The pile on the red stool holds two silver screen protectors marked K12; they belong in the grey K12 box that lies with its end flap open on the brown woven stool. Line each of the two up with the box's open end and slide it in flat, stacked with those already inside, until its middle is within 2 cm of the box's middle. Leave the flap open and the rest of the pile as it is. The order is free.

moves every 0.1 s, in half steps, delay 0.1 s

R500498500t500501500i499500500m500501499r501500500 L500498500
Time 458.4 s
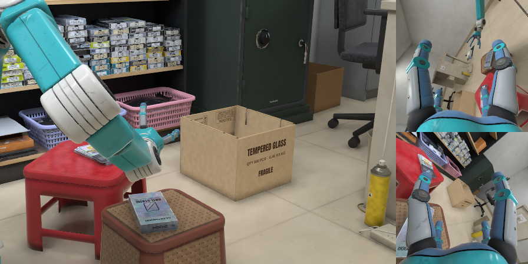C518 R472597551497506600599490504126t500427623i572500623m500572623r428500623e457549443 L344553604591507459459532415126t500573623i573500623m500427623r427500623e251579578

Rt500505500i495500501m500511495r505500501
Ri479500505r521500505
Ri479500505r521500505
Ri479500503m500503498r521500503
Ri479500501r514500501
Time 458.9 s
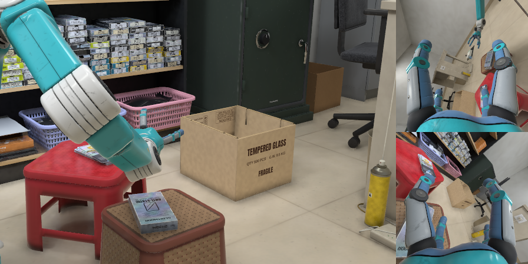C518 R472597551497506600599490504126t500433623i552500628m500583619r448500628e457549443 L344553604591507459459532415126t500573623i573500623m500427623r427500623e251579578

Ri479500499r510500499
Ri480500498r508500499
Ri480500496r507500498
Ri481500495r507500498
Ri481500494r506500498
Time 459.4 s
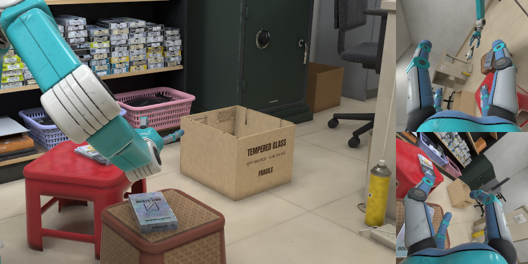C518 R472597551497506600599490504126t500433623i525500626m500583618r461500627e457549443 L344553604591507459459532415126t500573623i573500623m500427623r427500623e251579578

Ri482500492r506500497
Ri483500492r505500498
Ri485500492
Rt500499500i487500492
hold
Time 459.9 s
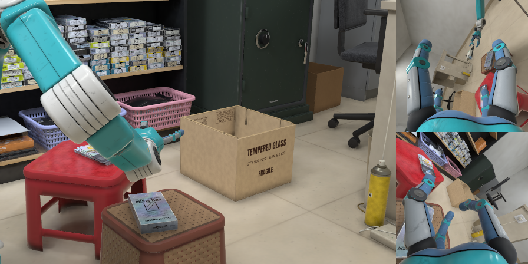C518 R472597551497506600599490504126t500432623i500500615m500583618r468500624e457549443 L344553604591507459459532415126t500573623i573500623m500427623r427500623e251579578

R500494497t500499500
hold
hold
Ri499500500
hold
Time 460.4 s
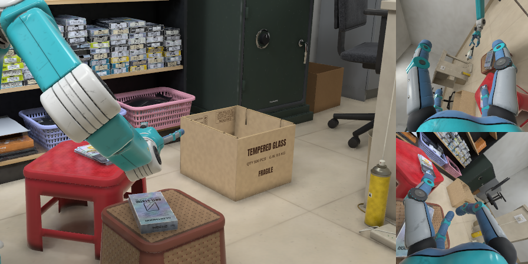C518 R472597551497506600599490504126t500431623i494500611m500583618r468500624e457548443 L344554604591507459459532415126t500573623i573500623m500427623r427500623e251579578

R498498501t500498500
R498498507498498494500
R497498512497498487500
R495496522497496477500
R492496532492494468500
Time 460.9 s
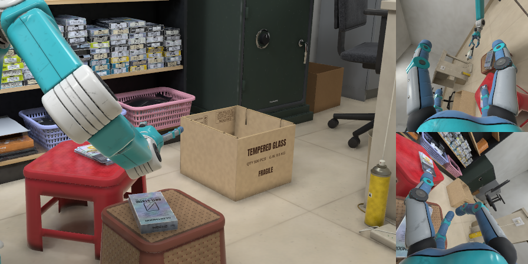C518 R471597554496509600598480506126t500429623i493500611m500583618r468500624e457549444 L344553604591507459459532415126t500573623i573500623m500427623r427500623e251579578

R488498543488490456500
R487498551487488449500
R488498556486488444500
R486498557488486443500
R485498555488484443500
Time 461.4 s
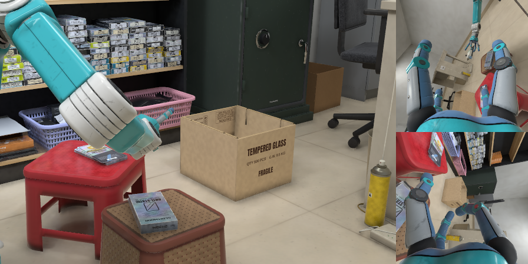C518 R468597568493523597577439520126t500429623i493500611m500583618r468500624e464554451 L344553604591507459459532415126t500573623i573500623m500427623r427500623e251579578

R485500555486482444500
R486500557488480446500
R486502557489478447500
R486504557489478447500
R485506555487476449500
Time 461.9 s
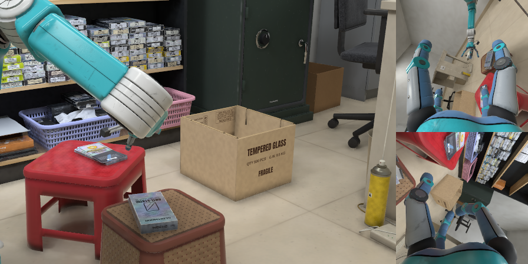C518 R464599584491538592531413539126t500429623i493500611m500583618r468500624e479552468 L344554604591507459459532415126t500573623i573500623m500427623r427500623e251579578

R485508555487474449500
R486512557487472449500
R486514557489470450500e550454614
R485514555489468450500e541448616
R485514555490468452500e528452616
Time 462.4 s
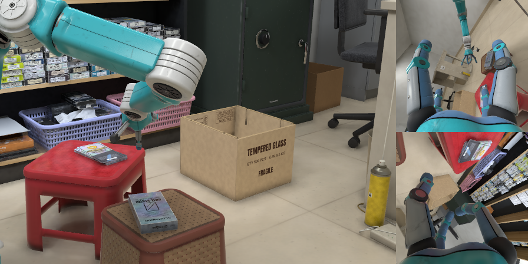C518 R459603599489553584476416549126t500429623i493500611m500583618r468500624e494541496 L344554604591507459459532415126t500573623i573500623m500427623r427500623e251579578

R488514556488466453500e516458610
R488514556488464453500
R488514556489462455500
R486514557489460457500
R484514556489460457500
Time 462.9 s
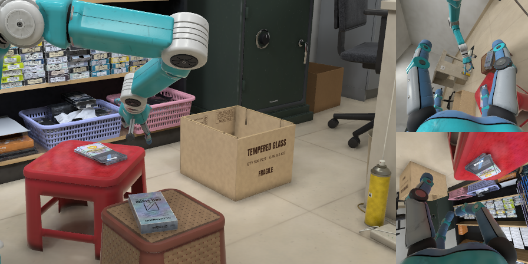C518 R456609615487566574428442539126t500429623i493500611m500583618r468500624e495534523 L344554604591507459459532415126t500573623i573500623m500427623r427500623e251579578

R484514556490458459500
R484514556489456460500
R485514558489454460500
R484514556490452462500
R484516556491452463500
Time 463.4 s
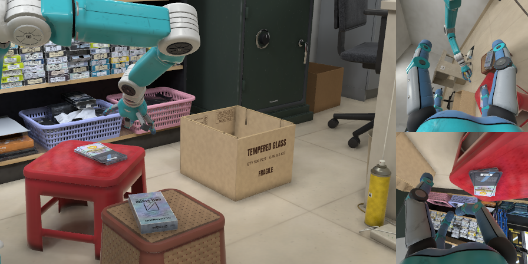C518 R452614630486577562403477507126t500429623i493500611m500583618r468500624e489531545 L344554604591507459459532415126t500573623i573500623m500427623r427500623e251579578

R484516556491452466500
R484516556491450466500
R486514557492450468500
R486514557492450471500
R487516554492452473500
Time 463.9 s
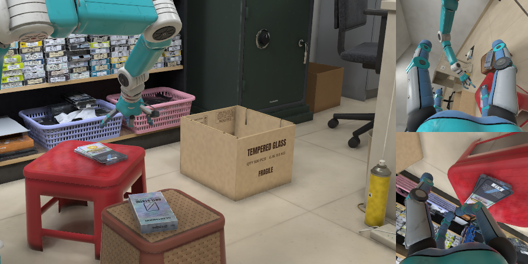C518 R449619645485585550406504467126t500429623i493500611m500583618r468500624e478527563 L344554604591507459459532415126t500573623i573500623m500427623r427500623e251579578

R483522549493460478500
R481532541493468482500 L500496497
R481536533496478488500
R481538528498488494500
R485536522
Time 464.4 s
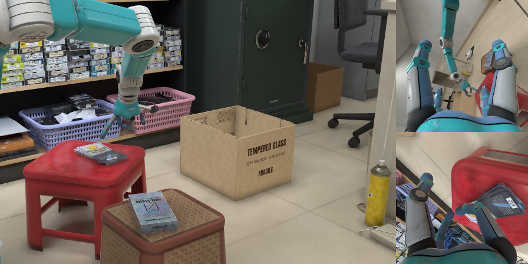C518 R443629657486590540422515439126t500429623i493500611m500583618r468500624e462540576 L344553604591507459459532415126t500573623i573500623m500427623r427500623e251579577

R488530514
R492520509
R495510507
R498504501
hold
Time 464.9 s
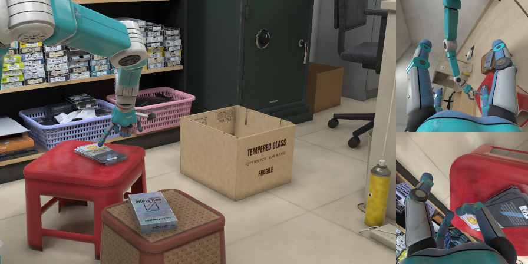C518 R442634660486590540422515439126t500429623i493500611m500583618r468500624e457546578 L344553604591507459459532415126t500573623i573500623m500427623r427500623e251579577

R500496500
hold
hold
R498500501
R497502502
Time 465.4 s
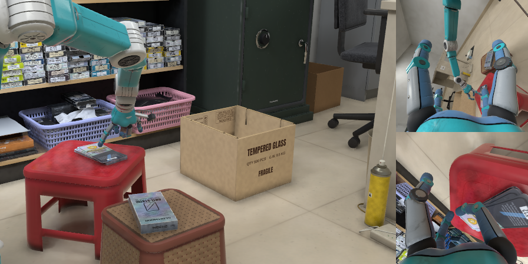C518 R441635660486590541422515439126t500429623i493500611m500583618r468500624e456547578 L344553604591507459459532415126t500573623i573500623m500427623r427500623e251579577

R497504502
R497504502
R495506504
R497506505
R498504504502500499500
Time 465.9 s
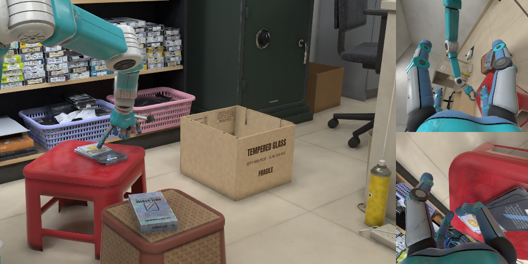C518 R441637661486590541422516439126t500429623i493500611m500583618r468500624e453549579 L344553604591507459459532415126t500573623i573500623m500427623r427500623e251579577

R497504502
R498504501
R500504500
R500502500
R499502498
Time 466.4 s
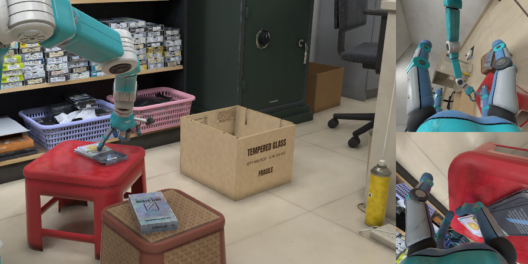C518 R440639662487590541422516439126t500429623i493500611m500583618r468500624e451551579 L344553604591507459459532415126t500573623i573500623m500427623r427500623e251579577

R499502498
R500496500
hold
hold
hold
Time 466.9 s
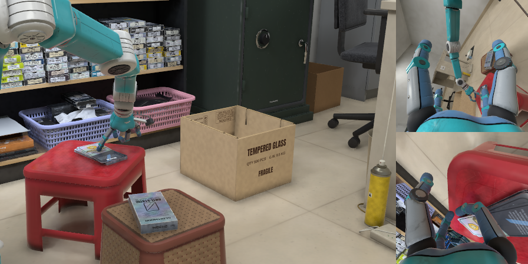C518 R440639662486590541422516439126t500429623i493500611m500583618r468500624e451552579 L344553604591507459459532415126t500573623i573500623m500427623r427500623e251579577

Rm500500499
Rm500501499
hold
Rm500501500
R500498497m500499501
R502498496
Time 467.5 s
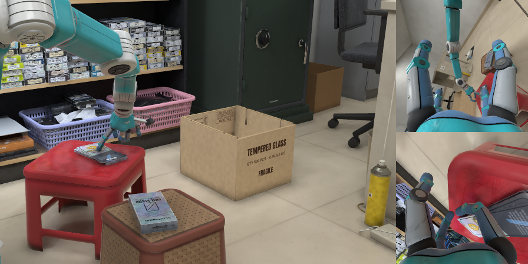C518 R440639662487590541422516439126t500429623i493500611m500584617r468500624e451552579 L344553604591507459459532415126t500573623i573500623m500427623r427500623e251579577

R507498492
R510500487m500498501
R512500483m500497502
R514498479m500496502
R515498478
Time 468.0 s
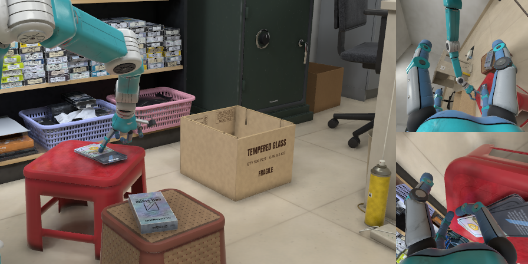C518 R442639659486590541422516439126t500429623i493500611m500583618r468500624e454551577 L344553604591507459459532415126t500573623i573500623m500427623r427500623e251579577

R517500479m500498501
R517500479
R517498479m500499500
R517498479m500499500
R513498482m500500499
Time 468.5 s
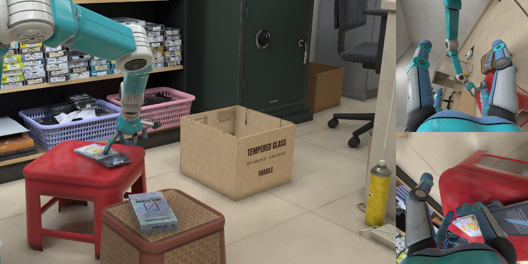C518 R447639653486590541422516439126t500429623i493500611m500582618r468500624e462547573 L344553604591507459459532415126t500573623i573500623m500427623r427500623e251579577

R512498486m500501500
R508498488m500500501
R507498492m500497503
R503498495
Rm500495503
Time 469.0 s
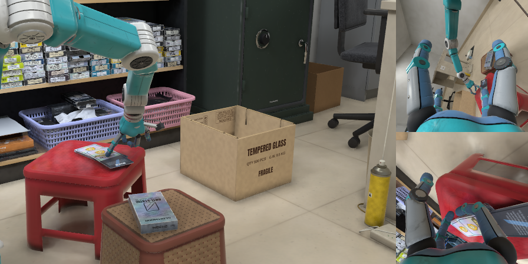C518 R449639650486590541422516439126t500429623i493500611m500583618r468500624e465546572 L344553604591507459459532415126t500573623i573500623m500427623r427500623e251579577

Rm500496502
Rm500499500
R500496500500500500500m500502498
R500494500m500504497
R502490499m500503497
R497486490m500500499
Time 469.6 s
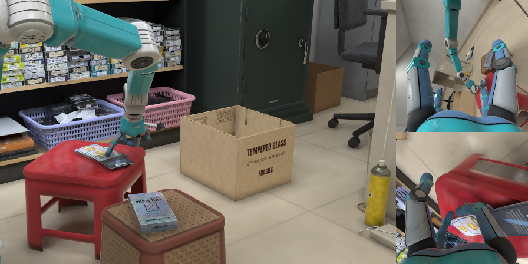C518 R449639650486590541422515439126t500429623i493500611m500585617r468500624e465546571 L344553604591507459459532415126t500573623i573500623m500427623r427500623e251579577

R493484478500498503500m500498502
R487488462499498508500m500498502
R485498446497500510500
R483504437496500511500
R482504435494500512500e528486475
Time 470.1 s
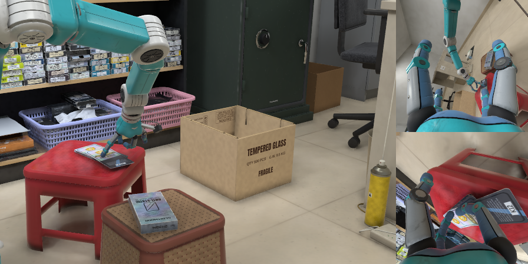C518 R446637640481590539422510439126t500429623i493500611m500584618r468500624e471542568 L344553604591507459459532415126t500573623i573500623m500427623r427500623e251579577

R484504438496500511500e524488479
R485504448496500511500e519494479
R489504460
R491502476498498504500
R497498490
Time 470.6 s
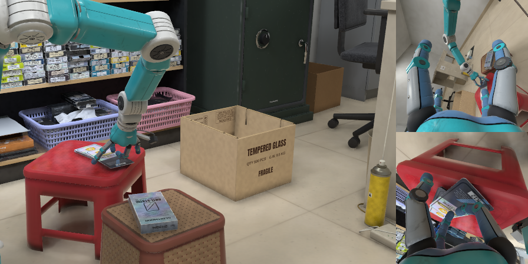C518 R442639627473589536421501438126t500429623i493500611m500583618r468500624e477539562 L344553604591507459459532415126t500573623i573500623m500427623r427500623e251579578

hold
hold
hold
R499498498t500508501m500492505
Rm500492504
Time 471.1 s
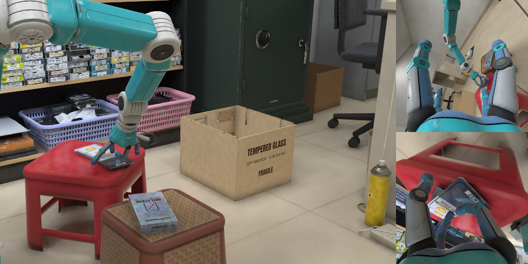C518 R442640626472589536422501438126t500431623i493500611m500582619r468500624e478539561 L344553604591507459459532415126t500573623i573500623m500427623r427500623e251579578

Rt500508500m500492503
Rt500508500m500496502
Rt500508499m500496501
Rm500495501
Rm500497501
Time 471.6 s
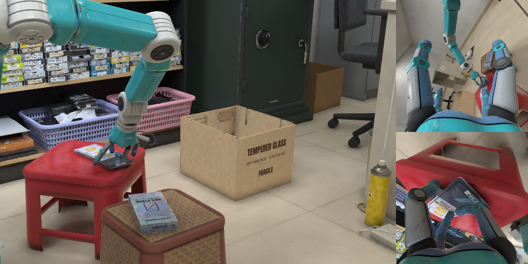C518 R442640626472589536422501438114t500444623i493500611m500572623r468500624e478539561 L344553604591507459459532415126t500573623i573500623m500427623r427500623e251579578

Rm500496501
Rm500496501
Rm500497500
Rm500497500
Rm500497500
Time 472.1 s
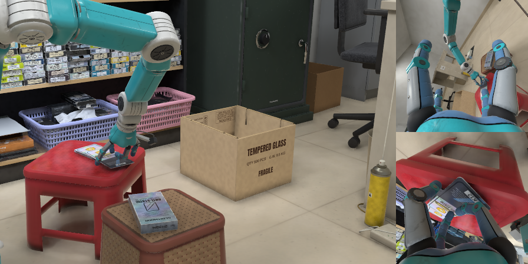C518 R442640626472589536422501438108t500445623i493500611m500567624r468500624e478539561 L344553604591507459459532415126t500573623i573500623m500427623r427500623e251579578

hold
R502500499m500498500
R502502496501502502500m500498500
R502506493m500498500
R502510493502502499500m500498500
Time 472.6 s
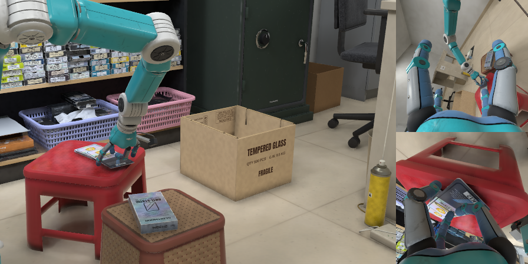C518 R443641625472589536421500438105t500445623i493500611m500563624r468500624e478540561 L344553604591507459459532415126t500573623i573500623m500427623r427500623e251579578

R502510496m500498500
R502506499m500498500
R500504497m500498500
R499502498m500498500
Rm500498500
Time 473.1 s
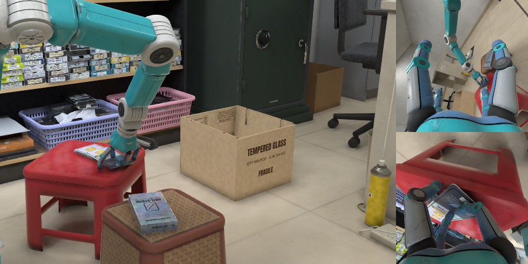C518 R443643625473589537421501439102t500445623i493500611m500561624r468500624e477541561 L344553604591507459459532415126t500573623i573500623m500427623r427500623e251579578

Rm500497500
hold
hold
R500496500498500501500
R500494500
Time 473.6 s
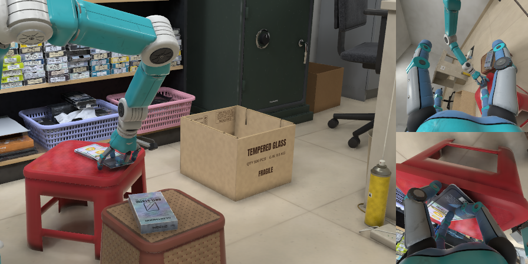C518 R443643625472589536421501439101t500445623i493500611m500559623r468500624e477541561 L344553604591507459459532415126t500573623i573500623m500427623r427500623e251579578

R501494502500500503500
hold
hold
hold
Rt500508500m500495501
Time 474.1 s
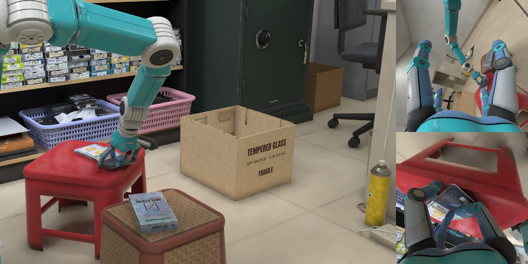C518 R443643625471589536421499439099t500445623i493500611m500558624r468500624e478542560 L344553604591507459459532415126t500573623i573500623m500427623r427500623e251579578

Rm500494501
Rt500507500m500494501
Rm500494501
Rm500494500
Rm500494500
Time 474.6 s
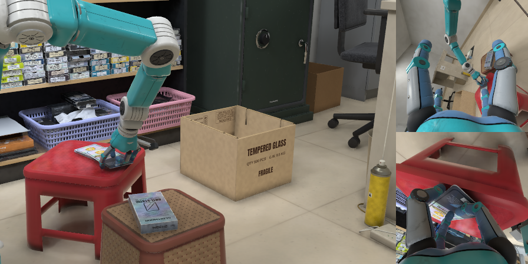C518 R443643625471589536421499439083t500453623i493500611m500550625r468500624e478542560 L344553604591507459459532415126t500573623i573500623m500427623r427500623e251579578

Rm500494500
Rm500494500
Rt500501500m500494500
Rt500503500
Rt500504500
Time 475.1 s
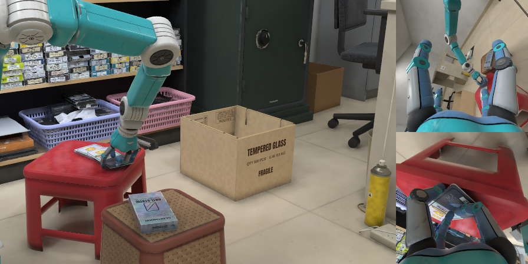C518 R443643625471589536421499439081t500452623i493500611m500547625r468500624e478542560 L344553604591507459459532415126t500573623i573500623m500427623r427500623e251579578

Rt500505500
R499496498t500506500
R499494498
R500490500
R502480499
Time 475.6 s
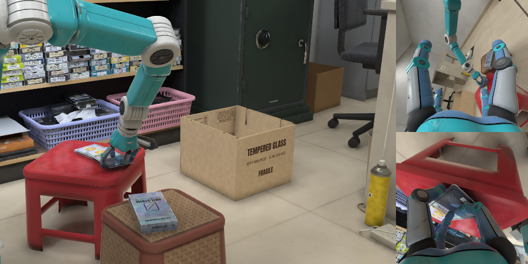C518 R443642625471589536421499439080t500454623i493500611m500548625r468500624e478541560 L344553604591507459459532415126t500573623i573500623m500427623r427500623e251579578

R503470495
R507462492503500500500t500498500
R505460491504500502500t500496500
R504470492
R500484497501500502500
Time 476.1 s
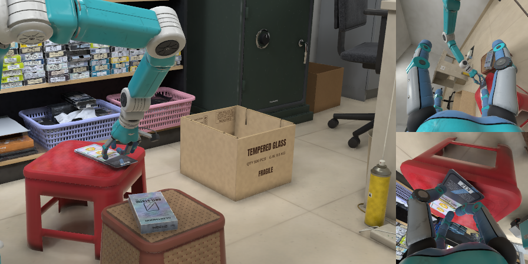C518 R444634623471588537421499439075t500454623i493500611m500543625r468500624e482535557 L344553604591507459459532415126t500573623i573500623m500427623r427500623e251579578

hold
hold
Rt500493500m500505500
hold
Rt500493500m500505500
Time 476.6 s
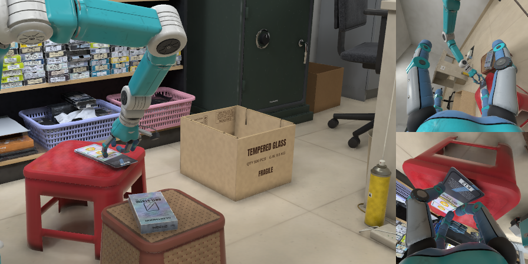C518 R444634623470588538421499439083t500449623i493500611m500546625r468500624e482535557 L344553604591507459459532415126t500573623i573500623m500427623r427500623e251579578

Rt500496500m500504500
Rm500504499
hold
Rm500503499
Rm500504499
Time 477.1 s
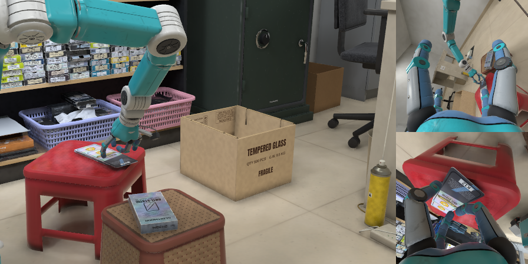C518 R444634623470588538421499439091t500445623i493500611m500550624r468500624e482535557 L344553604591507459459532415126t500573623i573500623m500427623r427500623e251579578

Rm500504499
hold
hold
R502496503499496498500
R505498509499490498500
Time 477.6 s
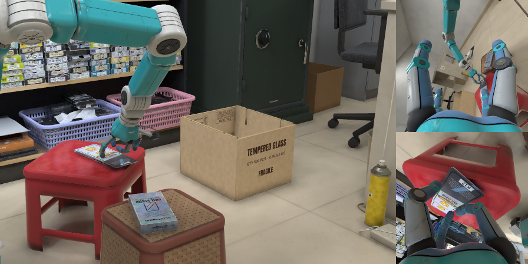C518 R444634624470588537422499438096t500445623i493500611m500554623r468500624e482535557 L344553604591507459459532415126t500573623i573500623m500427623r427500623e251579578

R507502512498486497500
R507508512498486497500
R503516510499490498500
R502522503
R500516500
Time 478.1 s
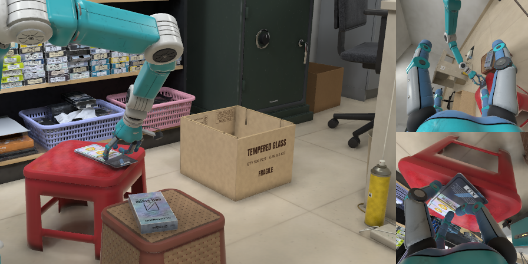C518 R445638626468589532428499431096t500445623i493500611m500554623r468500624e480541558 L344553604591507459459532415126t500573623i573500623m500427623r427500623e251579578

R500510500
hold
hold
hold
hold
R502500499
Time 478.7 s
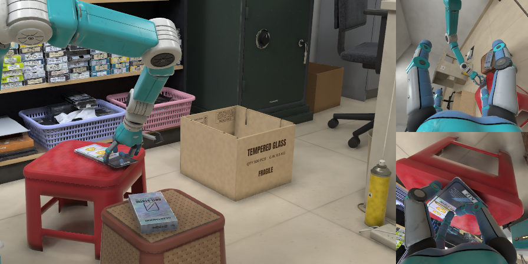C518 R445639626468589533428500431096t500445623i493500611m500554623r468500624e479542558 L344553604591507459459532415126t500573623i573500623m500427623r427500623e251579578

R502504499
R500508500498500501500
R500510500
R502508499
R502506499
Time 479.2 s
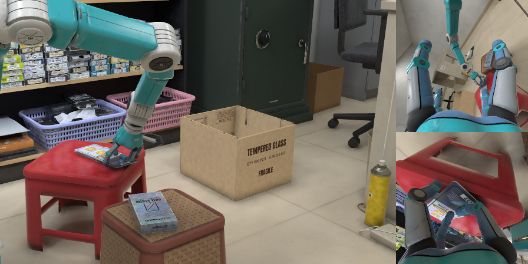C518 R446642626468589532428499431096t500445623i493500611m500554623r468500624e478545558 L344553604591507459459532415126t500573623i573500623m500427623r427500623e251579578

hold
R500502500
hold
R499498498
R499496498500498500500
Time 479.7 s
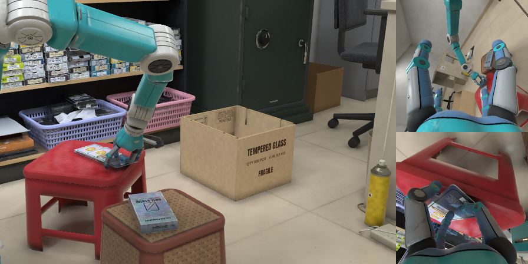C518 R446643626468589532428499431096t500445623i493500611m500554623r468500624e478546558 L344553604591507459459532415126t500573623i573500623m500427623r427500623e251579578

hold
hold
Rt500508500m500494500
hold
Rt500507500m500494501
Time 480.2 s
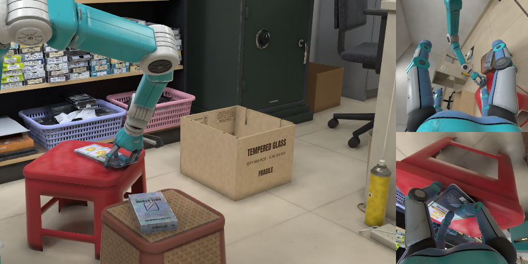C518 R446643626468589532428499430089t500449623i493500611m500552623r468500624e478546558 L344553604591507459459532415126t500573623i573500623m500427623r427500623e251579578

Rm500494500
Rm500494500
Rm500494500
Rt500503500m500494500
Rt500504499m500494500
Rt500505499
Rt500506499
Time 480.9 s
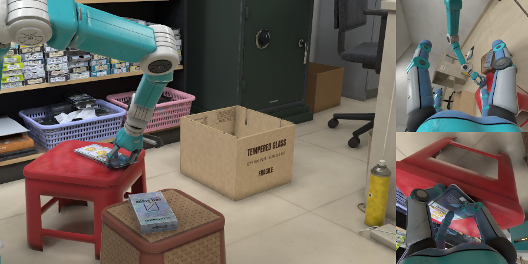C518 R446643626468589532428499430080t500453623i493500611m500547623r468500624e478546558 L344553604591507459459532415126t500573623i573500623m500427623r427500623e251579578

Rt500507499
hold
hold
R500494500
R502488499
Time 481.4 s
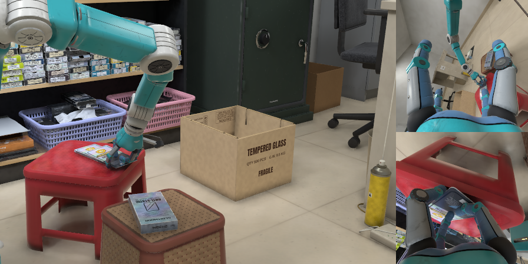C518 R446643626468589532428499430079t500455622i493500611m500547624r468500624e478546558 L344553604591507459459532415126t500573623i573500623m500427623r427500623e251579578

R503478498e506482501
R503470495501500502500e510476497
R505462493502500503500e517474489
R507460492502500503500t500495501e519474485
R505466493502500503500
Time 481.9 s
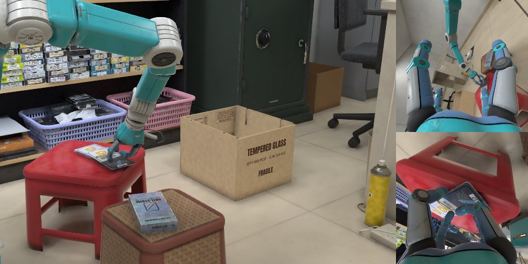C518 R447637625467589532428498430069t500459622i493500611m500542623r468500624e481541557 L344553604591507458459532415126t500573623i573500623m500427623r427500623e251579578

hold
hold
Rt500495500m500505500
Rt500493500m500506500
Rm500506500
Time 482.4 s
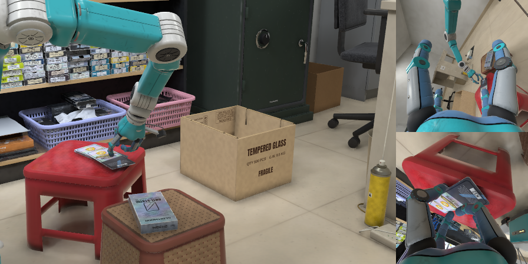C518 R447633625465588533428498430078t500452623i493500611m500543623r468500624e483538555 L344553604591507459459532415126t500573623i573500623m500427623r427500623e251579578

Rt500495500m500506500
Rm500506500
Rm500506500
Rm500505500
hold
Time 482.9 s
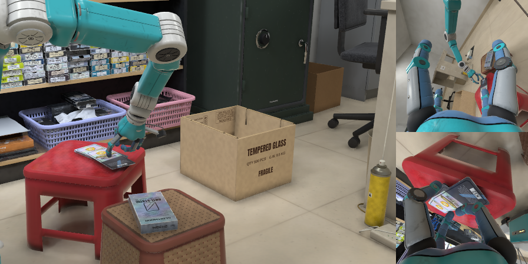C518 R447634625465588533428498430093t500445623i493500611m500552623r468500624e483539555 L344553604591507459459532415126t500573623i573500623m500427623r427500623e251579578

hold
R493496501500504497500
R484496502500508497500
R477500506499512496500
R475508504499514496500
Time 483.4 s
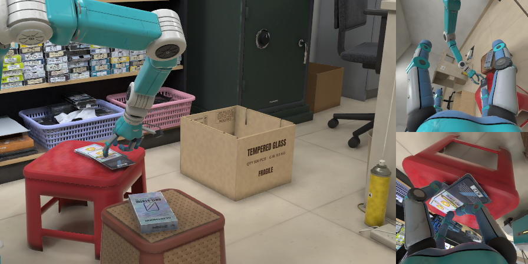C518 R444634625469589535425500434095t500445623i493500611m500554623r468500624e481536558 L344553604591507459459532415126t500573623i573500623m500427623r427500623e251579578

R480514503500510497500
R493522501
R498520501
R502512499
R499504498
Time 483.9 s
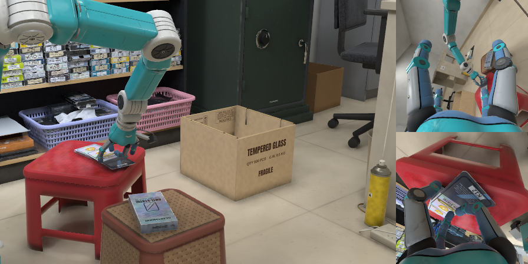C518 R442639626472589536422500438095t500445623i493500611m500554623r468500624e478539561 L344553604591507459459532415126t500573623i573500623m500427623r427500623e251579578

hold
R500496500
hold
hold
R500500500498500501500
R500504500
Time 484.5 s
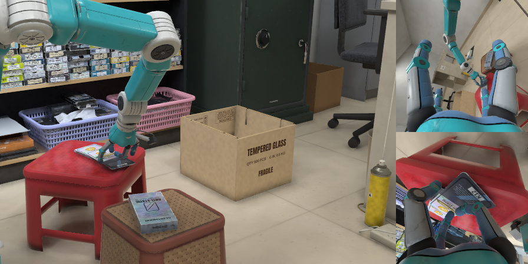C518 R442639626472589536422500438095t500445623i493500611m500554623r468500624e478539561 L344553604591507459459532415126t500573623i573500623m500427623r427500623e251579578

R499508498498500501500
R500510497498502501500
R500510497
R500506500500500500500
R500504500
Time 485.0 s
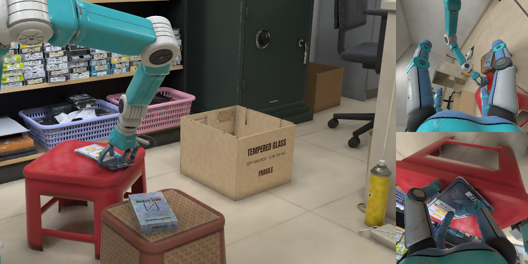C518 R442642626471589535421499438095t500445623i493500611m500554623r468500624e477542561 L344553604591507459459532415126t500573623i573500623m500427623r427500623e251579578

hold
hold
R500498500
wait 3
Rt500508500m500494500
hold
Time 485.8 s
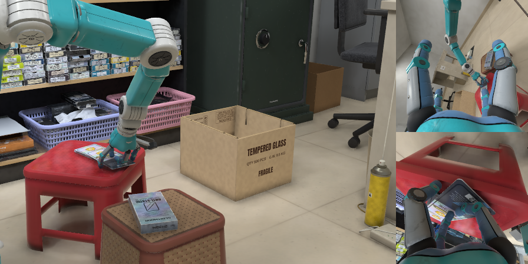C518 R442643626471589535421499438095t500446623i493500611m500554623r468500624e477543561 L344553604591507459459532415126t500573623i573500623m500427623r427500623e251579578

Rt500507500m500494500
Rm500494500
Rm500494500
Rt500502500m500494500
Rt500503500m500494500
Rt500504500
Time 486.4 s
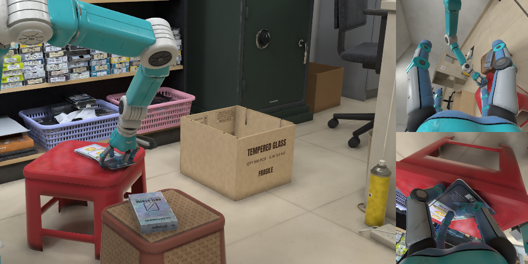C518 R442643626471589535421499438081t500452623i493500611m500547624r468500624e477543561 L344553604591507459459532415126t500573623i573500623m500427623r427500623e251579578

Rt500505500
Rt500506500
Rt500506500
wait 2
R499494498
R499490498
R500484500
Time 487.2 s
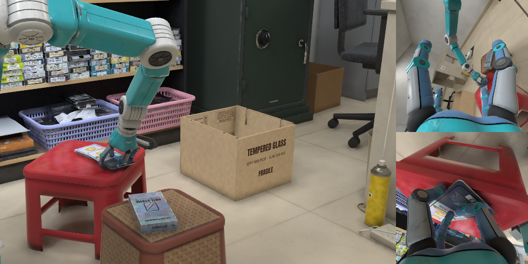C518 R442643626471589535421498438080t500454623i493500611m500548624r468500624e477542561 L344553604591507459459532415126t500573623i573500623m500427623r427500623e251579578

R500482500e501486504
R500486500e501488504
R500488500
hold
hold
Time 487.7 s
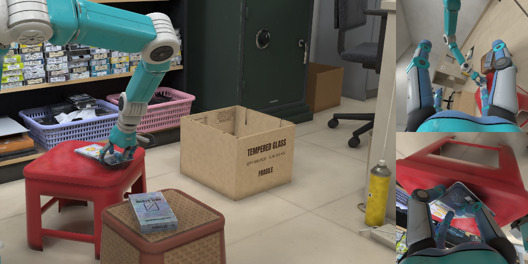C518 R442640626471589534421498438080t500454623i493500611m500548624r468500624e478540562 L344554604591507459459532415126t500573623i573500623m500427623r427500623e251579578

hold
R500496500
R500492500
R500488500
R499486498
R499486498
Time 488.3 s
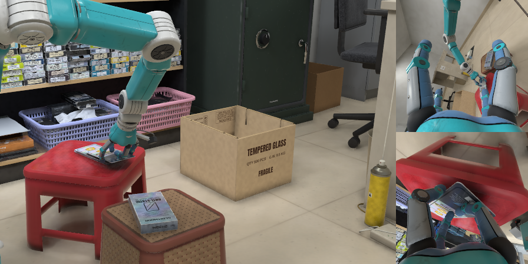C518 R442638626471589535421499438080t500454623i493500611m500548624r468500624e478538561 L344553604591507459459532415126t500573623i573500623m500427623r427500623e251579578

R499486498
R500488500
R500492500
R500494500
hold
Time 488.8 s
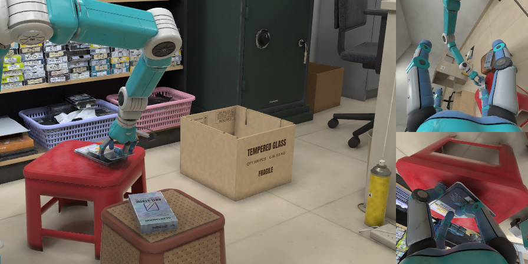C518 R442636626471589535421499438080t500454623i493500611m500548624r468500624e479537561 L344553604591507459459532415126t500573623i573500623m500427623r427500623e251579578

hold
hold
R499496498500504500500
R502496499500508500500
R502494499500514500500
R503494498499520498500
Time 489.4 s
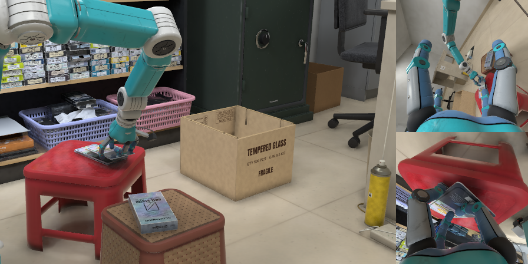C518 R442636626473589536418498443080t500454623i493500611m500548624r468500624e479536562 L344553604591507459459532415126t500573623i573500623m500427623r427500623e251579578

R504492499499526498500e498488504
R504492499499532498500e502498496
R504492499499536498500
R504492499497538500500
R504492499497538500500
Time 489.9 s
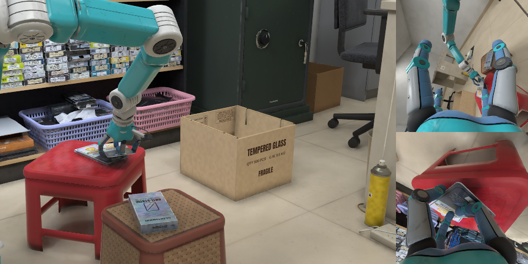C518 R443635626486590540405498470080t500454623i493500611m500548624r468500624e480536560 L344553604591507459459532415126t500573623i573500623m500427623r427500623e251579578

R504492499499538498500
R504492499499538498500
R506492501500536500500
R504492499500536500500
R504492499497538500500
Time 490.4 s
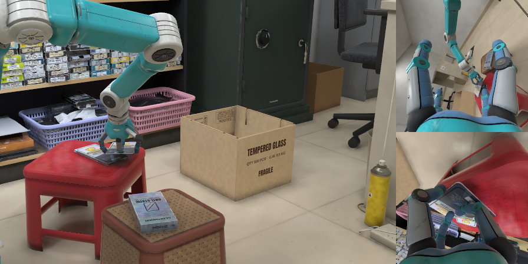C518 R445633626501591542400499505080t500454623i493500611m500548624r468500624e480540558 L344553604591507459459532415126t500573623i573500623m500427623r427500623e251579578

R504492499497538500500
R504494499497536500500
R504494499498536501500
R506494501498538501500
R506492501497538500500
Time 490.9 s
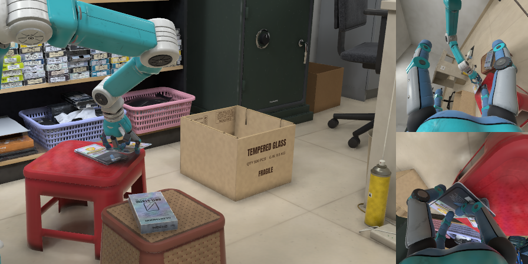C518 R447633626513592537407499536080t500454623i493500611m500548624r468500624e478542559 L344553604591507459459532415126t500573623i573500623m500427623r427500623e251579578

R504492499497536500500e488504514
R504494499500536500500e488504514
R506494501500538500500
R506494501498538501500
R506494501498536501500
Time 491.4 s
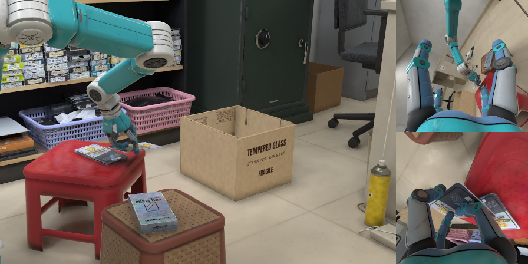C518 R449632626525593527428499569080t500454623i493500611m500548624r468500624e475545563 L344553604591507459459532415126t500573623i573500623m500427623r427500623e251579578

R506494501498536501500
R504496499498538501500
R504496499498538501500
R507496499498536501500
R506494501498536501500
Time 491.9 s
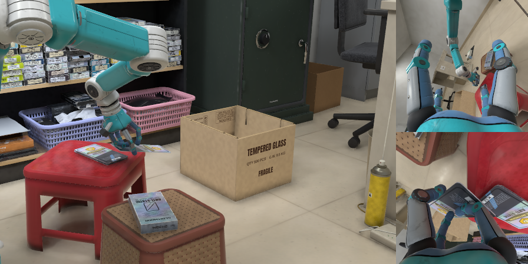C518 R451631626531594516456500590080t500454623i493500611m500548624r468500624e472547565 L344553604591507459459532415126t500573623i573500623m500427623r427500623e251579578

R506494501498538501500
R506496501500538503500
R506496501501536502500e487502510
R507496499500536500500
R506496501500536503500
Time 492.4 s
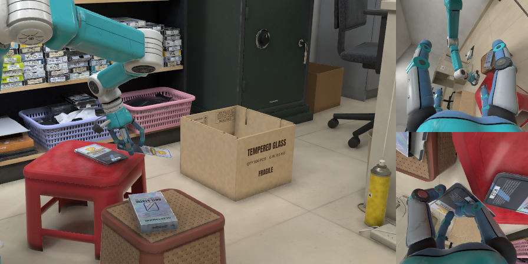C518 R452631626533594503490500600080t500454623i493500611m500548624r468500624e468548568 L344553604591507459459532415126t500573623i573500623m500427623r427500623e251579578

R507498499500538503500
R506496501500538503500
R504496499501536502500
R507498499501536502500
R507498499501538502500
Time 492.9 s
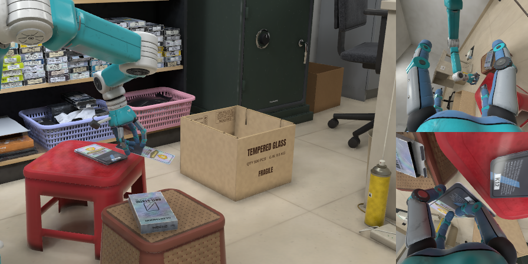C518 R454631625530595492525500597080t500454623i493500611m500548624r468500624e466551569 L344553604591507459459532415126t500573623i573500623m500427623r427500623e251579577

R506498501500538503500
R507496499500536503500
R507496499501536502500
R507498499503536500500
R506498501501538502500
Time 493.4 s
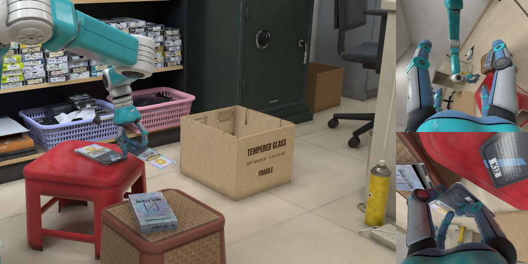C518 R455631625524596484555501584080t500454623i493500611m500548624r468500624e464552570 L344553604591507459459532415126t500573623i573500623m500427623r427500623e251579578

R507498499501538502500e493500508
R507500499501536502500
R508500501501536502500
R507504499501536502500
R506508498503536500500
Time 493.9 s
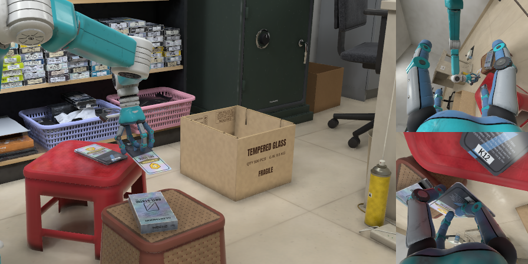C518 R457632625514596477582501557080t500454623i493500611m500548624r468500624e461554571 L344553604591507459459532415126t500573623i573500623m500427623r427500623e251579578

R506510498503536500500
R507510499503538500500
R507512499503536500500
R504516499501532502500
R504516499501526502500
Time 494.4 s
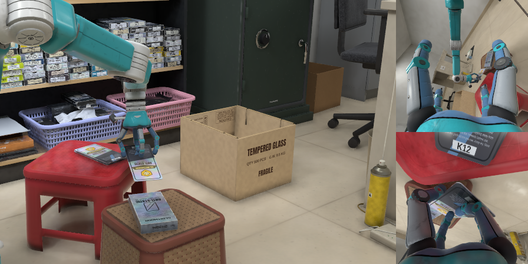C518 R459636625505597475597501526080t500454623i493500611m500548624r468500624e459556572 L344553604591507459459532415126t500573623i573500623m500427623r427500623e251579578

R504514499503520500500
R503512500502514499500
R502510499
R500504500
R500500500500500500500
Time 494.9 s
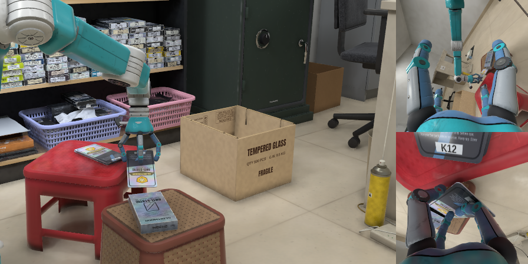C518 R460640625503597475599501515080t500454623i493500611m500548624r468500624e456558572 L344553604591507459459532415126t500573623i573500623m500427623r427500623e251579578

R500498500
hold
hold
R502498496
R502498493
R506500488503500500500
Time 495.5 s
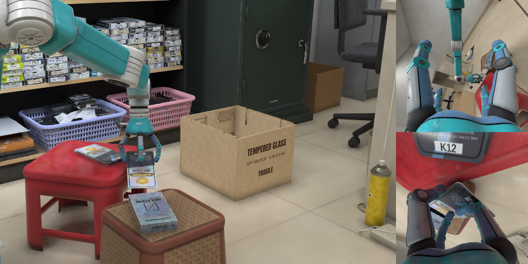C518 R460641625503597475599501515080t500454623i493500611m500548624r468500624e456559572 L344553604591507459459532415126t500573623i573500623m500427623r427500623e251579578

R508500484
R508502481
R505502481501500502500
R505502478
R504502479
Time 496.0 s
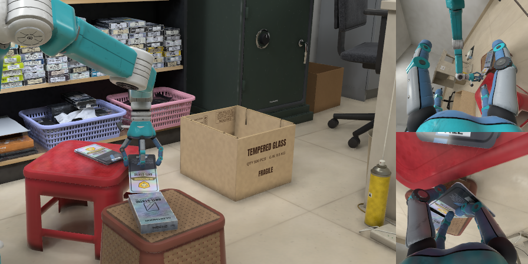C518 R462642620502597477599502515080t500454623i493500611m500548624r468500624e462559567 L344553604591507459459532415126t500573623i573500623m500427623r427500623e251579578

R504502479
R504502479
R504502479e517496486
R504504479e516496488
R502504480
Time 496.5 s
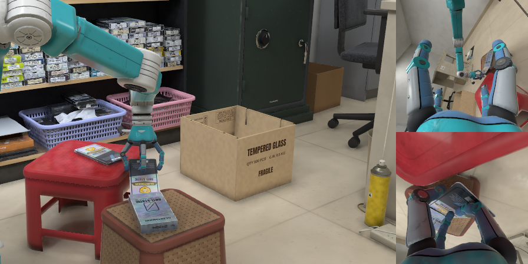C518 R463644614502597477599502515080t500454623i493500611m500548624r468500624e468559562 L344553604591507459459532415126t500573623i573500623m500427623r427500623e251579578

R502506480497500500500
R503508482493500498500
R502510483492498496500
R499512483489496496500
R499512483488496494500
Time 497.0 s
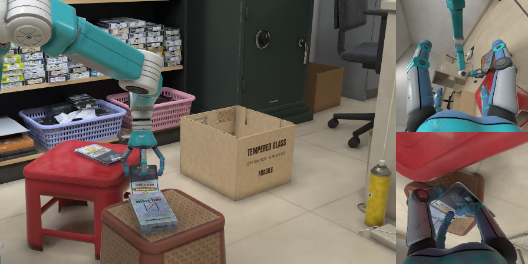C518 R463647609505596471599500516080t500454623i493500611m500548624r468500624e467561561 L344553604591507459459532415126t500573623i573500623m500427623r427500623e251579578

R499512480488494494500
R498512476486494496500
R499512470486492496500
R498512468488492494500
R499510470491492495500
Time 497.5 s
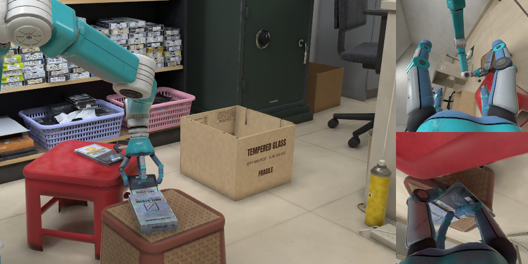C518 R463651602511591460597498523080t500454623i493500611m500548624r468500624e464564562 L344553604591507459459532415126t500573623i573500623m500427623r427500623e251579578

R500506474492492496500
R502502483493494498500
R500500490
hold
R500496497499500498500
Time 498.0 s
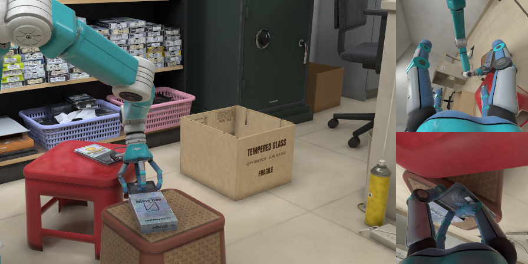C518 R463653598515589456596497527080t500454623i493500611m500548624r468500624e464565561 L344553604591507459459532415126t500573623i573500623m500427623r427500623e251579578

hold
hold
Rt500492500m500506500
Rm500505500
Rt500491499m500506499
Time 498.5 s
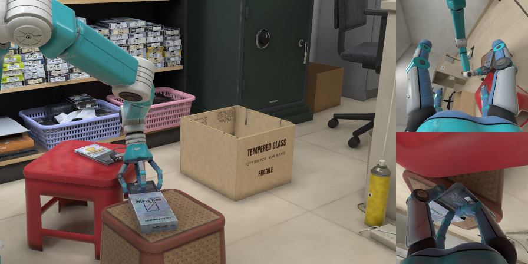C518 R463652598515588455596497527088t500449624i493500611m500551624r468500624e464565562 L344553604591507459459532415126t500573623i573500623m500427623r427500623e251579578

Rt500492499m500506499
Rt500495500m500506500
Rm500506499
Rt500498500m500506499
Rt500498500m500506499
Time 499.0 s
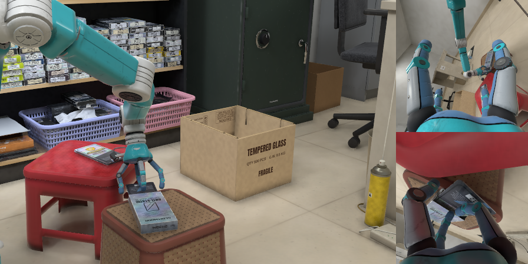C518 R463652598515588456596497527104t500441623i493500611m500559623r468500624e464565562 L344553604591507459459532415126t500573623i573500623m500427623r427500623e251579578

Rt500497500m500505499
Rm500504499
Rt500498500m500503499
Rt500498500
R500496500501500502500t500497500m500504500
R500490500501500504500
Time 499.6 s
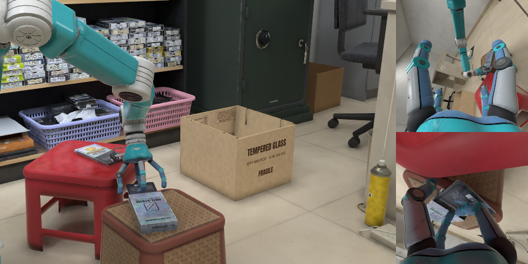C518 R463652598515588456596497527114t500437623i493500611m500565622r468500624e464565562 L344553604591507459459532415126t500573623i573500623m500427623r427500623e251579578

R500482500500500510500m500503500
R497472505502502519500m500503500
R491466507503502526500m500503500
R482468512502502532500m500504500
R471474518502502534500m500504499
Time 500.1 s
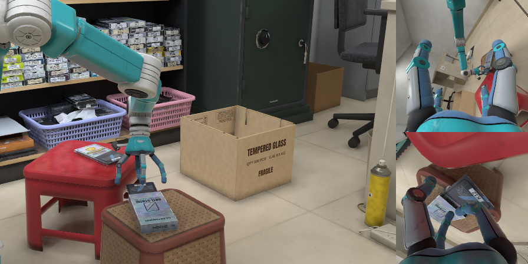C518 R460646600497590457595515526122t500435623i493500611m500571621r468500624e468562560 L344553604591507459459532415126t500573623i573500623m500427623r427500623e251579578

R465478523503504536500m500504499
R463480524503504536500m500504499
R462482523503502536500m500504499
R462484520503502533500m500504499
R462492513502502529500m500504499
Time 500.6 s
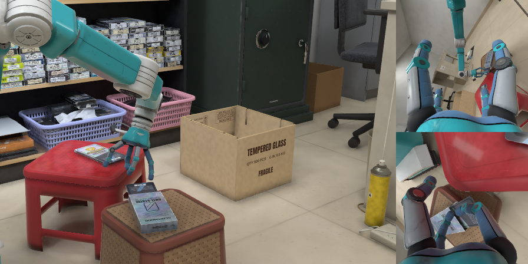C518 R450641606467585460586545525126t500435623i493500611m500577620r468500624e464563562 L344553604591507459459532415126t500573623i573500623m500427623r427500623e251579578

R464502503501502520500m500504499
R471512490m500504498
R483514478498498501500
R495510468496496501500e513502484
R504504463494496499500
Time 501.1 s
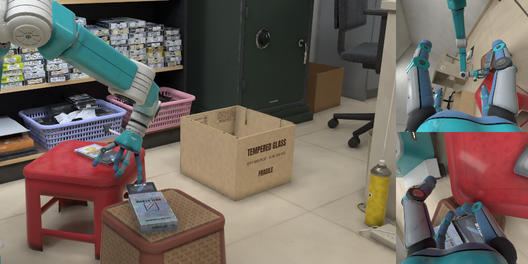C518 R443644604459582459581553525126t500435623i493500611m500582618r468500624e462566562 L344553604591507459459532415126t500573623i573500623m500427623r427500623e251579578

R510502461493496498500
R513502462493496498500
R513500462493496498500
R511500463493496498500
R509500467493496498500
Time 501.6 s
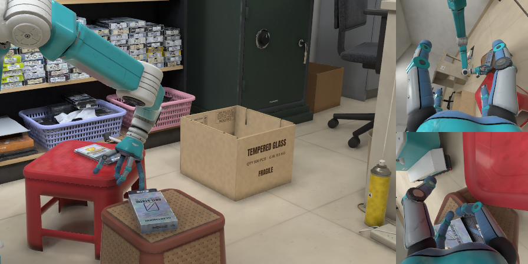C518 R446645593462579452581553524126t500435623i493500611m500583618r468500624e468566556 L344553604591507459459532415126t500573623i573500623m500427623r427500623e251579578

R508500471
R509500473496498498500
R507498474m500499501
R506498475497498500500m500497502
R505498478m500496503
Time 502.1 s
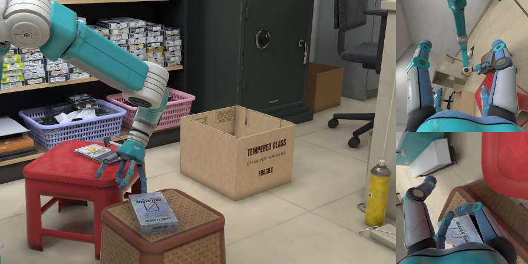C518 R449645585465578449582552525126t500435623i493500611m500582618r468500624e472565551 L344553604591507459459532415126t500573623i573500623m500427623r427500623e251579578

R505498483498500501500m500496503
R501498489498500501500m500498502
R501498494m500501500
Rm500502498
Rm500504497
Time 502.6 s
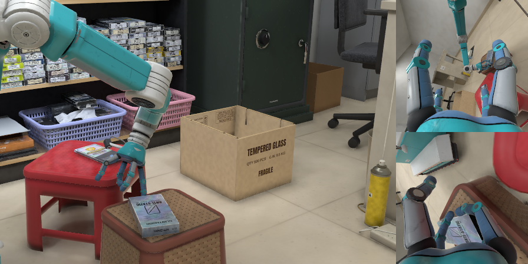C518 R449645583466578448581553525126t500435623i493500611m500581620r468500624e474565549 L344553604591507459459532415126t500573623i573500623m500427623r427500623e251579578

hold
Rm500504497
Rm500504496
Rm500504496
R500496497m500505497
R502494496m500501500
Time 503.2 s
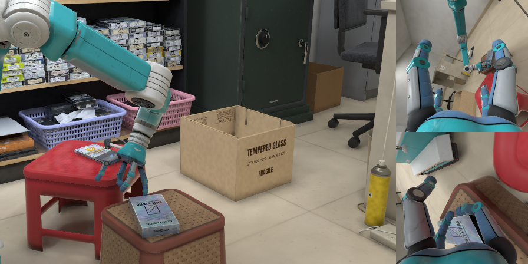C518 R449645583465578448581553525126t500435623i493500611m500584616r468500624e474565549 L344553604591507459459532415126t500573623i573500623m500427623r427500623e251579578

R502492493m500497503
R503494490m500497502
R503496488m500498502
R503498488
R504496486
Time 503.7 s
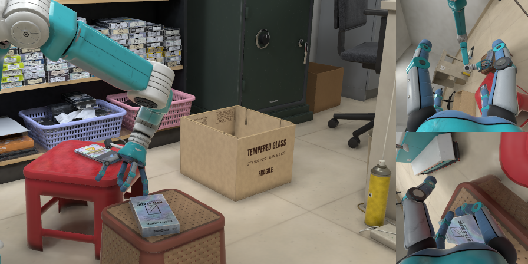C518 R450645581465578448581553525126t500435623i493500611m500584617r468500624e475565547 L344553604591507459459532415126t500573623i573500623m500427623r427500623e251579578

R504496489
R502498493
hold
R500498497
hold
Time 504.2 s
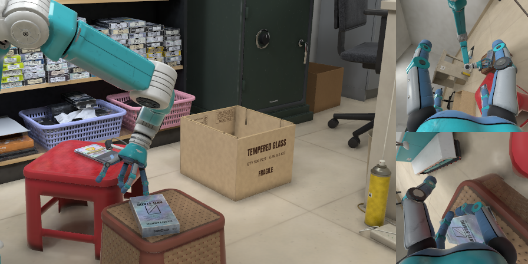C518 R451645578465578448581553524126t500435623i493500611m500583618r468500624e477564545 L344553604591507459459532415126t500573623i573500623m500427623r427500623e251579578

hold
R498496501m500499500
R498494507m500501499
R495490517m500500499
R492486525
R491474530m500500501
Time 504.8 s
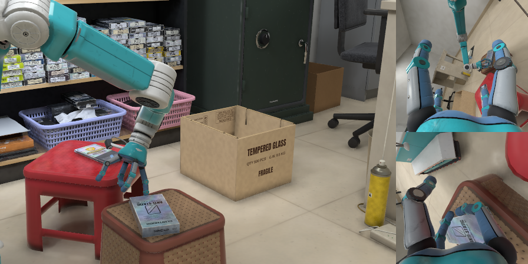C518 R450644581465578448581553524126t500435623i493500611m500583617r468500624e475564547 L344553604591507459459532415126t500573623i573500623m500427623r427500623e251579578

R491462533
R492450532500494500500
R492442529499486498500m500499500
R494440531500474497500m500501499
R492444532503462498500m500501499
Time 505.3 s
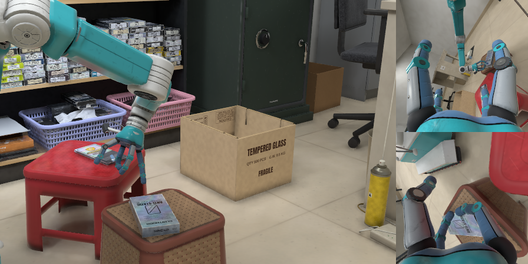C518 R448632589470578445580553530126t500435623i493500611m500583618r468500624e474559554 L344553604591507459459532415126t500573623i573500623m500427623r427500623e251579578

R492454535505452496500m500500499e477474549
R493464539503446495500m500499500e468476553
R493472539503442495500
R493478539503440495500e465478549
R493482539505440496500e466472545
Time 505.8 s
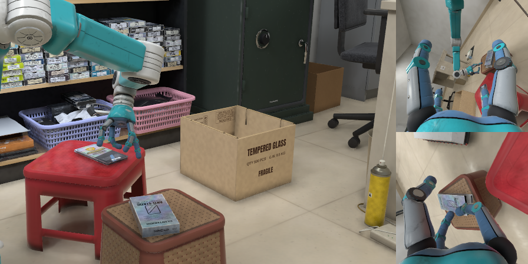C518 R447623598498580440561548563126t500435623i493500611m500583618r468500624e468554565 L344554604591507459459532415126t500573623i573500623m500427623r427500623e251579578

R493486539506440498500e470478536
R493490536506442498500e473486527
R493494536506442498500
R494498538507440499500
R493502536507440499500
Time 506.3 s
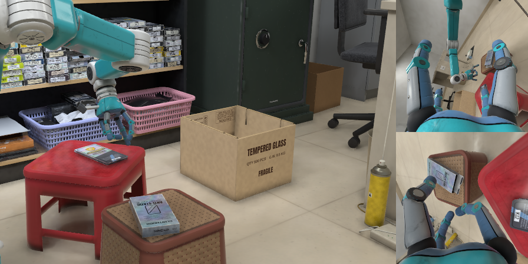C518 R446620609531583453518543588126t500435623i493500611m500583618r468500624e460549574 L344553604591507459459532415126t500573623i573500623m500427623r427500623e251579578

R494500538507442499500
R496500537507442502500
R495502535507440502500
R495502535507440502500
R496502537505442503500
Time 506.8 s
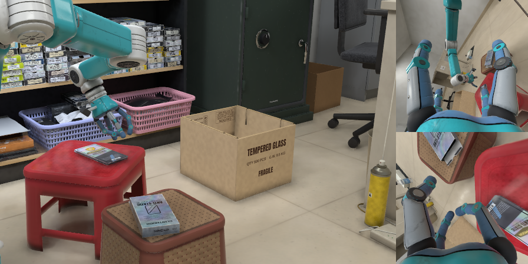C518 R444621621550585486461537585126t500435623i493500611m500583618r468500624e459547576 L344553604591507459459532415126t500573623i573500623m500427623r427500623e251579578

R497502535505442503500
R496502537507442505500
R499502537505440506500
R499502537505440506500
R497502535502442506500
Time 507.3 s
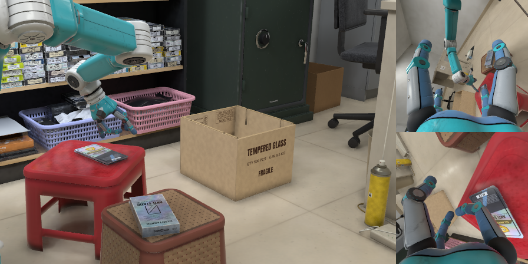C518 R444623633545587518420531552126t500435623i493500611m500583618r468500624e464544574 L344553604591507459459532415126t500573623i573500623m500427623r427500623e251579578

R497502535502442506500
R499502537503440508500
R499502537501440507500
R500502538501442507500e512486496
R498502540501442507500
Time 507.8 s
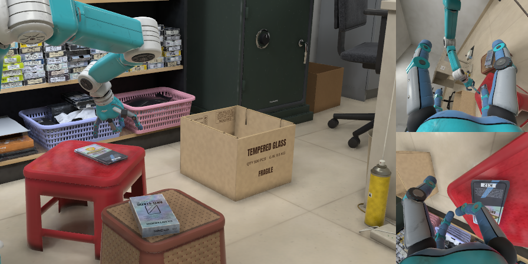C518 R442624644523589539403525501126t500435623i493500611m500583618r468500624e468541571 L344553604591507459459532415126t500573623i573500623m500427623r427500623e251579578

R500502538499440508500
R499500537498440507500
R499502537498442507500
R497504535497446505500
R497506535498450504500
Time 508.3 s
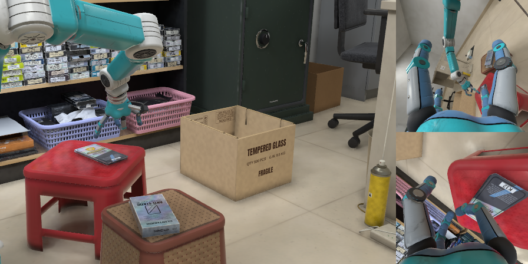C518 R441626653497590543413519454126t500435623i493500611m500583618r468500624e467540572 L344553604591507459459532415126t500573623i573500623m500427623r427500623e251579578

R492514532498458504500
R490524526500468503500
R489528519500480503500
R490528513500490500500
R491520507
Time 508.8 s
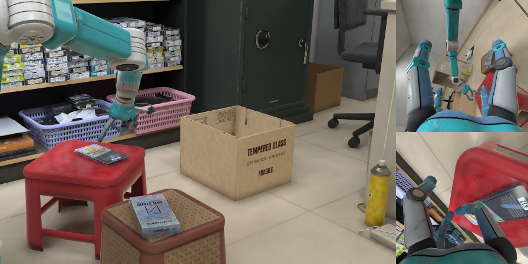C518 R440631661480590538432515428126t500435623i493500611m500583618r468500624e457550576 L344553604591507459459532415126t500573623i573500623m500427623r427500623e251579578

R494514502500498500500
hold
hold
R500496500
hold
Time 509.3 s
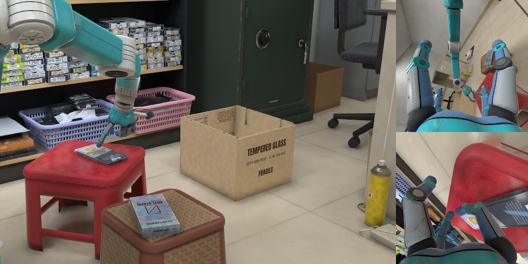C518 R438635662479591537434515426126t500435623i493500611m500583618r468500624e451554578 L344553604591507459459532415126t500573623i573500623m500427623r427500623e251579578

hold
hold
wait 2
R500494500
hold
hold
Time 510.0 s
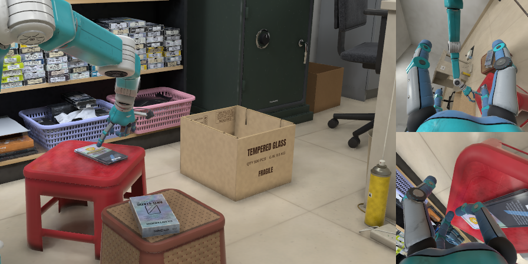C518 R438635663479591537434515426126t500435623i493500611m500583618r468500624e451554578 L344553604591507459459532415126t500573623i573500623m500427623r427500623e251579578

hold
R502498499
R502502499
R499506498502500499500
R499506498
R500504500
R500504500
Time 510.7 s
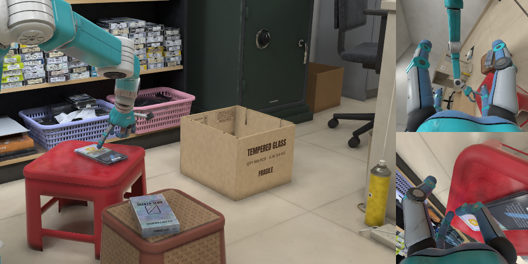C518 R438636663480590538434516427126t500435623i493500611m500583618r468500624e450555578 L344553604591507459459532415126t500573623i573500623m500427623r427500623e251579578

R499506498
R502506499
R502504499
R502504499
R499504498
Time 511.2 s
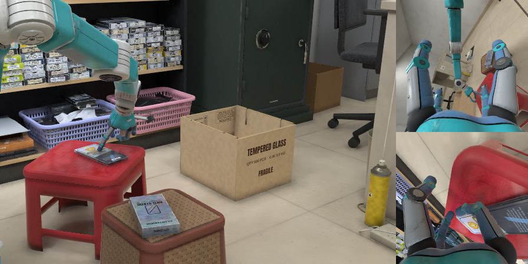C518 R439639663480590538434516427126t500435623i493500611m500583618r468500624e447557578 L344553604591507459459532415126t500573623i573500623m500427623r427500623e251579578

R499504498
R500502500
R499496498
Rm500499501
Rm500498502
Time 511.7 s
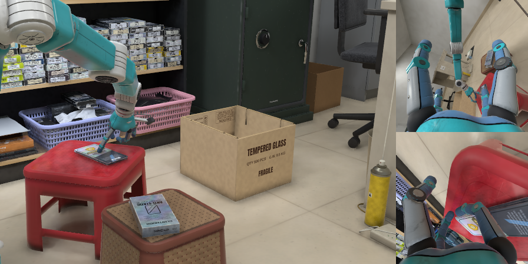C518 R438639663480590537434515426126t500435623i493500611m500583617r468500624e447557578 L344553604591507459459532415126t500573623i573500623m500427623r427500623e251579578

Rm500499501
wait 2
Rm500499500
Rm500500499
R502498499
R505498496
R509498493m500501500
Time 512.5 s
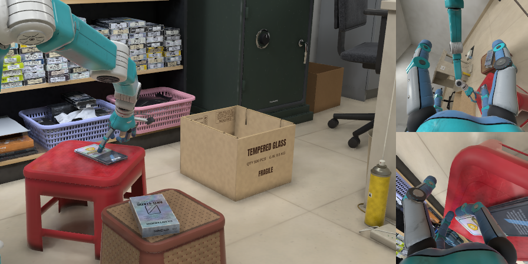C518 R439640663480590538434516426126t500435623i493500611m500583617r468500624e447557578 L344553604591507459459532415126t500573623i573500623m500427623r427500623e251579578

R514498486m500499501
R518498483m500496503
R518496483m500496503
R519498482m500496503
R519500482
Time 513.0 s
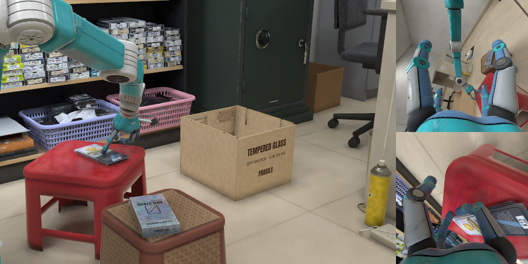C518 R443639659480590538434516427126t500435623i493500611m500582619r468500624e454556575 L344553604591507459459532415126t500573623i573500623m500427623r427500623e251579578

R519500482
R519498482m500498501
R519498482m500500499
R516498485m500504497
R513498487
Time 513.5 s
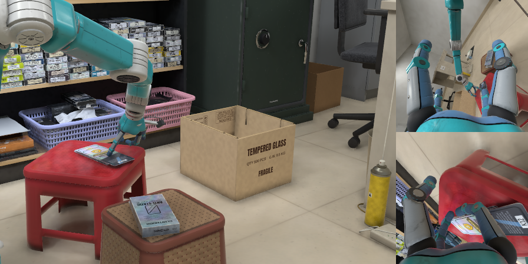C518 R448640654479590537434515427126t500435623i493500611m500582618r468500624e460556571 L344553604591507459459532415126t500573623i573500623m500427623r427500623e251579578

R508498491m500504497
R506496495m500501498
R503496498m500498500
Rm500497502
hold
Rm500498502
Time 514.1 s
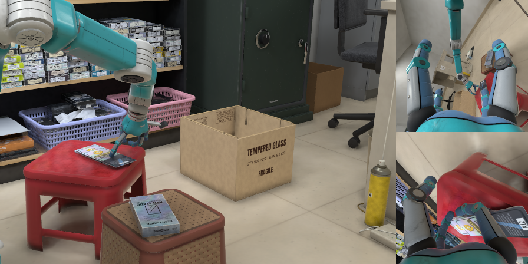C518 R450640653480590538434516427126t500435623i493500611m500584617r468500624e463555570 L344553604591507459459532415126t500573623i573500623m500427623r427500623e251579578

hold
R499490496m500497503
R498486491501500502500m500496503
R494484477499500506500m500498501
R489490457496500508500m500500499
R487496442493500511500m500502498
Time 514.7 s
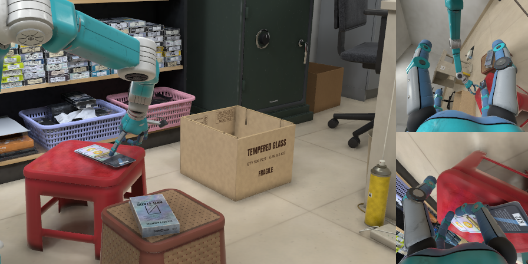C518 R449638649477590537434513426126t500435623i493500611m500580619r468500624e469553566 L344553604591507459459532415126t500573623i573500623m500427623r427500623e251579578

R482502432493500513500
R481506431493498513500
R484506438494498512500m500501500e528494468
R489504457496500508500
R494502477497500505500
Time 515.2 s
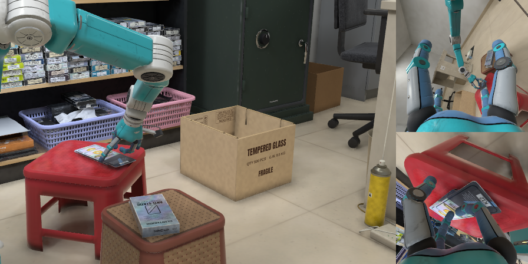C518 R444639632467589532433502426126t500435623i493500611m500583618r468500624e477551557 L344553604591507459459532415126t500573623i573500623m500427623r427500623e251579578

R497502490
hold
hold
Rt500502500m500499500
Rt500510500m500492504
Rm500491504
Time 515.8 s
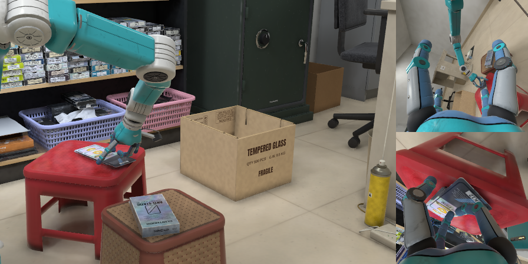C518 R444640630466589530433500426126t500438623i493500611m500581619r468500624e477551556 L344553604591507459459532415126t500573623i573500623m500427623r427500623e251579578

Rm500491504
Rm500493502
Rm500494502
Rm500495501
Rm500495501
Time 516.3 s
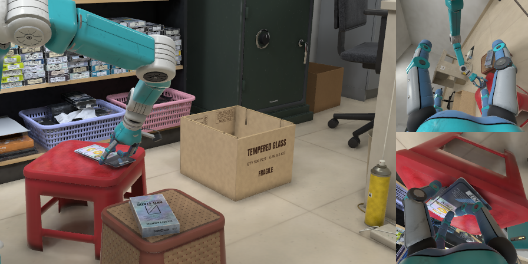C518 R444640630466589530433500426110t500445623i493500611m500568623r468500624e477551556 L344553604591507459459532415126t500573623i573500623m500427623r427500623e251579578

Rm500496501
Rm500496500
Rm500496500
Rm500496500
Rm500496500
hold
R499498498m500497500
R498502497m500497500
R496506498498502501500
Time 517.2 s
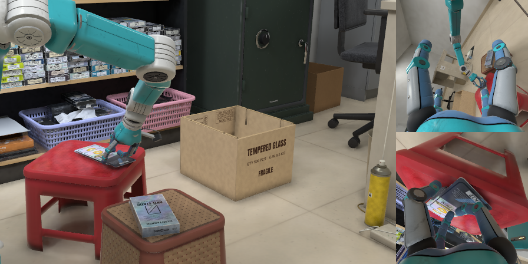C518 R443640630466589530433500426101t500445623i493500611m500560624r468500624e477551556 L344553604591507459459532415126t500573623i573500623m500427623r427500623e251579578

R496508498m500497500
R496506498
R499506498m500498500
R500504500m500498500
hold
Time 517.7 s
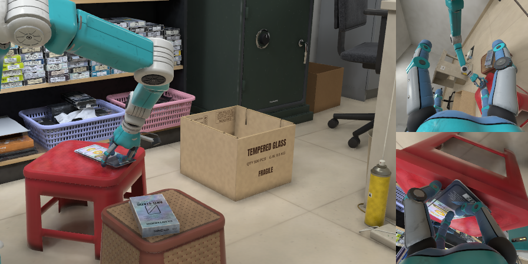C518 R443643630466589530433499426098t500445623i493500611m500557624r468500624e476553556 L344553604591507459459532415126t500573623i573500623m500427623r427500623e251579578

R500498500m500498500
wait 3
Rt500509500m500494500
hold
Rt500507500m500494500
Rm500494500
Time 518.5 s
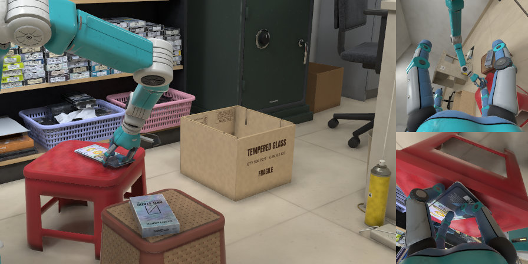C518 R443643630466589530433499426084t500453623i493500611m500551623r468500624e476553556 L344553604591507459459532415126t500573623i573500623m500427623r427500623e251579578

Rm500494500
Rm500494500
Rm500494500
Rt500502500
Rt500504500
Rt500505500
Rt500506500
hold
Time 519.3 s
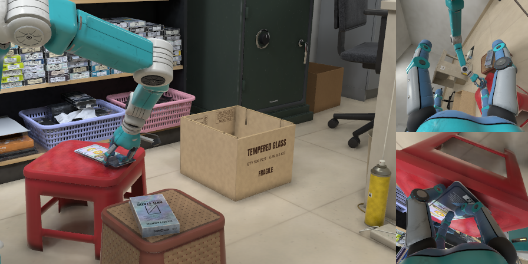C518 R443643630466589530433499426080t500453623i493500611m500547624r468500624e476553556 L344553604591507459459532415126t500573623i573500623m500427623r427500623e251579578

hold
hold
R499492498
R500488497
R502484499
R500484500
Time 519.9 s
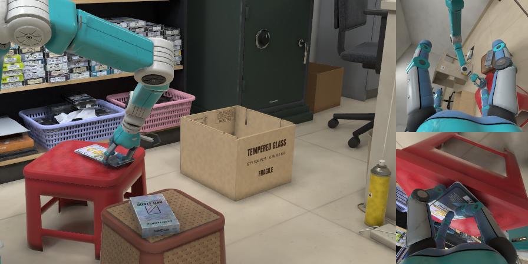C518 R443642630466589530433499426080t500454623i493500611m500548624r468500624e477552556 L344553604591507459459532415126t500573623i573500623m500427623r427500623e251579578

R498482501
R500482500
R500482500
R499484498
R499484498
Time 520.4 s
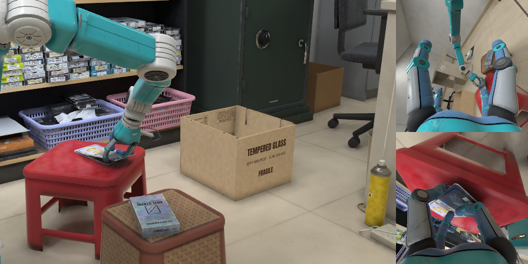C518 R443638630466589530433499426080t500454623i493500611m500548624r468500624e478550556 L344553604591507459459532415126t500573623i573500623m500427623r427500623e251579578

R502488499
R500490500
R500494500
hold
hold
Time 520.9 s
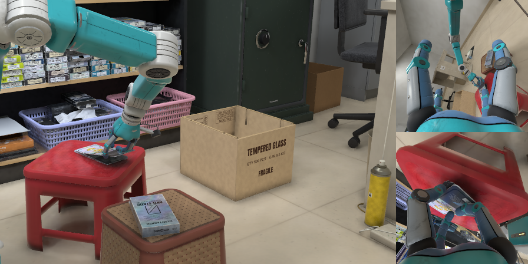C518 R443636630466589530433499426080t500454623i493500611m500548624r468500624e479549556 L344553604591507459459532415126t500573623i573500623m500427623r427500623e251579578

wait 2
R499494498
R499492498
R500490500
R502486499500504500500
R502484499500510500500
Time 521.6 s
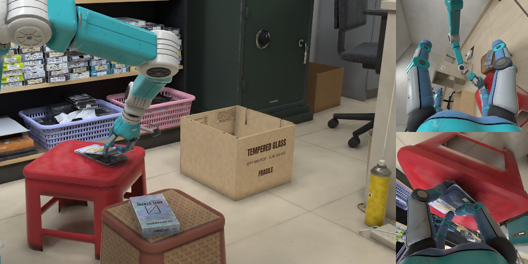C518 R443635630466589530432499426080t500454623i493500611m500548624r468500624e479548555 L344553604591507459459532415126t500573623i573500623m500427623r427500623e251579578

R502484499500516500500
R503486498500524500500e508480501
R503488498500530500500e507478502
R505492496500534500500
R505492496499536498500
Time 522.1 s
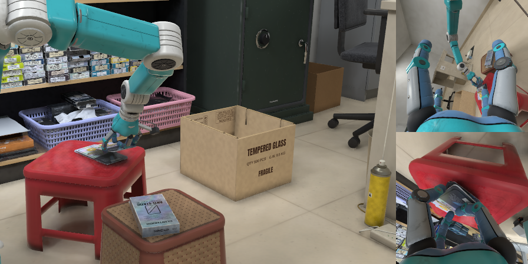C518 R444632630474589537416499445080t500454623i493500611m500548624r468500624e482543555 L344553604591507459459532415126t500573623i573500623m500427623r427500623e251579578

R503494495499538498500
R505492496500538500500
R506494495500538500500
R505496496499538498500
R503494498499538498500
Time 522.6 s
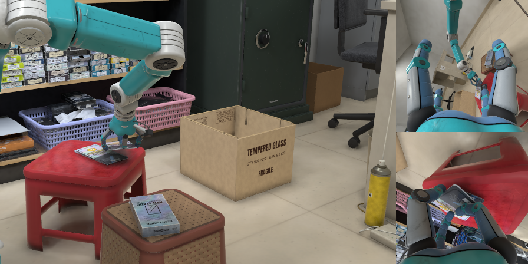C518 R446631629489590543403499477080t500454623i493500611m500548624r468500624e482544553 L344553604591507459459532415126t500573623i573500623m500427623r427500623e251579578

R503494495500538500500
R503494495500538500500
R503494498498538501500
R503494498498538501500
R505496496499538498500
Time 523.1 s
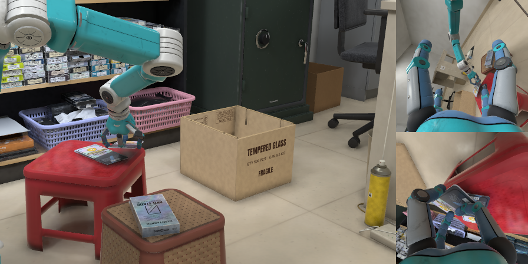C518 R447631628503590543400499509080t500454623i493500611m500548624r468500624e482547552 L344553604591507459459532415126t500573623i573500623m500427623r427500623e251579578

R505496496499538498500
R503494498500538500500
R505494496500536500500
R503496498497536500500
R503496498497538500500
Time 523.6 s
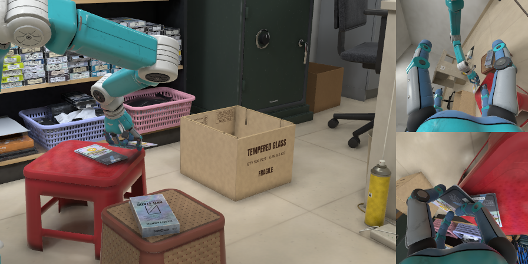C518 R449630627518591538410499544080t500454623i493500611m500548624r468500624e479551554 L344553604591507459459532415126t500573623i573500623m500427623r427500623e251579578

R503494498500538500500
R506496498500538500500e487506513
R506496498500536500500
R503496498500536500500
R505496496498538501500
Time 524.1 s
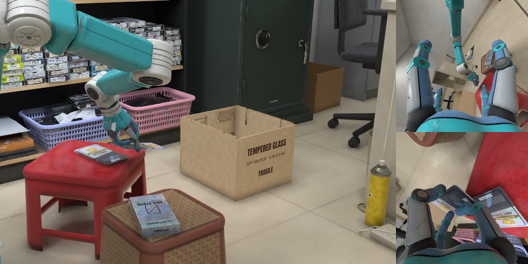C518 R450630626530591529431500572080t500454623i493500611m500548624r468500624e476553557 L344553604591507459459532415126t500573623i573500623m500427623r427500623e251579578

R505496496498538501500
R506496498500538500500
R503498498500536500500
R506496498498536501500
R506496498498538501500
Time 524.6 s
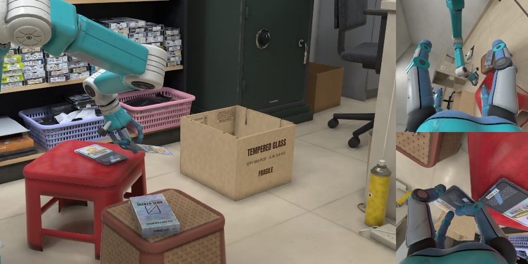C518 R452630625537592514464500593080t500454623i493500611m500548624r468500624e471557561 L344553604591507459459532415126t500573623i573500623m500427623r427500623e251579578

R506496498500538500500
R503498498500536500500
R503498498500536500500
R504498499500538500500
R506496498500538500500
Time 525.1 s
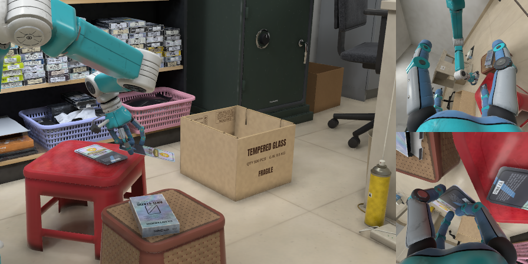C518 R453630625539592501496501600080t500454623i493500611m500548624r468500624e467559563 L344553604591507459459532415126t500573623i573500623m500427623r427500623e251579578

R506498498500538500500
R506498498498536501500e487500513
R505498496500536503500
R508498497501538502500
R508498497500538500500
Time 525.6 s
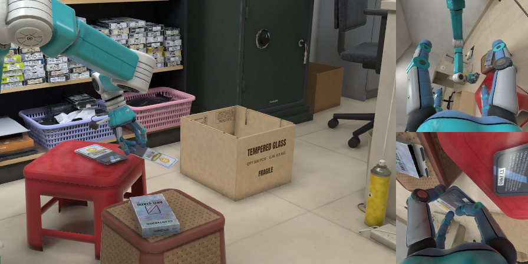C518 R455630624535593486535501594080t500454623i493500611m500548624r468500624e462561566 L344553604591507459459532415126t500573623i573500623m500427623r427500623e251579578

R504498499500536500500
R506498498500536500500
R508500497501538502500
R505500496501538502500
R505500496500536500500
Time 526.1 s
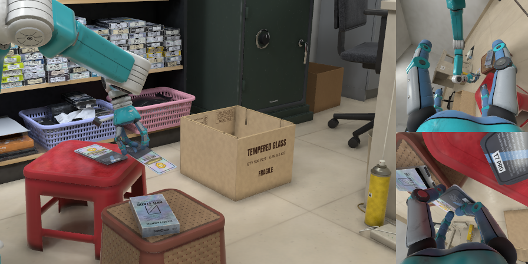C518 R456631623526593475565502576080t500454623i493500611m500548624r468500624e459562568 L344553604591507459459532415126t500573623i573500623m500427623r427500623e251579578

R506502498500536500500
R508504497503538500500
R508508497503538500500
R508510497500536500500
R506512498500536500500
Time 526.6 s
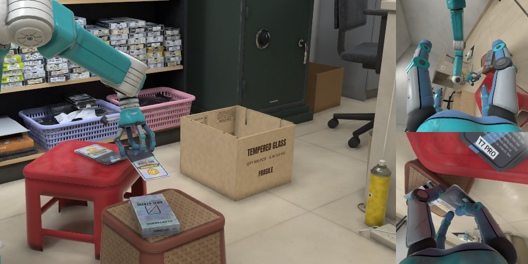C518 R458633622516593467588502548080t500454623i493500611m500548624r468500624e456563570 L344553604591507459459532415126t500573623i573500623m500427623r427500623e251579578

R506512498501536502500
R505514496501532502500
R503516498502526499500
R503516498502520499500
R503512498500514500500
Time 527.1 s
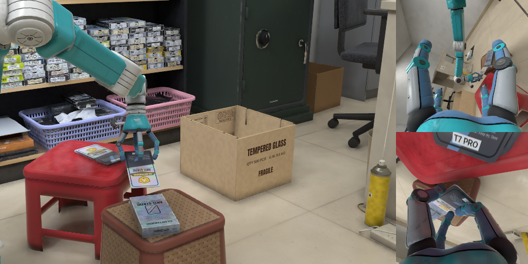C518 R459638621507593465597502524080t500454623i493500611m500548624r468500624e453564571 L344553604591507459459532415126t500573623i573500623m500427623r427500623e251579578

R502508499
R500504500
hold
hold
R500498500
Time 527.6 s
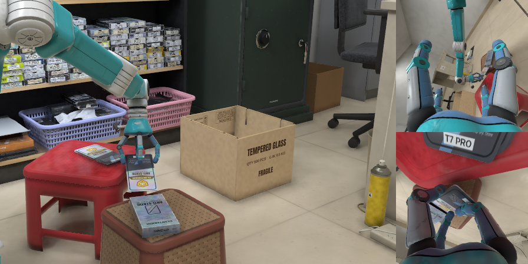C518 R459640621505593465598502520080t500454623i493500611m500548624r468500624e450564573 L344553604591507459459532415126t500573623i573500623m500427623r427500623e251579578

hold
hold
R502498496
R504498492
R506500488500502500500
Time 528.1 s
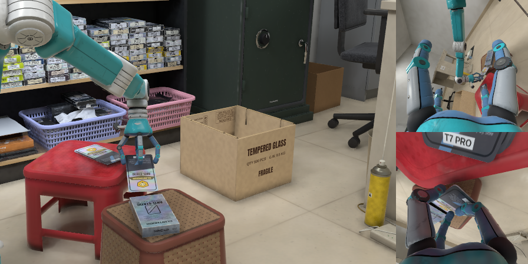C518 R459641621505593465598502520080t500454623i493500611m500548624r468500624e450564573 L344553604591507459459532415126t500573623i573500623m500427623r427500623e251579578

R508502484
R509504483502502499500
R508504481
R505502481
R504502479e521502481
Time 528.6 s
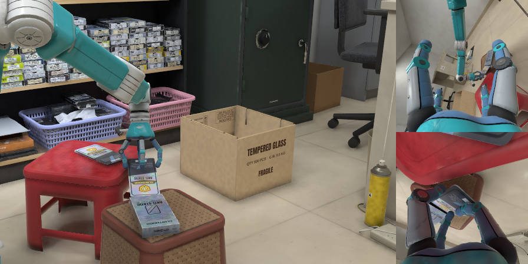C518 R461642617505594465598501518080t500454623i493500611m500548624r468500624e455566568 L344553604591507459459532415126t500573623i573500623m500427623r427500623e251579578

R503504478
R505504478
R504504479497500500500
R505504481
R503506482494500499500
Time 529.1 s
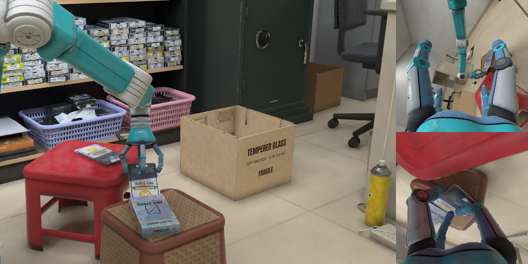C518 R462644611505593464598501518080t500454623i493500611m500548624r468500624e460568563 L344553604591507459459532415126t500573623i573500623m500427623r427500623e251579578

R502510480493500498500
R501510482490498497500
R503512478489496496500
R500512474489496496500
R501514469489494496500
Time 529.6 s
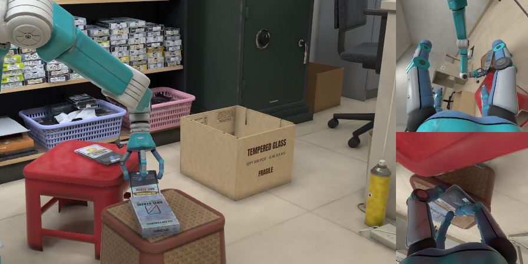C518 R463648605509589456598500520080t500454623i493500611m500548624r468500624e458570562 L344553604591507459459532415126t500573623i573500623m500427623r427500623e251579578

R502510468489494496500
R502508468492494496500
R502506470495494497500
R502504473496496498500
R501500482497498500500
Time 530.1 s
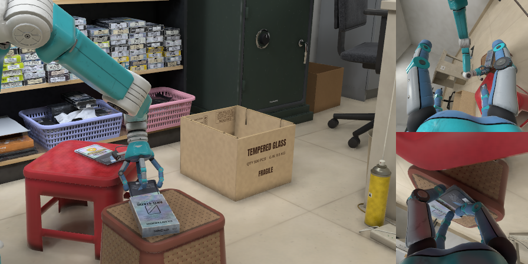C518 R464651597514586451597499526080t500454623i493500611m500548624r468500624e459572559 L344553604591507459459532415126t500573623i573500623m500427623r427500623e251579578

R501498489497498500500
hold
R500498497
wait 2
Rt500492500m500506500
Rt500491499m500505500
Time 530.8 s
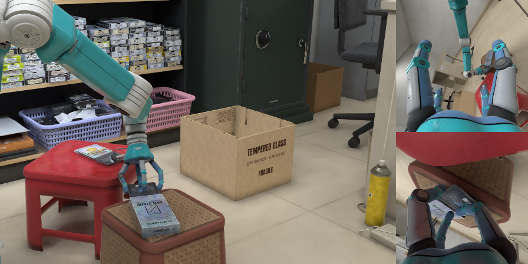C518 R464651595515585449596499527081t500454623i493500611m500548624r468500624e461573557 L344553604591507459459532415126t500573623i573500623m500427623r427500623e251579578

Rt500491499m500506499
Rt500493499m500506499
Rt500497500m500506499
Rt500498500m500506499
Rt500499501m500506499
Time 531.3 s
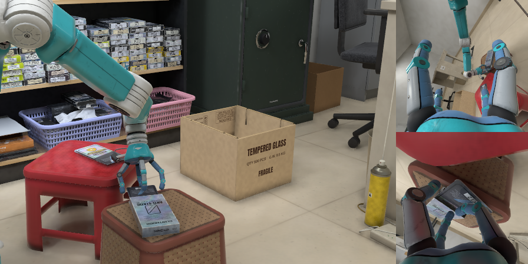C518 R464651595515585449596499527100t500443623i493500611m500557623r468500624e461573557 L344553604591507459459532415126t500573623i573500623m500427623r427500623e251579578

Rm500505499
Rt500498500m500504499
Rt500497500m500503500
Rt500497500
Rm500502500
R500496500t500496500m500504500
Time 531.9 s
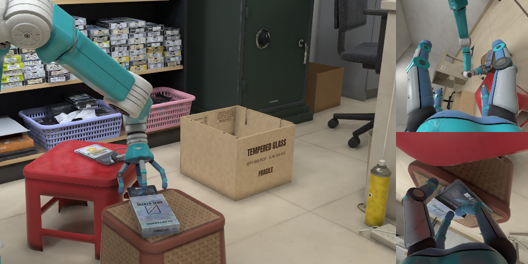C518 R464651595515585449596499527111t500439623i493500611m500564622r468500624e461573557 L344553604591507459459532415126t500573623i573500623m500427623r427500623e251579578

R500490500502500503500t500496500m500504500
R498480501503500510500m500504500
R497470502504502518500m500504500
R492466506504504525500m500504499
R482470512506504531500m500504499
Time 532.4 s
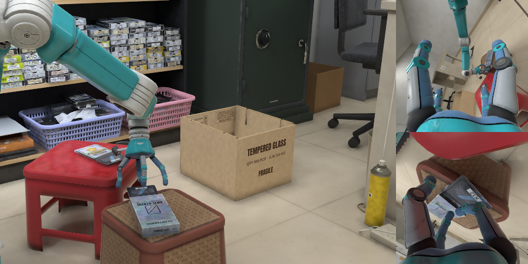C518 R463647596506587451596508526121t500435623i493500611m500569622r468500624e464571555 L344553604591507459459532415126t500573623i573500623m500427623r427500623e251579578

R471478515506504533500m500505499
R468482518507504535500
R465484520507504535500m500504499
R464484519507504535500m500504499
R462486517506504533500m500504499
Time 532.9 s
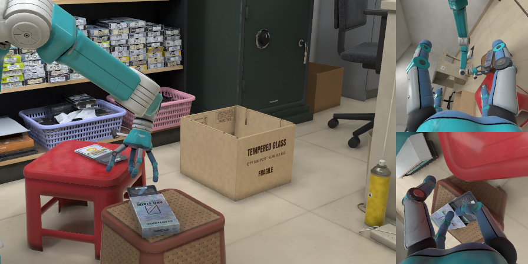C518 R453641601473587458589539524126t500435623i493500611m500576620r468500624e465571555 L344553604591507459459532415126t500573623i573500623m500427623r427500623e251579578

R463496511505502529500m500504499
R464504503503502520500m500504499
R471510490502500512500m500504498
R481514477500498503500
R494510469496498498500
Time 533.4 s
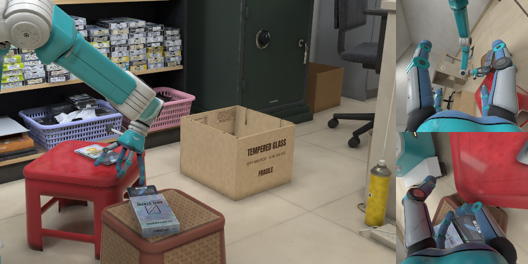C518 R445643601459582460581553524126t500435623i493500611m500582618r468500624e462573555 L344553604591507459459532415126t500573623i573500623m500427623r427500623e251579578

R504502466493498498500
R510500464493496498500e518498481
R511500463493496498500
R511498463493496498500
R510498464493494498500
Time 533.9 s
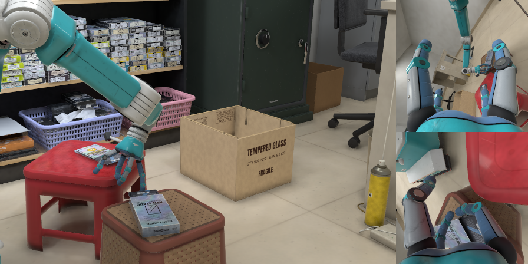C518 R447644591462580454582552524126t500435623i493500611m500583618r468500624e467574548 L344553604591507459459532415126t500573623i573500623m500427623r427500623e251579578

R508498465494496499500
R509498470494498499500
R509498473
R506498475497498500500
R507496477497498500500
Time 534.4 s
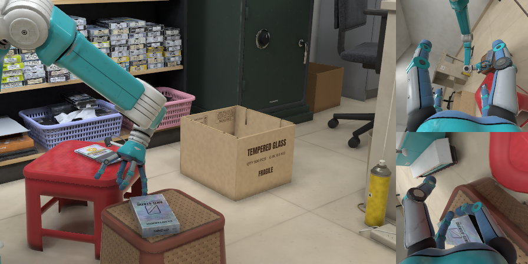C518 R449645582464578449582553524126t500435623i493500611m500583618r468500624e470575542 L344553604591507459459532415126t500573623i573500623m500427623r427500623e251579578

R507496479497498500500
R505498483
R501498489
hold
hold
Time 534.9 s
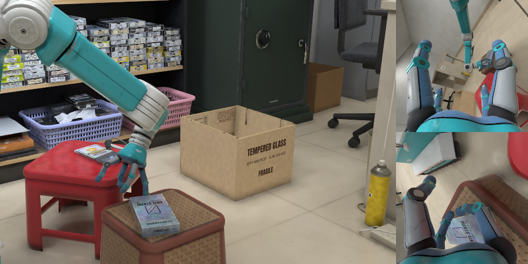C518 R450645579465578448581553524126t500435623i493500611m500583618r468500624e471575539 L344553604591507459459532415126t500573623i573500623m500427623r427500623e251579578

hold
R500496503
R498494507
R496492514
R493488523
R491478530
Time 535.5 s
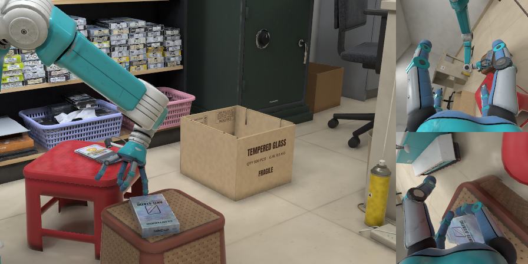C518 R449643582464578448581553524126t500435623i493500611m500583618r468500624e470574542 L344553604591507459459532415126t500573623i573500623m500427623r427500623e251579578

R489466532
R491448527502500496500
R495432522502500493500e527462512
R497424512506500488500e542444505
R497420505509502483500e545442495
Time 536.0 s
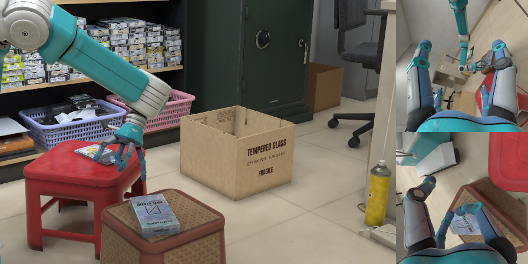C518 R448629589469581450584548525126t500435623i493500611m500583618r468500624e475566546 L344553604591507459459532415126t500573623i573500623m500427623r427500623e251579578

R496418501511502478500e543438494
R497420500513502474500e537440496
R499430498513502474500e526454494
R499444498511502478500e516466498
R499460498506502485500e510474503
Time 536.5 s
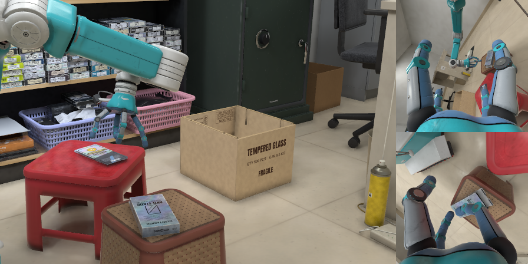C518 R447612589486590459592527527126t500435623i493500611m500583618r468500624e483554544 L344553604591507459459532415126t500573623i573500623m500427623r427500623e251579578

R499472498503500490500e507478505
R499486498502500496500
R500494500
hold
hold
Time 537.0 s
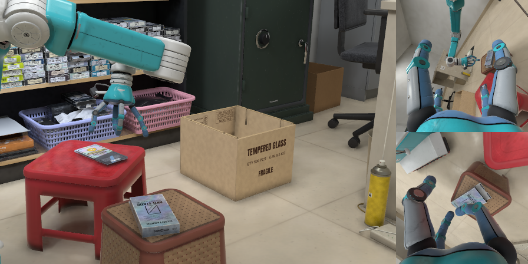C518 R447607589491592462594520527126t500435623i493500611m500583618r468500624e485549545 L344553604591507459459532415126t500573623i573500623m500427623r427500623e251579578

hold
hold
hold
hold
hold
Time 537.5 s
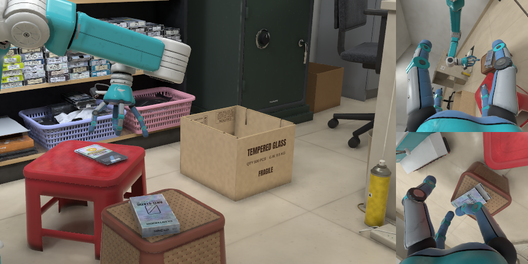C518 R447607589491592462594520527126t500435623i493500611m500583618r468500624e485550545 L344553604591507459459532415126t500573623i573500623m500427623r427500623e251579578

hold
hold
hold
hold
hold
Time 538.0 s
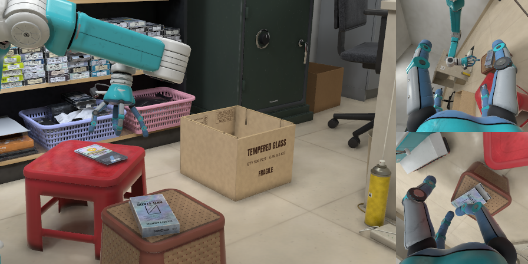C518 R447607589491592462594520527126t500435623i493500611m500583618r468500624e485550545 L344553604591507459459532415126t500573623i573500623m500427623r427500623e251579578

done
